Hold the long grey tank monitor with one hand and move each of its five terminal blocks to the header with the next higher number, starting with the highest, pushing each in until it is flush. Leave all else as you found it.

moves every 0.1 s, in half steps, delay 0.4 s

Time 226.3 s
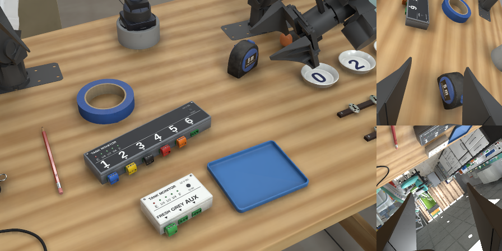C542 R430615413581542459559451564075 L537629456417544467455478586075

hold
R506498500499496502500 L496494499499506496500
R517496498497490505500 L492484498499516487500
R533496492493478511500 L481478487501534473500
R551498489490466516500 L464480474502550461484
R561502487487456519500 L449488466502558453500
R568504487487454519500 L443498464501560451485
R566508487487454517500 L444504462497558449500
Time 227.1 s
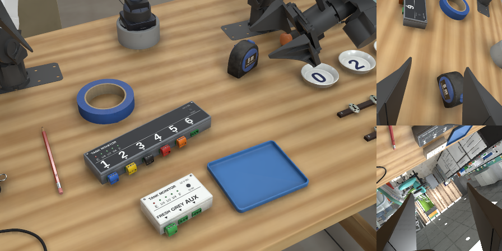C542 R432615413581543461557452566075 L536628455417547471458479588075

R564512486485454517500 L442508460491558448484
R561516487483452516500 L445510458487556449500
R561520489484452514500 L447512459484556450500
R561526489482450514500 L447512457482554450500
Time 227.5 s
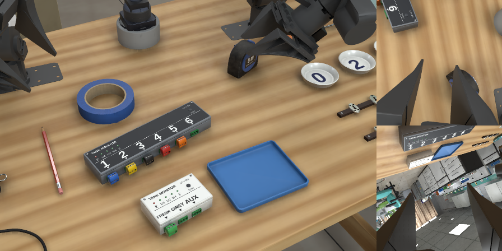C542 R445615411584551483538465586075 L526626448433574503492488599044

R557534488482450512500 L448514455480552451500
R553538487482448512500 L448516455475550454500
R551542489483448510500 L448518453471548455500
R548546492481446509500 L446520453468546456500
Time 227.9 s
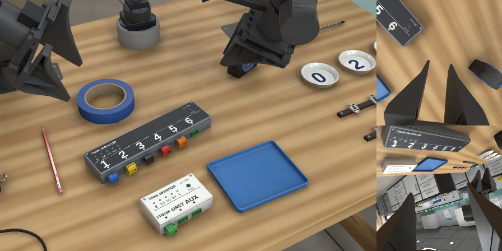C542 R457619409580559505510478597075 L516628439467593514528495596028

R543550493483446508500 L445520452468542458500
R539550494484448506500 L446520453467540462500
R533550494486454505500 L451520458467536468500
R523540498488464505500 L461518467473528476500
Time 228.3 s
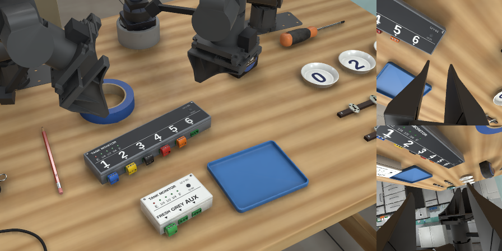C542 R466625407572566523480488597075 L507631430498600503554498584028

R515528498491474504500 L475514479483518485500
R506514500496486501500 L486510490492510492500
R502506499
L500506500
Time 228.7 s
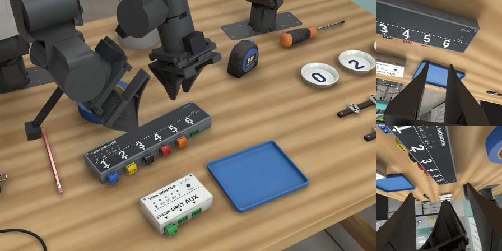C542 R475636406557573539446498584075 L496635420522594475576499565028

hold
hold
R498508499502500501500 L502506499
R494516498504504501500 L505506495502500501500
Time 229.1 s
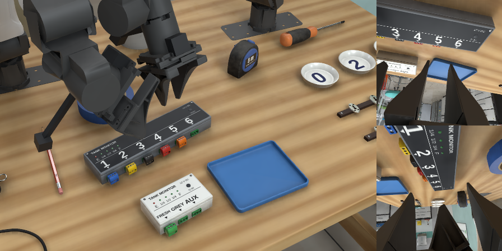C542 R476639406553574541439500579075 L493636418525591468580500560028

R492530498508506502500 L506506493501500502500
R490544497512510503500 L507508489
R492550498510508503500 L507510488501498502500
R496548501 L508510486501498504500
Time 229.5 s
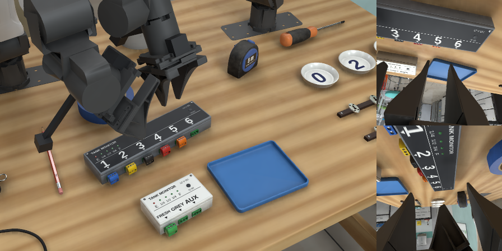C542 R475639406553574541439499579075 L493636418525591468580499561028

R498536501 L506508485
R499524502502502501460 L504508486499500504500
R499514502502502501460 L503508490
R500508500502502499460
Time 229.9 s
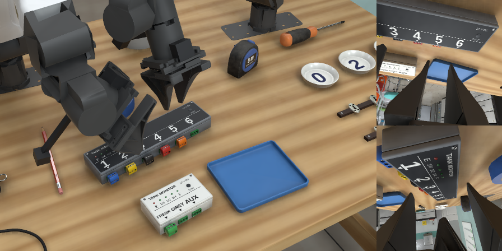C542 R474647405554573542443494582075 L495637416523592469579500561028

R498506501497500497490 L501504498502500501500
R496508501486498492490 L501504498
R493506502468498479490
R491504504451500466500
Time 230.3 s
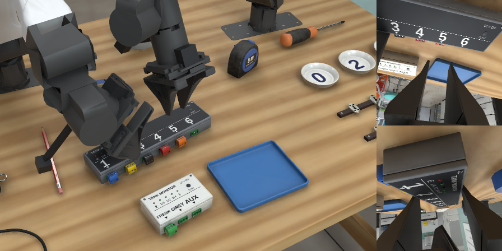C542 R474651405554573542444494582059 L495638414522592468579503562028

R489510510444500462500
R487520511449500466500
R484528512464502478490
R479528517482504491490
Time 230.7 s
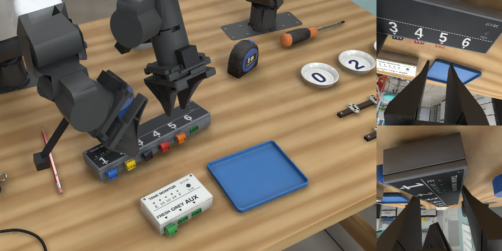C542 R474650406559573535444506582059 L496638413521593469579503562028

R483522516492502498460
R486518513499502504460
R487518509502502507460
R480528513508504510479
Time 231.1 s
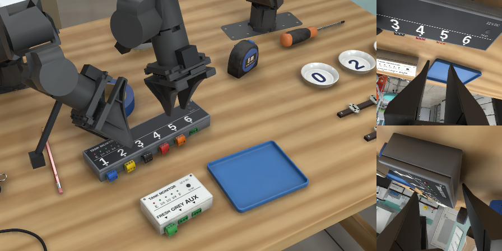C542 R472652408577563510451548573055 L496638413521593469579503562028

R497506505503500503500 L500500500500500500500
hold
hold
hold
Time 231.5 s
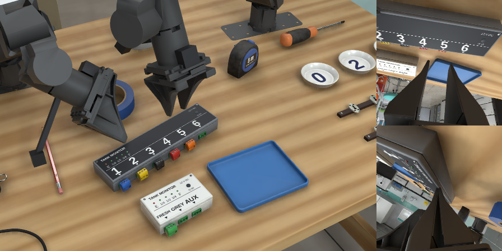C542 R473650407581559506454556568000 L496638413521593469579503562028

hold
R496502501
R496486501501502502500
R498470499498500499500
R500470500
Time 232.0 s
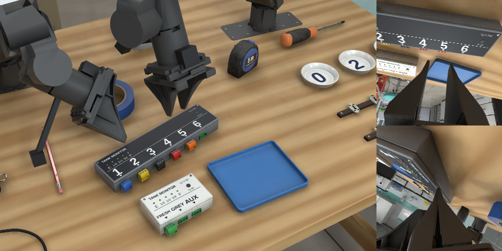C542 R473650407581559507453556569000 L495638414521593469579503562028

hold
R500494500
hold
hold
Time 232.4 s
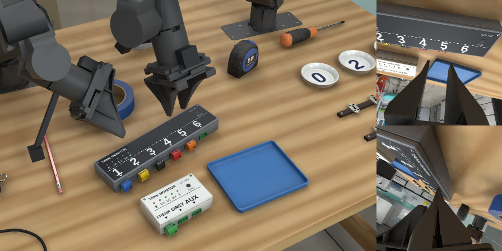C542 R472647408581559507453555569000 L495638414521593469579503562028

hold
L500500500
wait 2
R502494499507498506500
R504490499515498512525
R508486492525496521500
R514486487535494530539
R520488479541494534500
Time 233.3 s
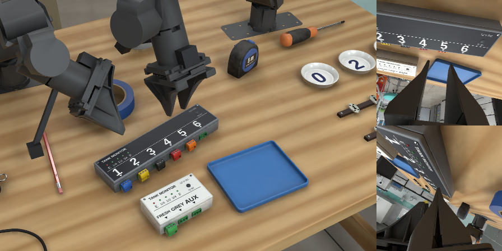C542 R472646408580559508453555569000 L495638414521593469579503562028

R521492477541494534528
R518498480539494531500
R517500484534494528500
R513502489525496521500
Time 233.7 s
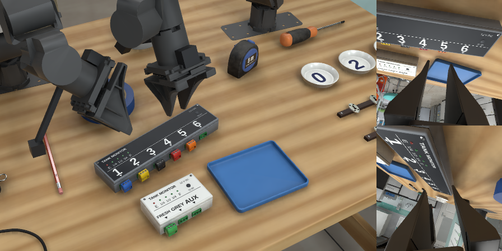C542 R474643407571567520445536575047 L495638414521593469579503562028

R510502492515498514500
R505502495509498506500
hold
hold
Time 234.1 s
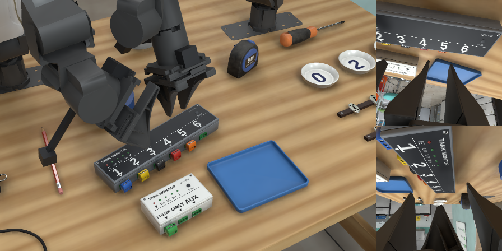C542 R478642402555572541438503578075 L495638414521593469579503562028

hold
R499510502500500500500
R499520504501500502500 L501502498
R497532503
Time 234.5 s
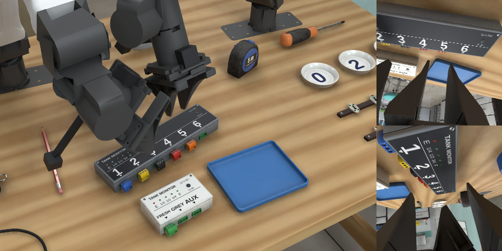C542 R479642401550572547437493578075 L495638414521593469579503562028

R498538501500502500500 L501504498
R499538504 L501504496
R499536504
R501524502
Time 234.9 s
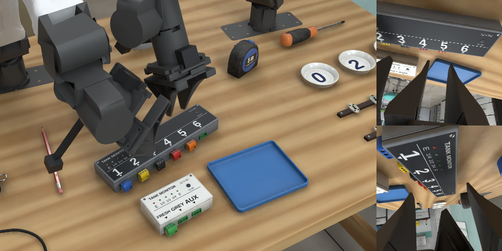C542 R479644401550573547437493578075 L496638413521593469579503562028

R500516500 L501502498
hold
hold
hold
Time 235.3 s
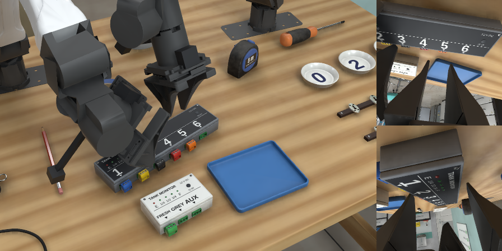C542 R479650402551573547438494578075 L496638413521592469579503562028

R499504502501500502460
R499506502501500502460
R498504499502500501460
R498504499502500501490
R501504502502500501490
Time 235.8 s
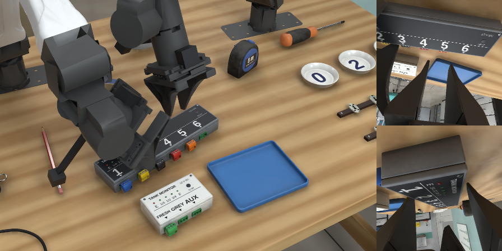C542 R479652401551573546438494578075 L496638413521592468579503562028

R501504502502500501490
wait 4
R496504501495502497500
R489504501486504490500
R480500511467506475500
R472500519450508462500
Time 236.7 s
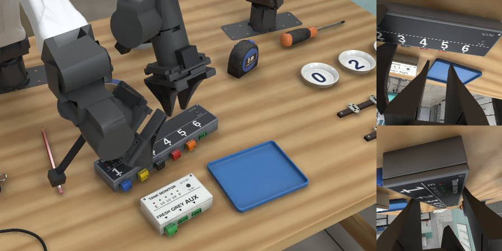C542 R479652401550573547438493578060 L496638413521592468579503562028

R464508528448510463500
R463518531454510469500
R463530531471508484500
R462540533490508499500
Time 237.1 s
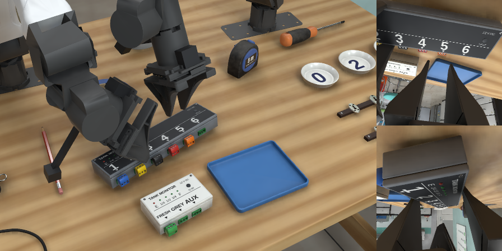C542 R477651402562571533440515579060 L496638413521592468579503562028

R465542530
hold
R468544527
hold
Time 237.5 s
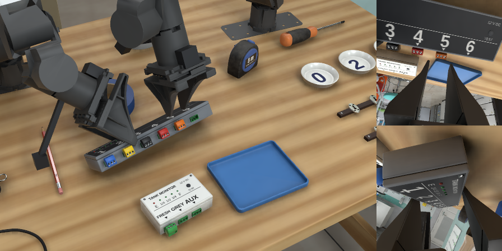C542 R474649405579560509452553570060 L496638413521592468579503562028

L501504498502500501500
L504510499
L507518498502500501500
L512528495504500501500
L513530491
L511526490
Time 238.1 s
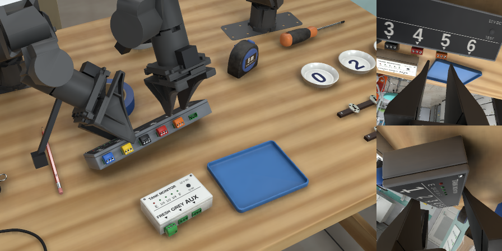C542 R474649406581559507454556568060 L496638413521593469579503562028

L505520495502502501500
L502514499
hold
hold
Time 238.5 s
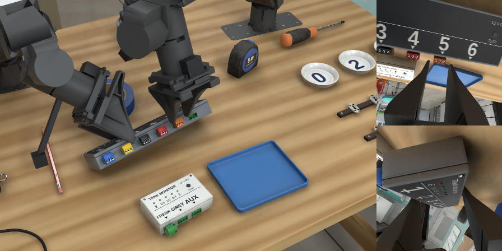C542 R474649406581559507454556568060 L497642412521593470579503562028

hold
L502506501502500501472
hold
L502508501
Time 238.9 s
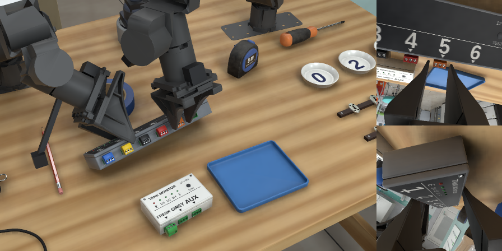C542 R474649406581559507454556568060 L498644411520593470579503561028

hold
hold
hold
R443572551529506531500 L514490477492498498500
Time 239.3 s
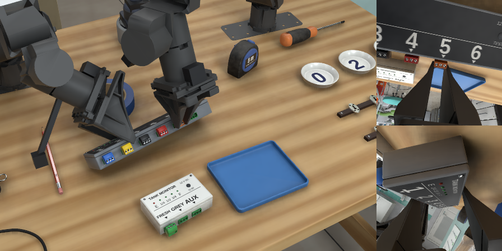C542 R474649406581559507454556568060 L498644411520593470579503561015

R413602584543506547500 L528470451483494495500
R363636650567504574500 L548448422465488491500
R310666714591502599500 L574416387446478486500
R278674757607500611500 L611372350423466479500
R270664770613496613500 L633340329409458476500
R327638696585502585500 L591388375436472483500
R398606603554512554500 L512484495498498501500
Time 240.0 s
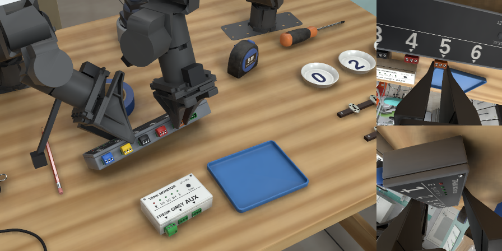C542 R472651407579561507452554569060 L498643410520593469579503561015

R452566539528514526500 L467546591542518499500
R487534503511508507500 L488536598544516491500
R481542507514508510500 L510524571532510488500
R470550521520508518500 L517520546523504490500
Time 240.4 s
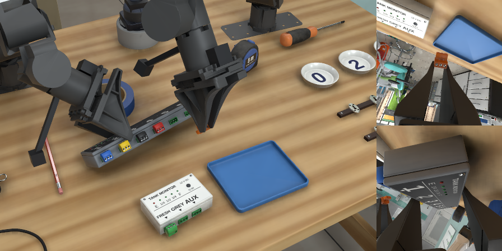C542 R470652408577563510449553568060 L509631395529581450572515567015

R463552531523508523500 L508514523512502493500
hold
hold
L501504498498500501500
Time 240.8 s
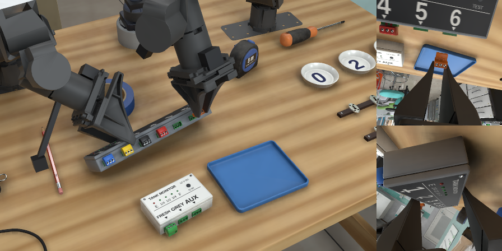C542 R474649404582557506454560566060 L507637412528591471578496562015

L498506499494500507500
L490510506491500510500
L483512508489502511500
L488510507491500510500
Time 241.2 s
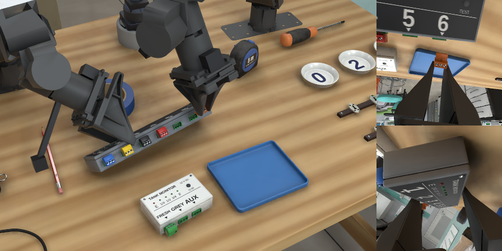C542 R474649404582557506454559566060 L508639414530592473578492562015

L492506508495500509500
hold
L494500507
hold
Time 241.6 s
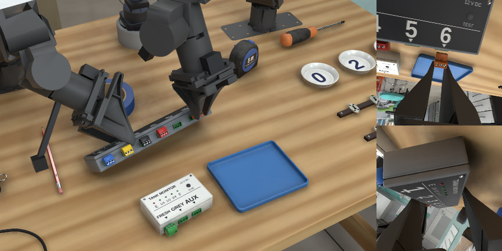C542 R474649404582557506454559566060 L506642415524592468579500561015

hold
R458558524522512525500 L488512528512504503500
R455560513520516524500 L479526554525506507500
R459548491513522520500 L465544598545508510500
R464532463504530516500 L449562646566512516500
R479500430493534504500 L436574692586516519500
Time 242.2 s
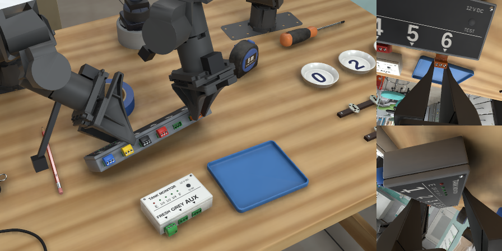C542 R474649404582557506454559566060 L505642415522592467579503561015

R493468403481536495500 L430582730604518522500
R499458394475538491500 L430582738608518521500
R500452390473536491500 L435576735605518518500
R501452388472536490500 L435576735605518518500
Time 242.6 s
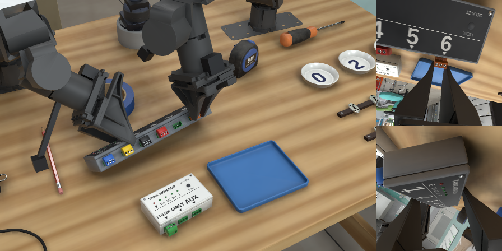C542 R474649404582557505454560566060 L504644417521593470578503562015

R496462400475534493500 L440570716597516516500
R472518457496526514500 L463548637562512508500
R448572517518516532500 L489524557523506500500
R442584547528508536500 L507496506498502493500
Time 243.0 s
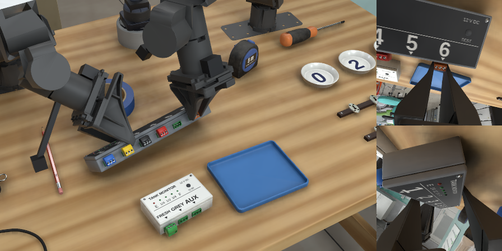C542 R474649404582556505455559567060 L503645419518594472579503562015

R445580560529502533500 L520476472484498491500
R470544535516500519500 L516480479490498497500
R493508504501500504500 L506490493496500499500
R496502499499500502500 L503490497498502499500
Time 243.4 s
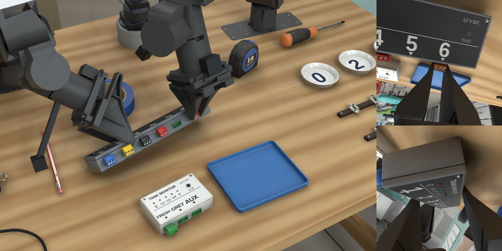C542 R473650404582557506455558568060 L503644418520593470578504562015

hold
hold
R496504501498498501514
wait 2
R498504501501500502500
R496500501
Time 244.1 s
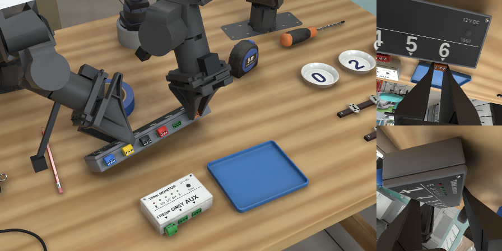C542 R474649404582556507454559566060 L504644417522592468578503563015

R492486500500502500500 L503492497498500499500
R487472501 L505494497
R477474492501502498500
R467486483
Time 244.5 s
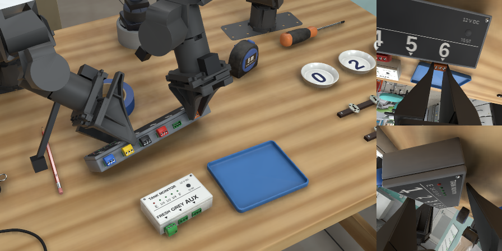C542 R474649405582557507453559566074 L504644417522592468578503563015

R464496478
R470496480
R483496485
hold
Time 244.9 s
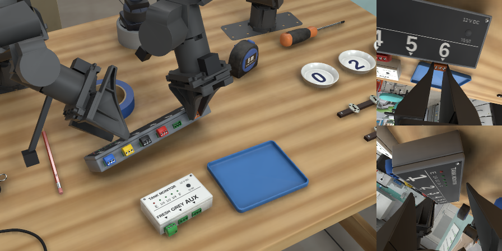C542 R470646404582557506454559567074 L504644417522592468578503563015

hold
hold
R507508498501498498500
R514518495501494498500
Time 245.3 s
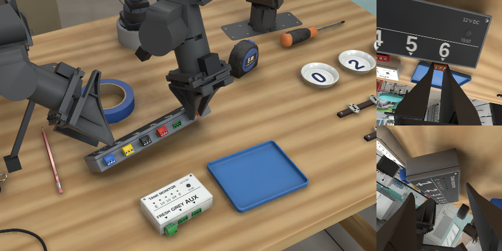C542 R465645401582557506454559567074 L504644417522592468578503563015

R512520493
R510516494500498500500
R506506493
R503504497
hold
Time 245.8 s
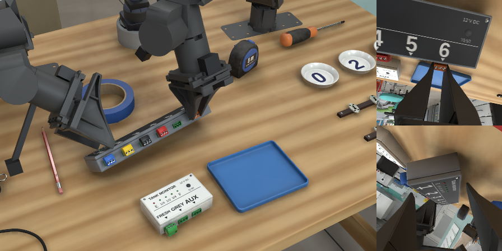C542 R466647400582556507454559566074 L504644417522592468578503563015

R501500498500500500460
R500500500499500502460
R502502501499500502460
R500502500500500500490
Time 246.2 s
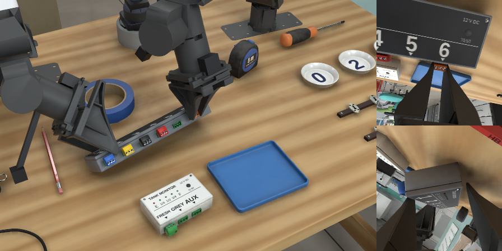C542 R467649399582556508453559566074 L504644417522592468578503563015

R498502499500500500490
R500502500499500502490
hold
hold
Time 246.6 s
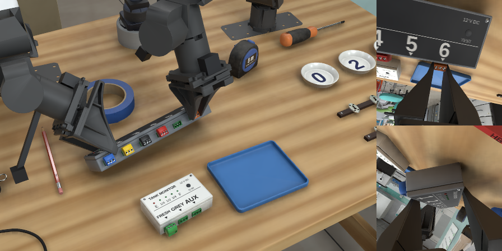C542 R467649399582556508453559566060 L504644417522592468578503563015

hold
hold
L503494497498500499513
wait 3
L505490495
L508482492500500500500
L500478484
L479478470
L461488461501500498500
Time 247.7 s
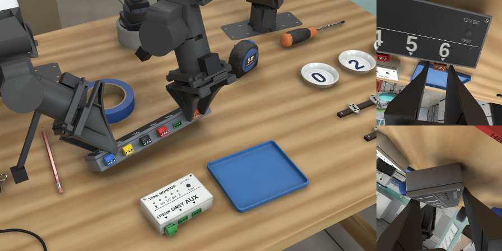C542 R467649399582556508453559566060 L504644417522592468578503563028

L450500454
L447508457
L455514465502498499500
L471516484
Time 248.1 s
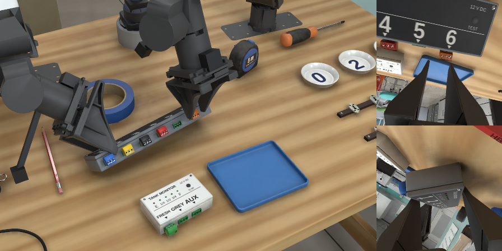C542 R467649399582556508453559566060 L503640414521592468578504563028

L484514498500500500500
L491512504498500499500
L495510505
L495506503
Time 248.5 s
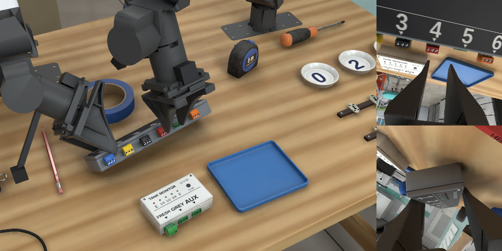C542 R467649399582556508453559566060 L494640405522592468578503563028

hold
L500496500
hold
hold
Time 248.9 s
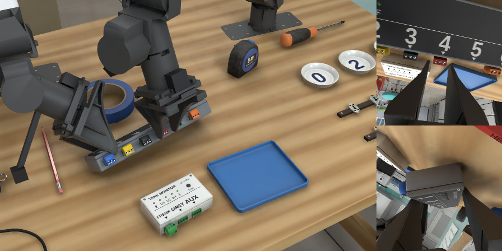C542 R467649399582556508453559566060 L491643405522592468577503563028

L498496499500500500472
hold
hold
L500496500498500499500
hold
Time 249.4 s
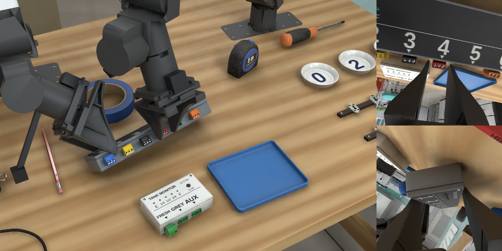C542 R467649399582556508453559566060 L491644405523592468577503563028

hold
R465546530517504521500 L516486477492496498500
R430588568534506542500 L531470453483494495500
R389628621556506569500 L549444424467488491500
R350658675575502591500 L578412393450478487500
R320668717589500602500 L617366355427466478500
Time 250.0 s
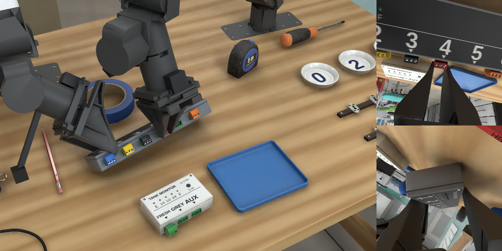C542 R467649399582556508453559566060 L491644405522592468577503563015

R313660734594498606500 L643338337414460475500
R363628664572506577500 L569418427461480492500
R424594577542514544500 L459540553529514508500
R465550530523514521500 L424590614561528506500
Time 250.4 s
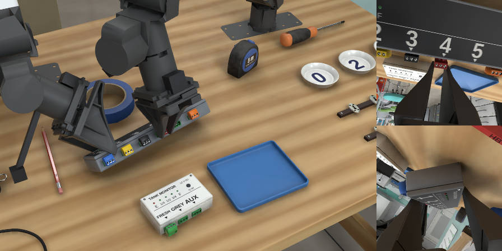C542 R465651400580560509451556567060 L493642402524591465577504564015

R489522510512512507500 L464570612555522494500
R481528516516512510500 L506532578536510489500
R476536519515510514500 L517514546522504489500
R475538522516508517500 L513506520512502495500
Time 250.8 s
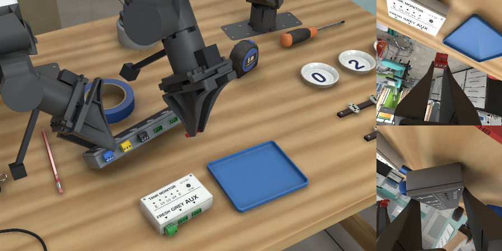C542 R465650401580559509451557565060 L501632393529584455572512568015

R473538522 L509500506
hold
L500502500
hold
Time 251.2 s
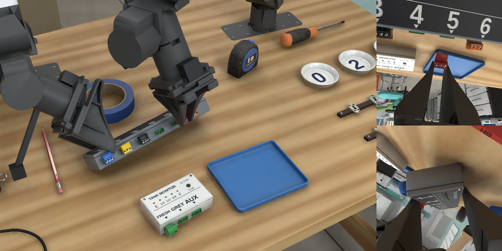C542 R466649400582557507453558567060 L500639407532591473577492563015

L502500499499500502500
L501498498497500505500
L498504501495500509500
L496508507494500513500
L492510508494500513500
L489508510495502511500
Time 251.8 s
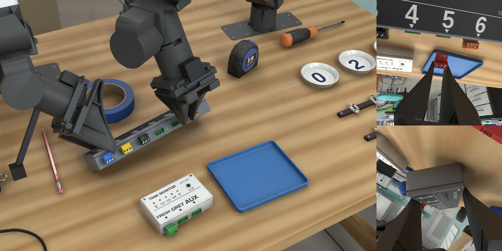C542 R466649400582557507453558567060 L501638407531591473577492563015

L492506508495502509500
L493504511498500506500
hold
L497498503
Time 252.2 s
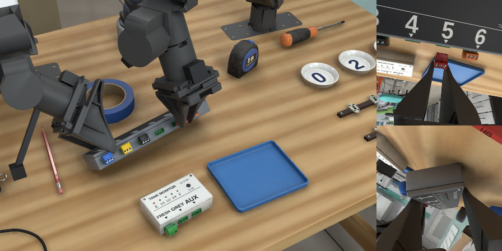C542 R466649400582557507453558567060 L499641409524593471578500563015

hold
hold
L493498502499502502500
L491498502
L491496502
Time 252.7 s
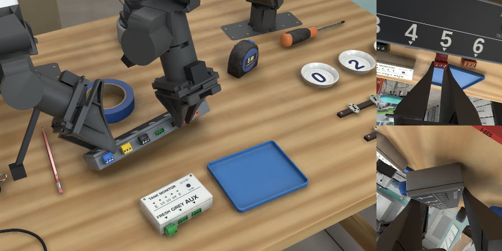C542 R466649400582557507453558567060 L498642410521593470578503563015

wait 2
R467544522518510519500 L487512525512504503500
R462548517519514522500 L477530554523506506500
R468538498514518518500 L461546597543508509500
R474524472507524512500 L445562645563514513500
R488498445497526503500 L430572690583516516500
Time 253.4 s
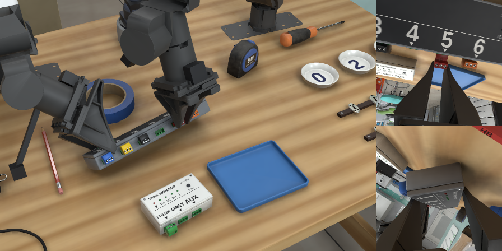C542 R466649400581558507453558567060 L498643410521593470578503562015

R499472419486528492500 L421580725599518518500
R503462410482526491500 L420582735601520517500
R505460406478524490500 L423580732602520515500
R505458404476524489500 L426578731
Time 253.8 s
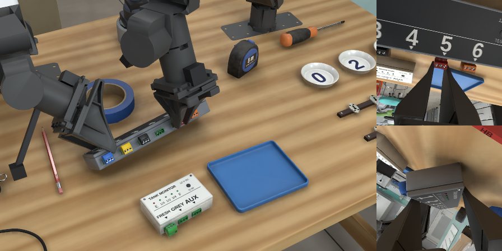C542 R466649400581558506454558567060 L497644412519594473578502562015

R502466416479524494500 L433574712594518513500
R480512468499520512500 L461552630559512505500
R456556525519514528500 L490526545521506499500
R451566551527508532500 L510500492496502493500
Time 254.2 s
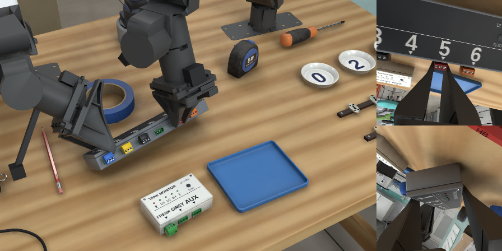C542 R466649399582557506455558568060 L495645415517595475578502562015

R455564560527502530500 L525480459482498489500
R475532533515502514500 L521484468489500493500
R497500505501500502500 L510492486495502497500
R499496502500500500500 L507494489497502497500
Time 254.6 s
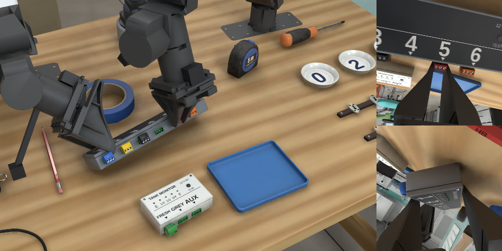C542 R466650400581558507454557568060 L496645414519594472578503563015

L509494490
R499498504
hold
L500500500500500500500
hold
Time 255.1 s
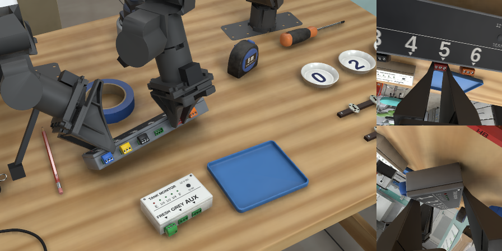C542 R466649400582557507453558567060 L496644412521593471578502563015

hold
hold
L501498498500500500513
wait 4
R498506501515502514500 L500494500
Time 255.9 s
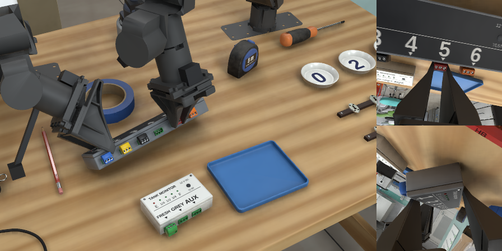C542 R466649400581558507453558567060 L496644412521594471578502563021

R493518502535502530500 L500486500498502501500
R499522498556502546500 L506482502
R503522497570504556500 L510478509
R500520500564504548500 L513478514496514501500
R496516507548502536515 L515478514491532502500
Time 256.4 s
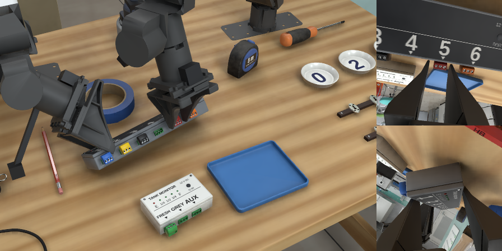C542 R466649400581558508453557568060 L496644412521594471578502563028

R493512511530502520500 L512482516485550502500
L510484517481560501516
L509488521481566501500
L509492519481568503530
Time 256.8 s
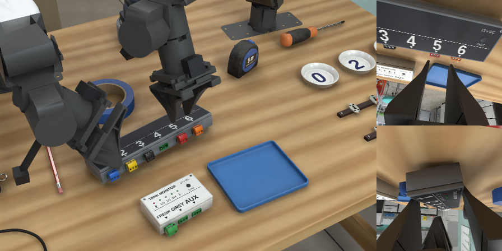C542 R468651398562572530444514582060 L497641413520593470579503561028

R501500502 L511494520481568503500
R501494502 L513494522479568501515
R501482502501510504500 L510494523479568501500
R500470500500524506500 L512496524481568503500
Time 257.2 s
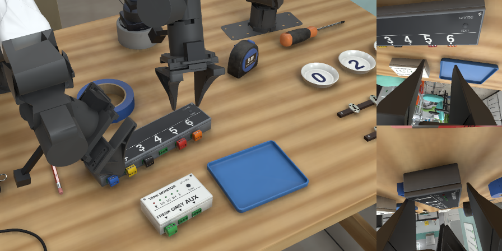C542 R467652399554573542444494583075 L500638417503589454597509524044

R502462499499546512500 L510500523481568503500
R503462497501564519500 L508506523481566503500
R506466502503576521500 L503512519483562502500
R506468502503580521485 L499520510485554500500
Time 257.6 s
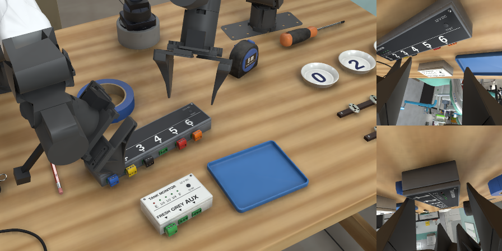C542 R467651399554573541446492584075 L502637421478582447597510476075

R509470505503580521500 L497516503489540501500
R511470505503582521480 L498512501493526502500
R514474510501582521500 L498506499496514501500
R517480513501582521484 L500506500
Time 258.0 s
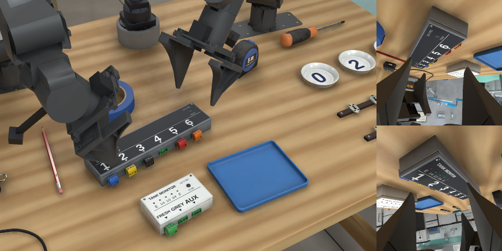C542 R468644399558579518485488598075 L503638426454575453576506435075

R519490513501576521500
R520500511501566519500
R514506510500550515500
R509506506502534509500
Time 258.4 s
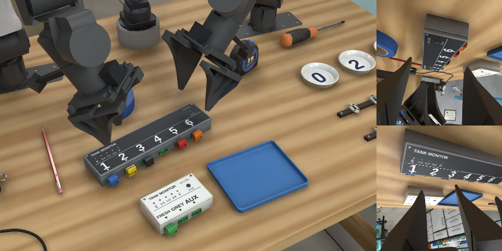C542 R470638400548587489541488590044 L503640426444572459561502420075

R505504503501518504500
R504502501
hold
hold
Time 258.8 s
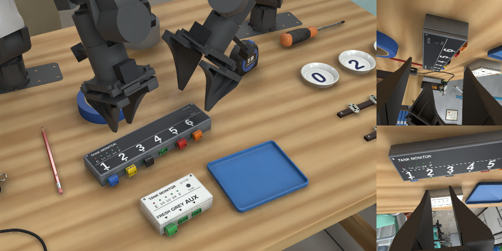C542 R474638402527592472578496562028 L503640426444572459560502420075

R502500494 L500512500
R503502488 L498518499
R509502484498500499500 L501530498501500502500
R511502480 L501538496
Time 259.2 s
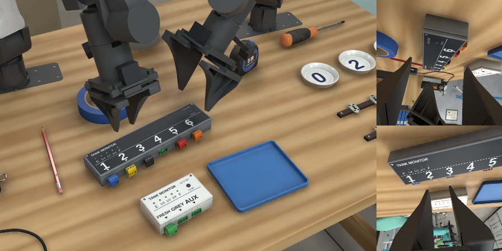C542 R474638403524593471583497556028 L503640426444572459560502420075

R514502479499500498500 L498542499
R513502481499498498500 L499538502
R510502486 L502528501
R506500491 L500520500502500501460
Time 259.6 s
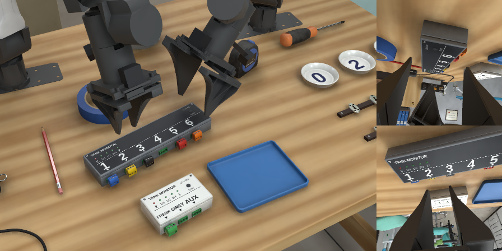C542 R475639401524593470583497556028 L503644425443572460560502420075

R504500493498500499500 L500512500500500500460
L499506502500500500460
L501508502502500501490
L502508501502500501490
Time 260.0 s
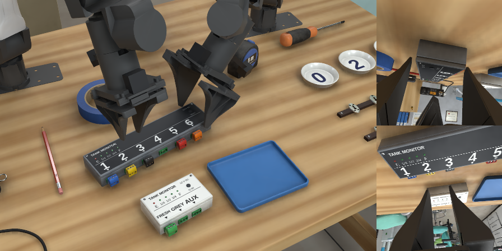C542 R477639398525592470582496557028 L503650425443572460560503420073

L496504499500500500490
L492502498495500497500
L492506498475500477500
L489512501454502455500
L492520508445502444500
L498530514450502445500
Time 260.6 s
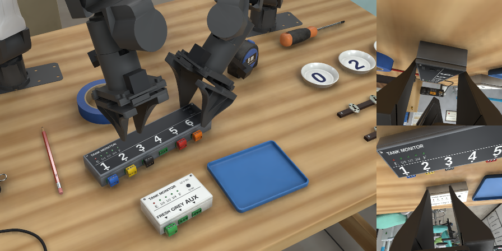C542 R477639398525592469582496556028 L502650425443572460560503420059

L510546523469502452500
L518558534491502464500
L523562537507502475500
L526564536517500482500
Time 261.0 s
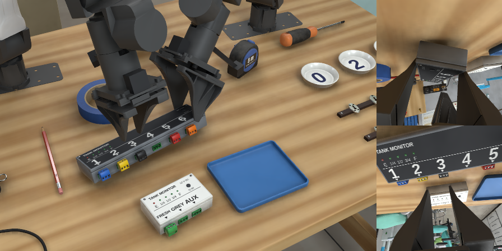C542 R477639398525592469582496556028 L499648424458568440556467424059

hold
hold
R498510499500502500500
R496520499501504502500
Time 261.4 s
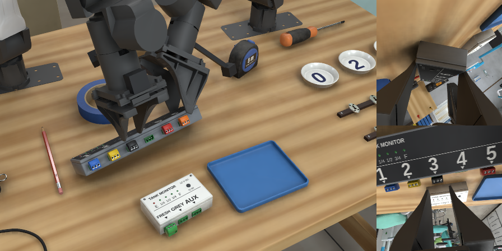C542 R477639398525592469582496556028 L497648424470558424548440435059

R497530497
R502530492501504502500
R503524490
R502518492
hold
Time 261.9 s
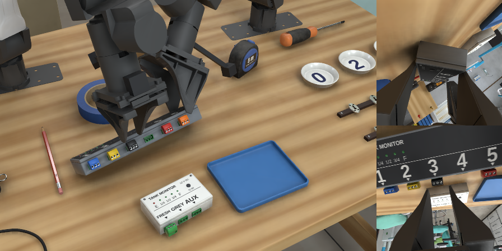C542 R477640398524592469583497556028 L497648424470558424548440435059

hold
hold
R499504496500500500497
R502502494
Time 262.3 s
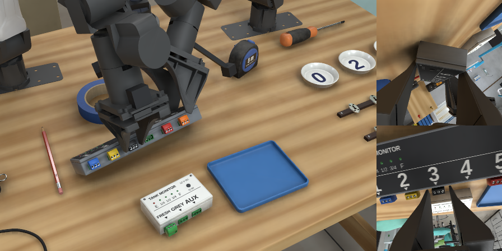C542 R478645396523592470584497554028 L497648424470558424548440435059

R501502496498500499474
hold
hold
hold
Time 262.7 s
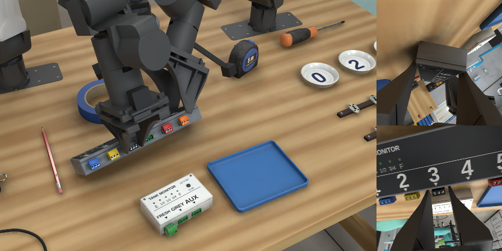C542 R478645396523592470584497555025 L497648424470558424548440435059

R501502496
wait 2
R524482471490500491500 L536602582544510476500
R549460447478500482500 L548644637571522467500
R580420410460502464500 L578700726610536451500
R609370372438506446500 L600746815647552438500
R641298329411510422500 L613760874671564432500
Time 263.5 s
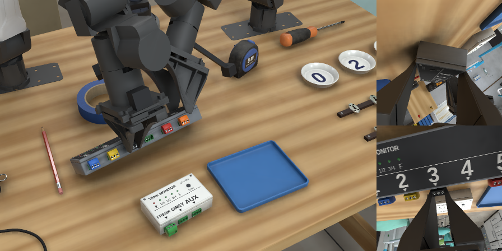C542 R478645396524592470584497555015 L497648424469558424547440435059

R661246303395514406500 L617754898682568431500
R622326355425510432500 L598720820648550442500
R508494502499498498500 L594680705599510454500
R435616605550490538500 L582618596553484471500
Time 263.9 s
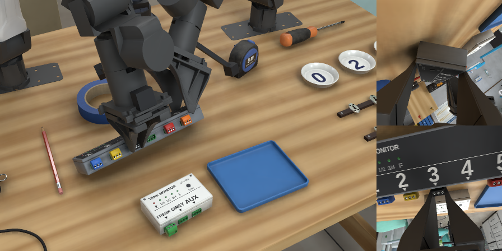C542 R480644396525592469583496556015 L497650427468562428543442431060

R440610623557486536500 L559562518520472489500
R480556590540488515500 L554558506515474490500
R504520549522492502500 L545560516520484489500
R509504521 L538560529524492488500
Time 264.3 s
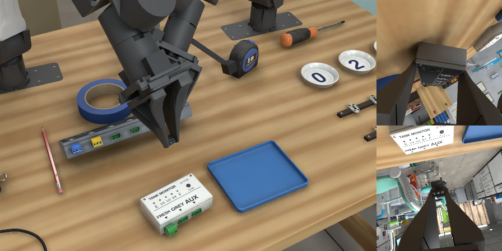C542 R495626380546570445582490556015 L493650430462564434534443425060

R504502507504498499500
hold
hold
R499506504499500504500
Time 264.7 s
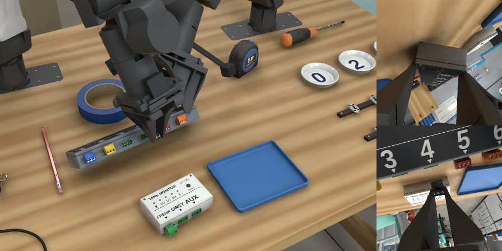C542 R489640398538588472579484559015 L497648424470558424547440435060

R495512505498504508500
R490512506494506513500
R487512509493506517500
R487510509493506517500
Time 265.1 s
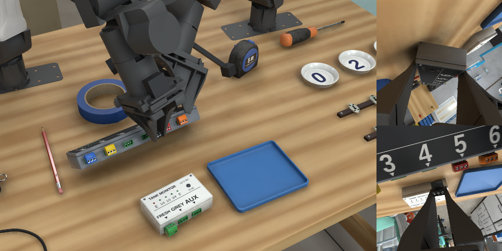C542 R489640399538589473579484559015 L497648424469558424547440435060

R488510507496506515500
R490508506497504512500
R492506508500504508500
R494504507500502506500
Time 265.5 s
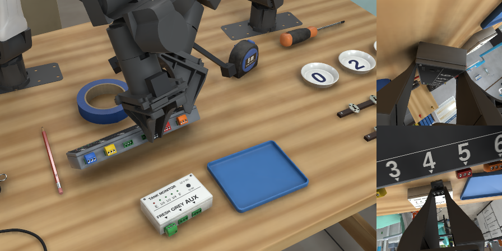C542 R487642400529590468582493557015 L497648424469558424547440435060

hold
R496506507
hold
hold
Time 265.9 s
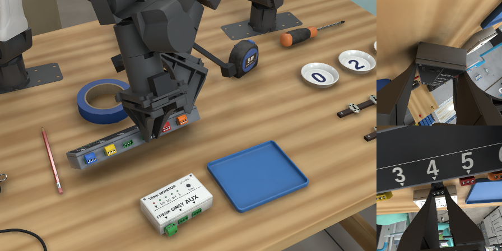C542 R486643400523591465584500554015 L497648424469558424547440435060

R494506509505500505500
R493504511
R493504511
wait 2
R471520530513498514500 L548576544530490481500
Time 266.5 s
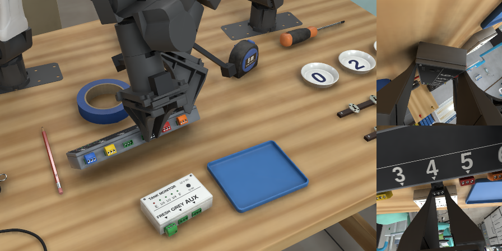C542 R486643401522591465584500554015 L497648424469558424547440435060

R444538555524498525500 L566586549531484477500
R397554599544498545500 L590580535525470476500
R347566647565496567500 L614566514515454475500
R300566697586496587500 L634534488499436479500
R263560735603498602500 L651502464486422484500
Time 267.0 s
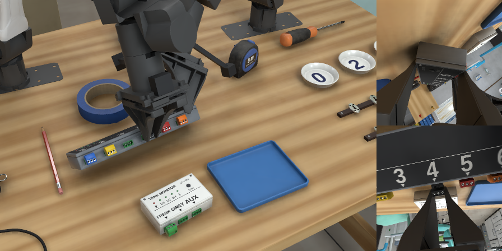C542 R485643401521592466584501555015 L497648424470558424547440435060

R257550741606498605500 L656490457481418487500
R257544741606496605500 L657484455478416488500
R263542737606496605500 L656482453
R278544724602496600500 L649494463483422487500
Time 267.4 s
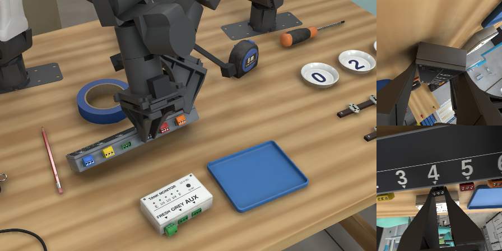C542 R482646403517593469584503554015 L497648423471558424546439436060

R344546665574494572500 L617546511510450480500
R421540595542494538500 L582600563538480475500
R489506526509494506500 L554612583548496476500
R537476477484496483500 L531604585547508479500
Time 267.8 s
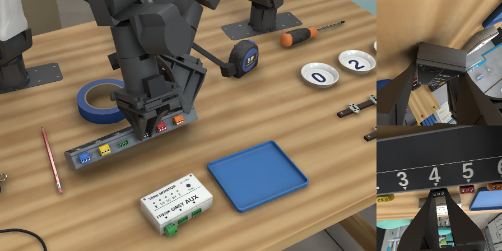C542 R480646405517594469585502553015 L498648423471558424547439436060

R533478478 L516560548525502490500
R512490495493496494500 L504516509504496499500
R504492499497498497500 L503506503502496501500
L501506504502496501500
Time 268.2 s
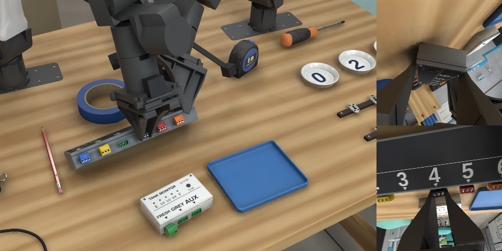C542 R482645404519593468585501552015 L496648425468559426545440433060

L499508504
hold
R505492497496498499513
hold
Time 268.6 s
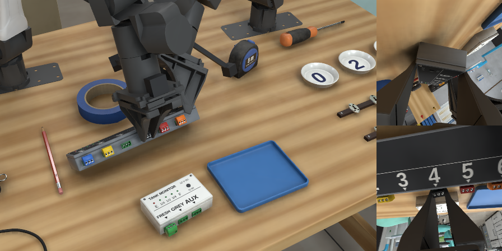C542 R484645403522592466584500554015 L496647424469558425545440434060

hold
R505492497
R504492499499500498500
R501496498501504496500
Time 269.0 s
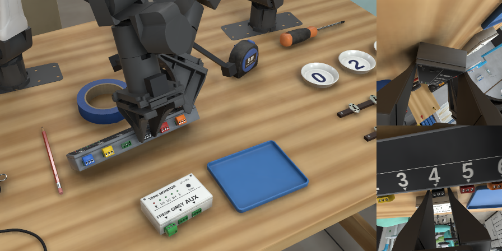C542 R484645403521591466584501554028 L496648424469558425545440434060

R498500499505506497500
R499500498507506498500
R499498496505506497500
R501498496
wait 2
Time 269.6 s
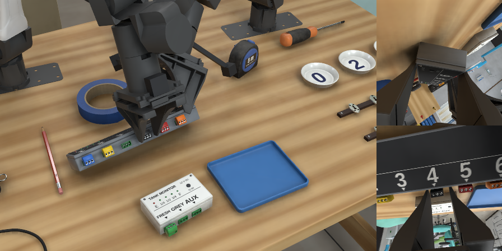C542 R484645403522592467585499553028 L496648424469558425545440434060

R501498496500502500497
R502498494
R503498497501502498474
R501500498
hold
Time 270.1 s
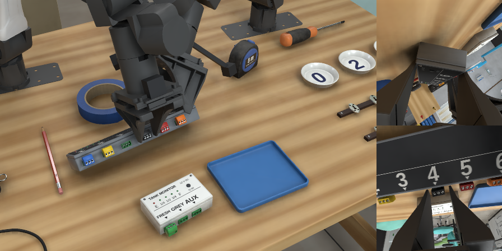C542 R483645403522592468586497551028 L496648424469558425545440434060

hold
hold
R474518528513498512500 L532550527517492490500
R442536561526496526500 L564584546528484479500
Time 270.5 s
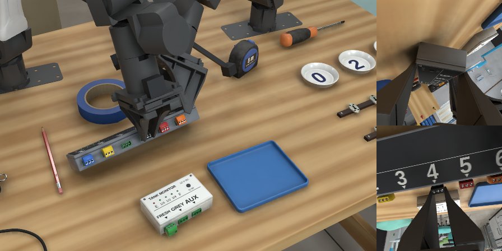C542 R484644402522592468587496550015 L496648424469558425545440434060

R392554610550496546500 L590582535523468475500
R342566663573496569500 L619564513513452475500
R297562711595496592500 L639530483497434481500
R258552748614496609500 L655496457481418485500
R252544754619498613500 L659484449476414487500
R249540756619498613500 L659478447474414489500
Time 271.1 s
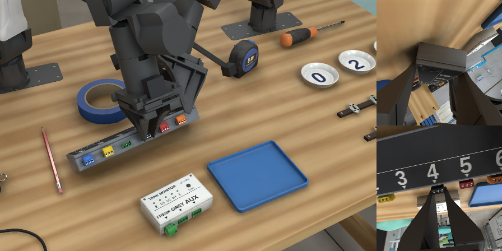C542 R483645403522593469586497551015 L497648424470559425546440435060

R251538756 L659478447474414489500
R263540745614498609500 L651488455478420488500
R320546684584498581500 L617544504507448481500
R389544611552498547500 L578602558536478474500
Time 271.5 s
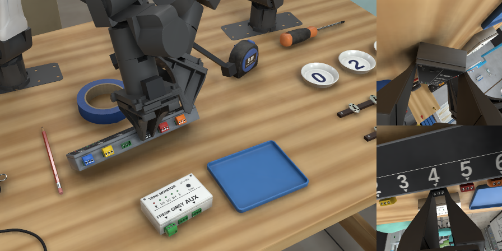C542 R481646405519594472586498550015 L498648424472558424547439436060

R462512533515500514500 L549614581546498475500
R518482472489502489500 L525608585547510479500
R517484474488502491500 L512564549528506489500
R505496491495500497500 L504518509507500498500
R497498495498500499500 L501510502502498499500
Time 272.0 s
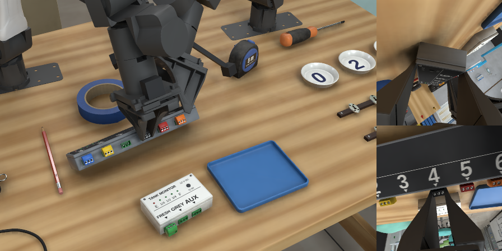C542 R482645404521593471586497550015 L497648424470559425545439435060

R495498495 L497510505
hold
hold
R497498495498502501513
hold
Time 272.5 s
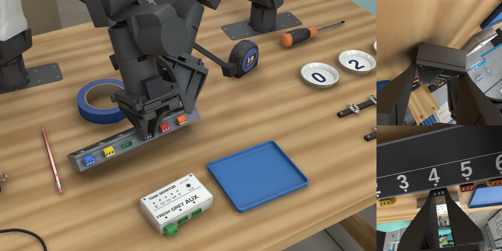C542 R483645403523592469586496551015 L496648424469558425545439435060

hold
hold
R500492492500500500500
R502484486
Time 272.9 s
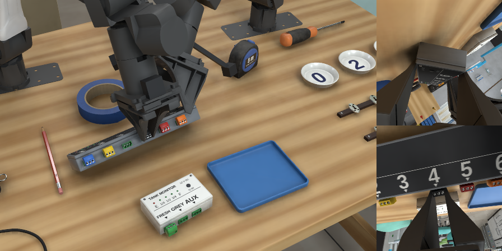C542 R483645403523592469586496551015 L496648424469558425545439435060

R494478478501500498500
R476478473
R457484466500500500500
R444488460498500499500
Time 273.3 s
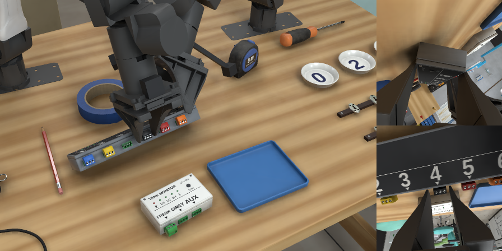C542 R483644402523592468586496550028 L496648424469558425545439435060

R445494465
R453502473498500499500
R469510485
R483516502
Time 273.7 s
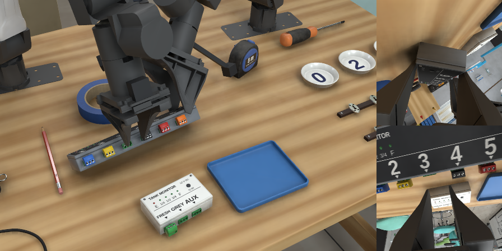C542 R479641397523592468586496550028 L496648424469558425545439435060

R493516511
R496512507
R501506504
R501502502
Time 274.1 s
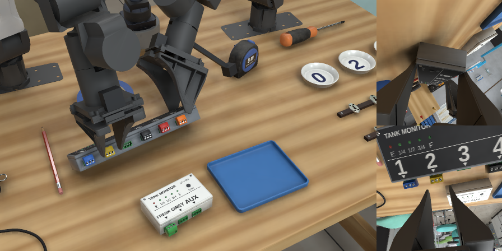C542 R470642391523592467586496550028 L496648424469558425545439435060

hold
hold
hold
R502498501498500499472
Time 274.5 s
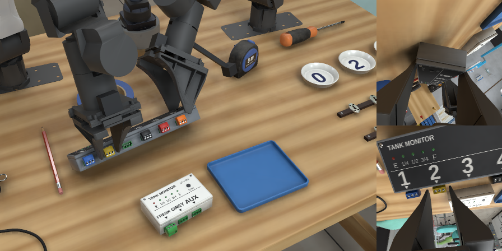C542 R469644392523592467587497550028 L496648424469558425545439435060

hold
hold
hold
hold
hold
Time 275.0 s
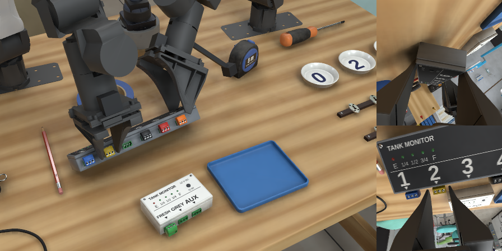C542 R469644392523592467586496550018 L496648424469558425545439435060

L501510504502500499514
hold
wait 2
R501498498 L497500505502500501500
R502498494499500498500 L490482508
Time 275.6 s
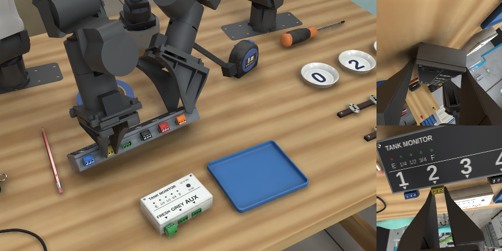C542 R469644392523592467586497550015 L496648424469558425545439435074

R503496495 L479476503499502502500
L464478488
L458488478
L461494477498502501500
L473500485499502502500
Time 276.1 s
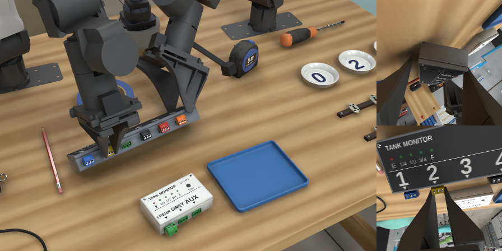C542 R469644392523592467587497550015 L496648425469559425545440434074

L488502493
hold
R503498495
hold
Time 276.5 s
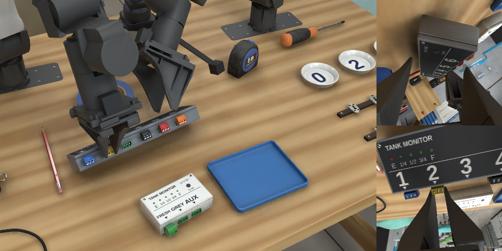C542 R469644392523592467586496550015 L489644423468558425545440434074

L501508496
L506518491501502498500
L509522490
L511522489501502498500
L508516492
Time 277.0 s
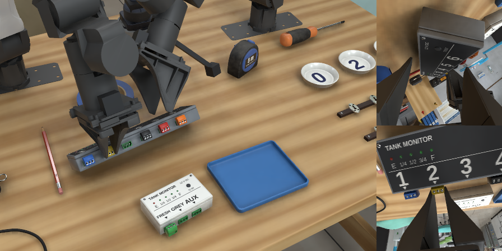C542 R469644392523592467587496550015 L487644421467557425545440434074

L505510497
hold
hold
L502508501501500498460
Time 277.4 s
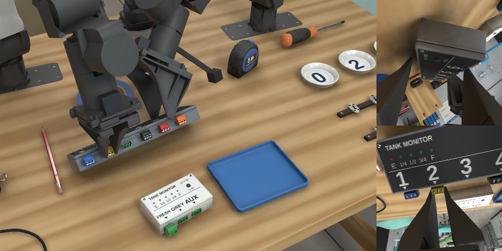C542 R469644392523592467586496550015 L489647419466557425544439434074

L502508501501500498460
L506506500502500499460
L506508502502500499490
L503508503502500499490
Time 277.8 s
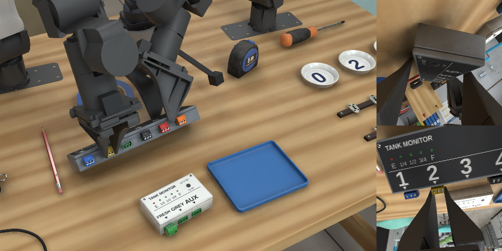C542 R469644392523592467587496550015 L489648419466557425544439434074

L503508503502500499490
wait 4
R520480470488500493500 L522580564534510482500
R540458444477500484500 L545650634568522464500
R566420408458502470500 L583710723608536446500
R597370371434504451500 L617758813645550429500
R626294325405508429500 L636774880672562422500
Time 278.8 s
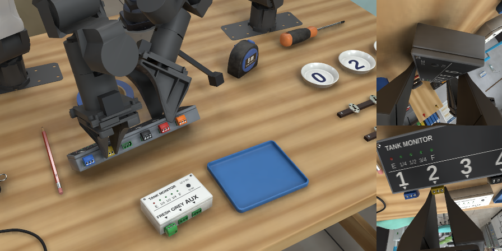C542 R469644392523592467586497550015 L488648419466557425543439434060

R640240293386512414500 L642774911685566421500
R606318342417508438500 L617744829651550433500
R508482492495498497500 L604706708601512446500
R449606606553490533500 L587646606559484466500
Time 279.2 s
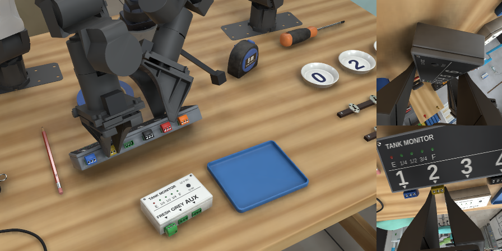C542 R470644392524591467586496551015 L489651421465562430539441429060

R460600626561486529500 L564586532525468484500
R494554592543486509500 L558572514520468489500
R509524552523490498500 L549568517520478487500
R509508521509496496500 L540568527524488486500
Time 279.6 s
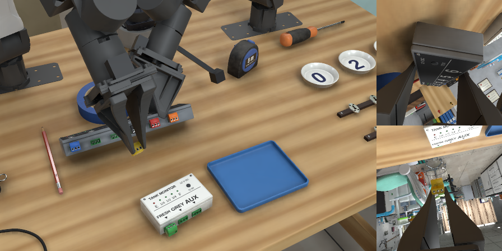C542 R481628378540574446585491551015 L486650424460563434531441425060

L538568529
hold
R501502502
hold
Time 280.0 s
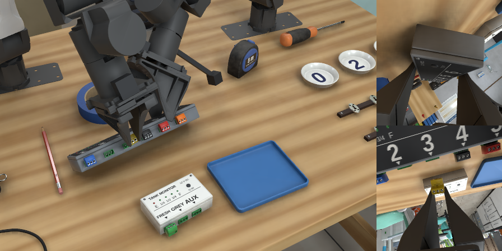C542 R479638393538587469582484555015 L489648419468557424545438435060

R501506502501500502500
R503510503500500506500
R503516505499500512500
R501520504498500516500
R497520505498502516500
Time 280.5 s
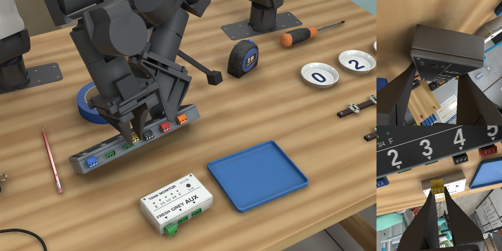C542 R480638394539587470582483555015 L489648419469557424546439435060

R494516507498502514500
R494512509501500513500
R494510509502500509500
R496506507
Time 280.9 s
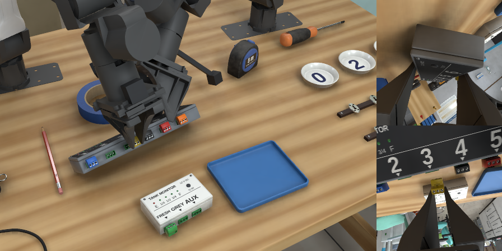C542 R480641395531590469583490555015 L489648419469557424546439435060

hold
R496506507503500503500
hold
R494506507
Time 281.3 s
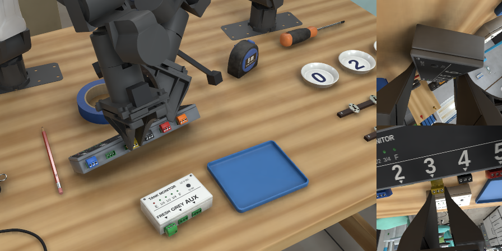C542 R479643396525592469584496555015 L489648419469557424546439435060

R492506506503500505500
R490506508502500507500
R488506507
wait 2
R471520532515500514500 L552584539528490479500
R442534561529498524500 L573596544531484475500
R394550608548498544500 L602590529526468474500
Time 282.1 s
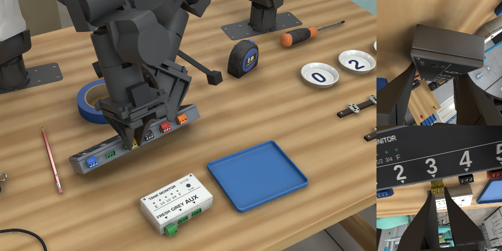C542 R478643396524592468584497555015 L489648419469557424546439435060

R347562662572498565500 L632574510515452473500
R299560709595498586500 L652542483500434477500
R263552751613498603500 L669510458486420482500
R257544758616498608500 L673498451482416483500
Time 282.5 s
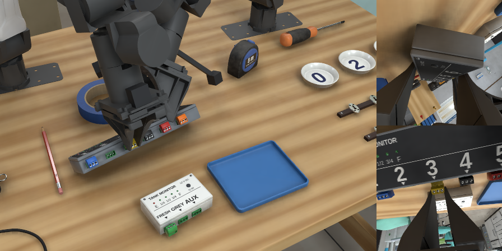C542 R477644397523593470584497555015 L490648419469557424546439435060

R257538758616498608500 L673494449479416484500
R259536758 L671492449479416484500
R271538745611498602500 L665502457484422481500
R335544682581498576500 L628560508513450475500
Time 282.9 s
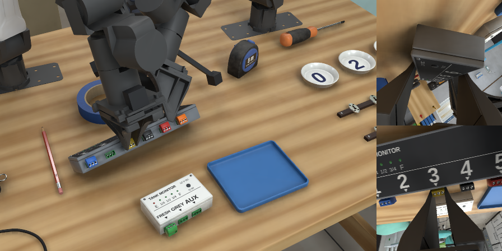C542 R475646399520594474584496554015 L491648418470556423548439437060

R407542606546498543500 L589614561541482470500
R476510529511500511500 L561626583550500470500
R527478470482500489500 L534616588548510474500
R524482471 L518566550527506484500
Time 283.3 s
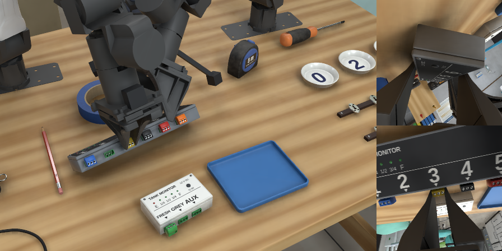C542 R475646400521594474584496554015 L490648418470556423547439437060

R507494488493498496500 L506518516506500493500
R502496494496498499500 L504508509503498495500
L502510509
hold
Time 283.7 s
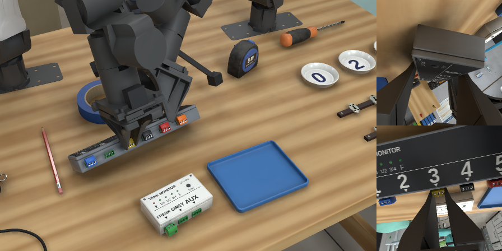C542 R477645398523592470584497554015 L489648419467557425546440434060

R502496492
R502496492496500499513
hold
hold
hold
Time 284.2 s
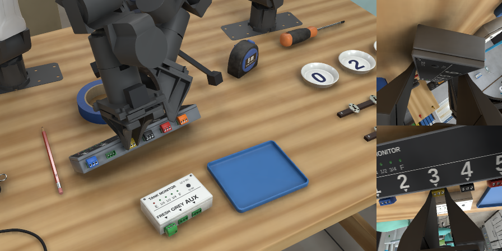C542 R477645398524592470584496554015 L489648419468556424547439436060

hold
R503488488498500499500
R503480482500500500500
R491474473
R472478466498500499500
R451490458498502499500
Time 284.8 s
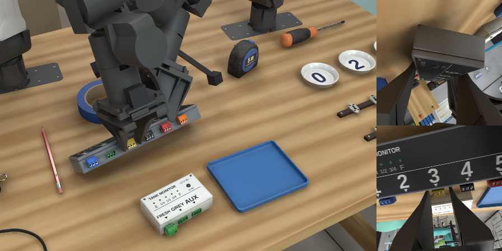C542 R477645397524592470584496554028 L489648419468556424547440436060

R439498457
R445502467
R461506477
R475510491
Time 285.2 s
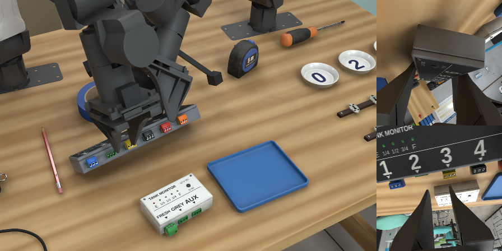C542 R474641392524592469584496554028 L489648419468556424547440436060

R487514503
R494512507
R498508506
R498504501
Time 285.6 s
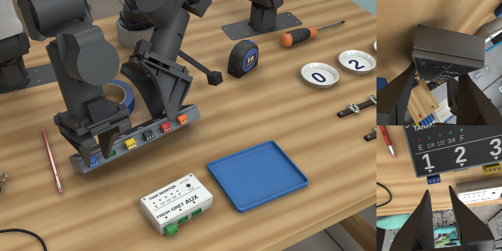C542 R464642385524592469584496553028 L489648419468556424547440436060

hold
hold
hold
R502498501500500500472
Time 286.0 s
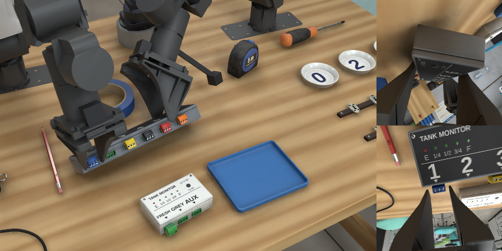C542 R463644386523592469585497553028 L489648419468556424547440436060

hold
hold
hold
hold
hold
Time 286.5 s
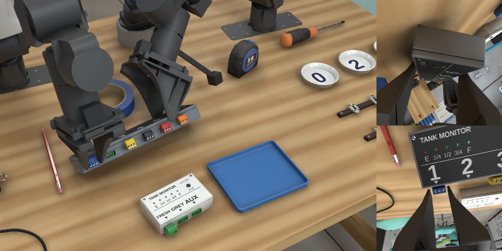C542 R463644387523592469584497553024 L489648419468556424547440436060

L502510507503500495514
hold
L504508507
hold
L498496506501502498500
R503496495498500499500 L491478510500500500500
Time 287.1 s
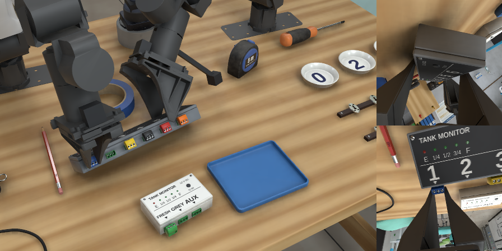C542 R463644387523592469585496553015 L489648419468556424547440436073

L480474505
R504496493 L467484491
L464492480502500501500
L467500475
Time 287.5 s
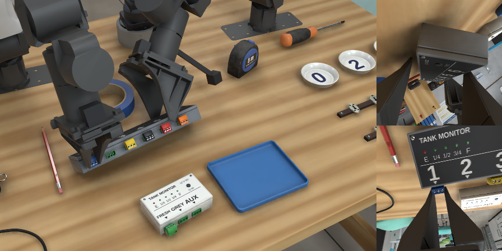C542 R463644387523592469585496553015 L488647420468556424546439435074

L476502481501498498500
hold
hold
hold
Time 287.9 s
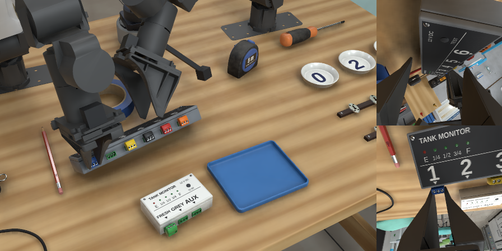C542 R463645387523592469584496553015 L482644418468557425547440435074

L503502495506500502500
L506504491507502504500
L506510491
L510518492
L510522492
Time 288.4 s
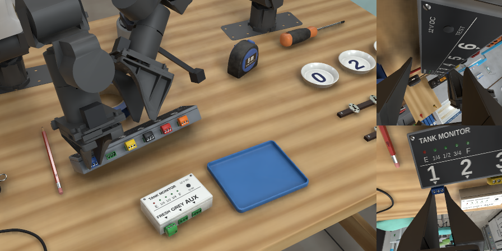C542 R463645387523592469585496553015 L480645416469557424547440435074

L508520492
L505514495
hold
hold
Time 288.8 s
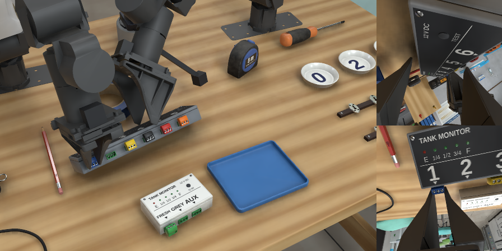C542 R463645387523592469585496553015 L481646414467559426547442433074

L504508501502500499460
L504508501502500499460
L504508501502500499460
L504508501502500499490
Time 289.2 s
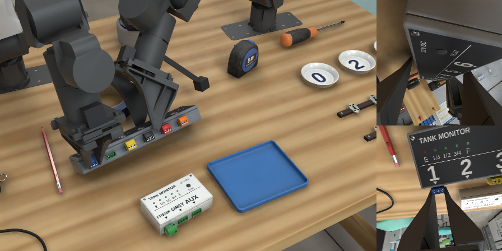C542 R463645387523592469585496553015 L482648413467558426547442433074

L504508501502500499490
L504510501503500497490
hold
hold
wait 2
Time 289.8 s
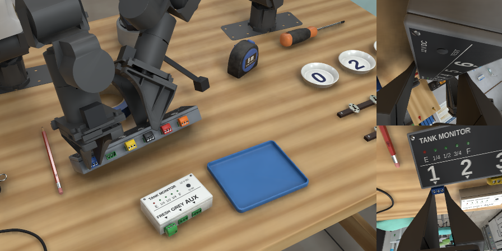C542 R463645387523592469585496553015 L482647413466558426547443433060

hold
R520480470489500493500 L518586565534512482500
R538462442479500486500 L532662635568524464500
R570426403460500473500 L564722726607538448500
R600380359433500455500 L589770818646554434500
R625304312402502432500 L607784887672566428500
R641250283383504419500 L617782921685572427500
R607318332412502441500 L598748843651554437500
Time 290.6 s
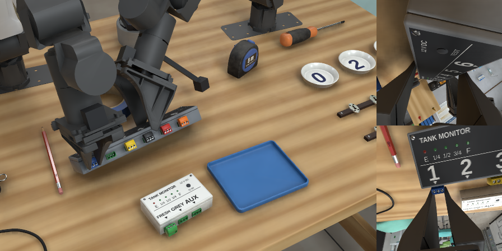C542 R463645386522593470585497553015 L481649414466560428546444431060

R509468482491498494500 L599708717599516446500
R453590607553492527500 L599644601552486460500
R464592635564488523500 L581590522517470474500
R491552595544492508500 L576572502512468478500
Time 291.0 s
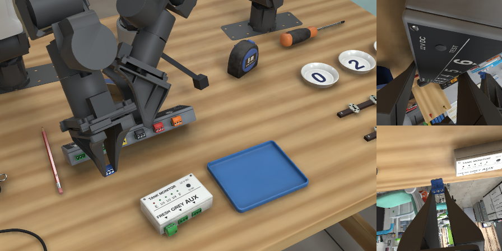C542 R472635373534581453585495553015 L478652419460566436535447423060

R510524555523494500500 L561564506513478481500
R512512524511496499500 L550564515519486484500
hold
L537564524
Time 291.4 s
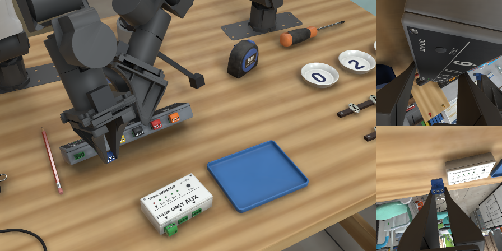C542 R472635381536586464582490556015 L478648417463560429541443429060

hold
hold
R499502504499500502500
R497504505497502503500
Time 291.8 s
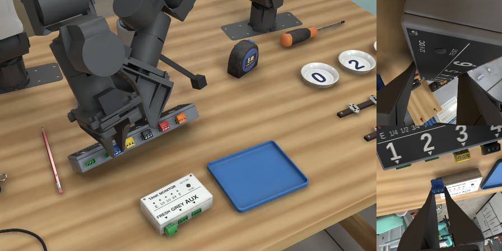C542 R473639388537589474581484557015 L482648414470558425546440435060

R493510511495504509500
R493512512494504513500
R494512515494504513500
R494510513495504509500
R493510512498502508500
R493508512500502506500
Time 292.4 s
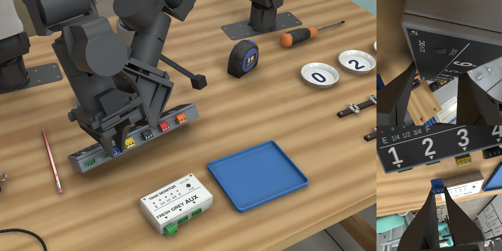C542 R472640389533590472582487556015 L482648414470558425546440435060

R494506509501500504500
R497502505501500502500
hold
hold
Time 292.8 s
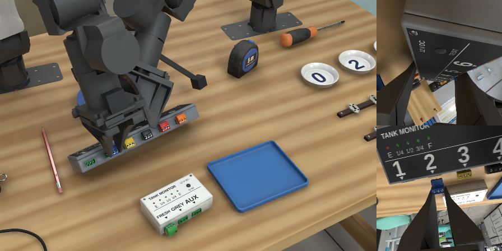C542 R471642391526591469583494555015 L482648414470558425546440435060

R497504503
R498506501499502502500
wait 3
R495508503501500502500
R493508502
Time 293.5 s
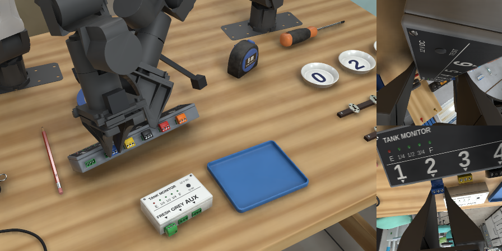C542 R471643392524592468584497554015 L482648414470558425546440435060

hold
R497506505
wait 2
R473520532515500512500 L552582537526490480500
R447534567531500525500 L573596544530484475500
R406548620555500544500 L604592528524468471500
R359558678580500563500 L635578507516452471500
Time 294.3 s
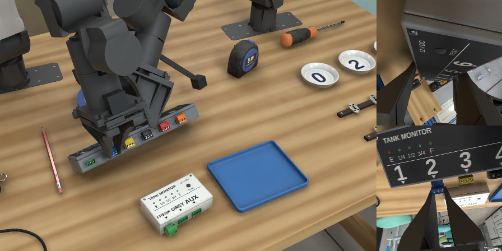C542 R471643391524592468584497554015 L482648414470558425546440435060

R314554730604500582500 L657546478500434475500
R280546772625502598500 L676514454485420479500
R275538781628502601500 L680504445480416480500
R277532782628500601500 L681498443478414482500
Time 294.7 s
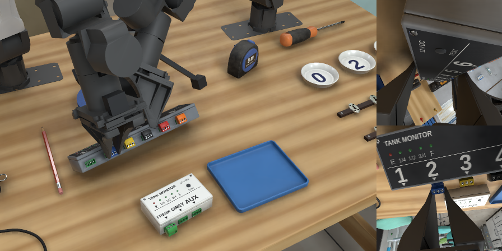C542 R470644393523593470584497554015 L482648414470558425546440435060

R278530778 L681496443
R290530765620500594500 L673508451484420481500
R345538699590500567500 L632562502511450474500
R410536619552500539500 L589616555537482469500
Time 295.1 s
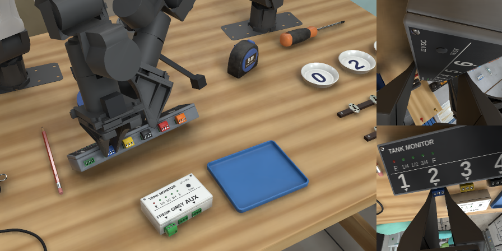C542 R467646395519595474585498553015 L483648413472558424548439436060

R476508535514498510500 L558626578547500471500
R527480470485498488500 L532616581546512475500
R526484474 L519568544524506486500
R510494492495498497500 L509524506505500495500
R501498498498498499500 L504514501503498497500
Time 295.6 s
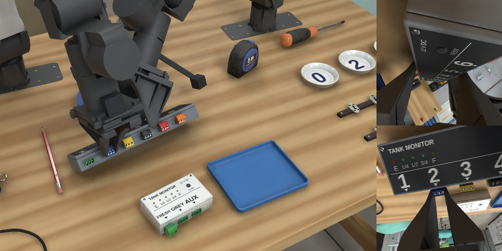C542 R468645395520594473585497553015 L482648414471559424547440435060

L499516502502500499500
hold
L499514504
R502498499498498499513
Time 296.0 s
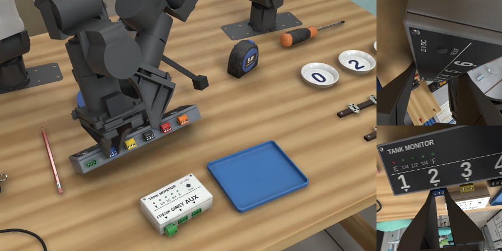C542 R470645393524592470584496554015 L482648413469558425546440435060

hold
hold
hold
R501496498 L503516503506500500500
R501486498498500499500 L513528506530500512500
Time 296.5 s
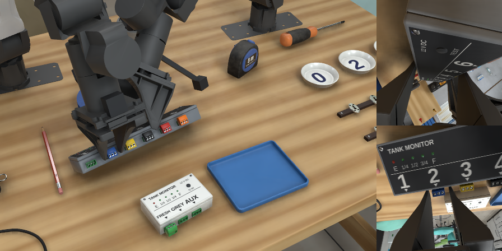C542 R470645393523592469584496554028 L482648413469558425546440435060

R498476499499500498500 L522538512557498528500
R492460498495498495500 L529538514582496549500
R487450501492494492500 L533530517590496559500
R482448499485490488500 L527524522567494545500
R477452500480484482500 L517516523532496519515
R474456503479480480500 L508510517510498503500
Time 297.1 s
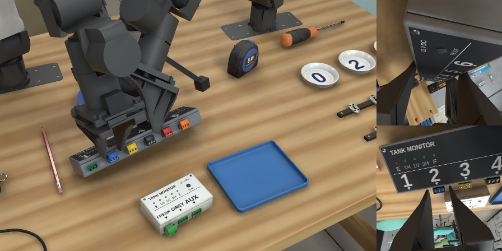C542 R469643393524592469584496553028 L483648412463565433551454427060

R474456503479480480516
R474456503477480479500
R474458505477480479527 L506510510
R473464509478482482500 L506498508
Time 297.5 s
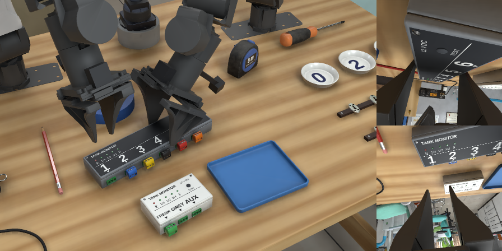C542 R466633392534587463580495560028 L487651414443572461559503420073

R477472510482484483516 L504480509504494499500
R487488509487488488500 L505448512499472502500
R496500507492492492500 L508420515493446502500
R500504506 L514412526491428504500
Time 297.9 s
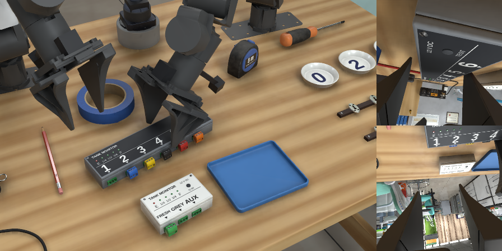C542 R461625393551574456570494571059 L488651414443572460560503420075

R501502502 L521424537492422506500
L530442543495424505500
L528456543497434503500
L515476531498452501500
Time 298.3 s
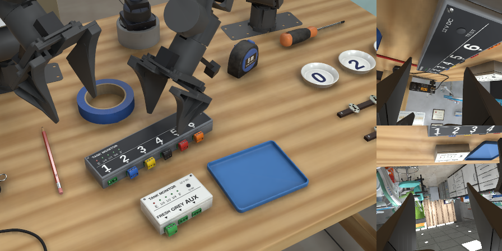C542 R458621394560565454564495577075 L489645416448572454569504428075

L504494518498470501500
L498502506500486500500
L499500502500494500500
hold
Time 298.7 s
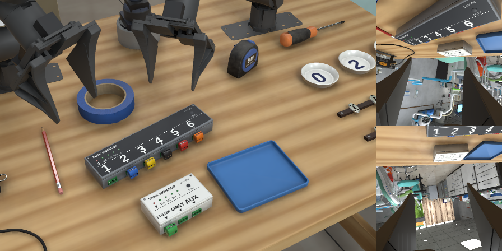C542 R459622395562564454563495578075 L493629423480568429597504476075

hold
hold
hold
hold
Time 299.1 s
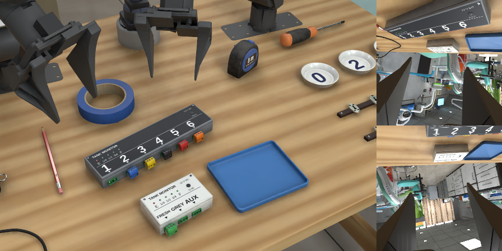C542 R458622395562564454563495578075 L494628425490567427599504490075

hold
hold
hold
hold
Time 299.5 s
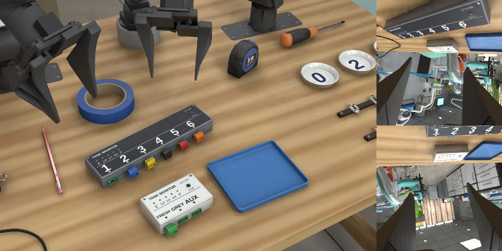C542 R459622395562564454563495578075 L494628425490567426599504490075

hold
hold
hold
hold
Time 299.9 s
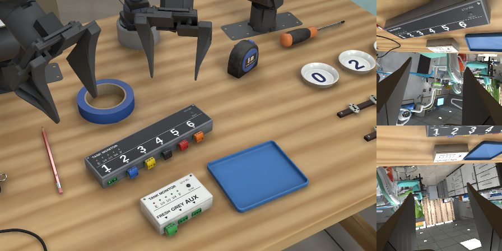C542 R459622395562564454563495578075 L494628425490567426599504490075

done
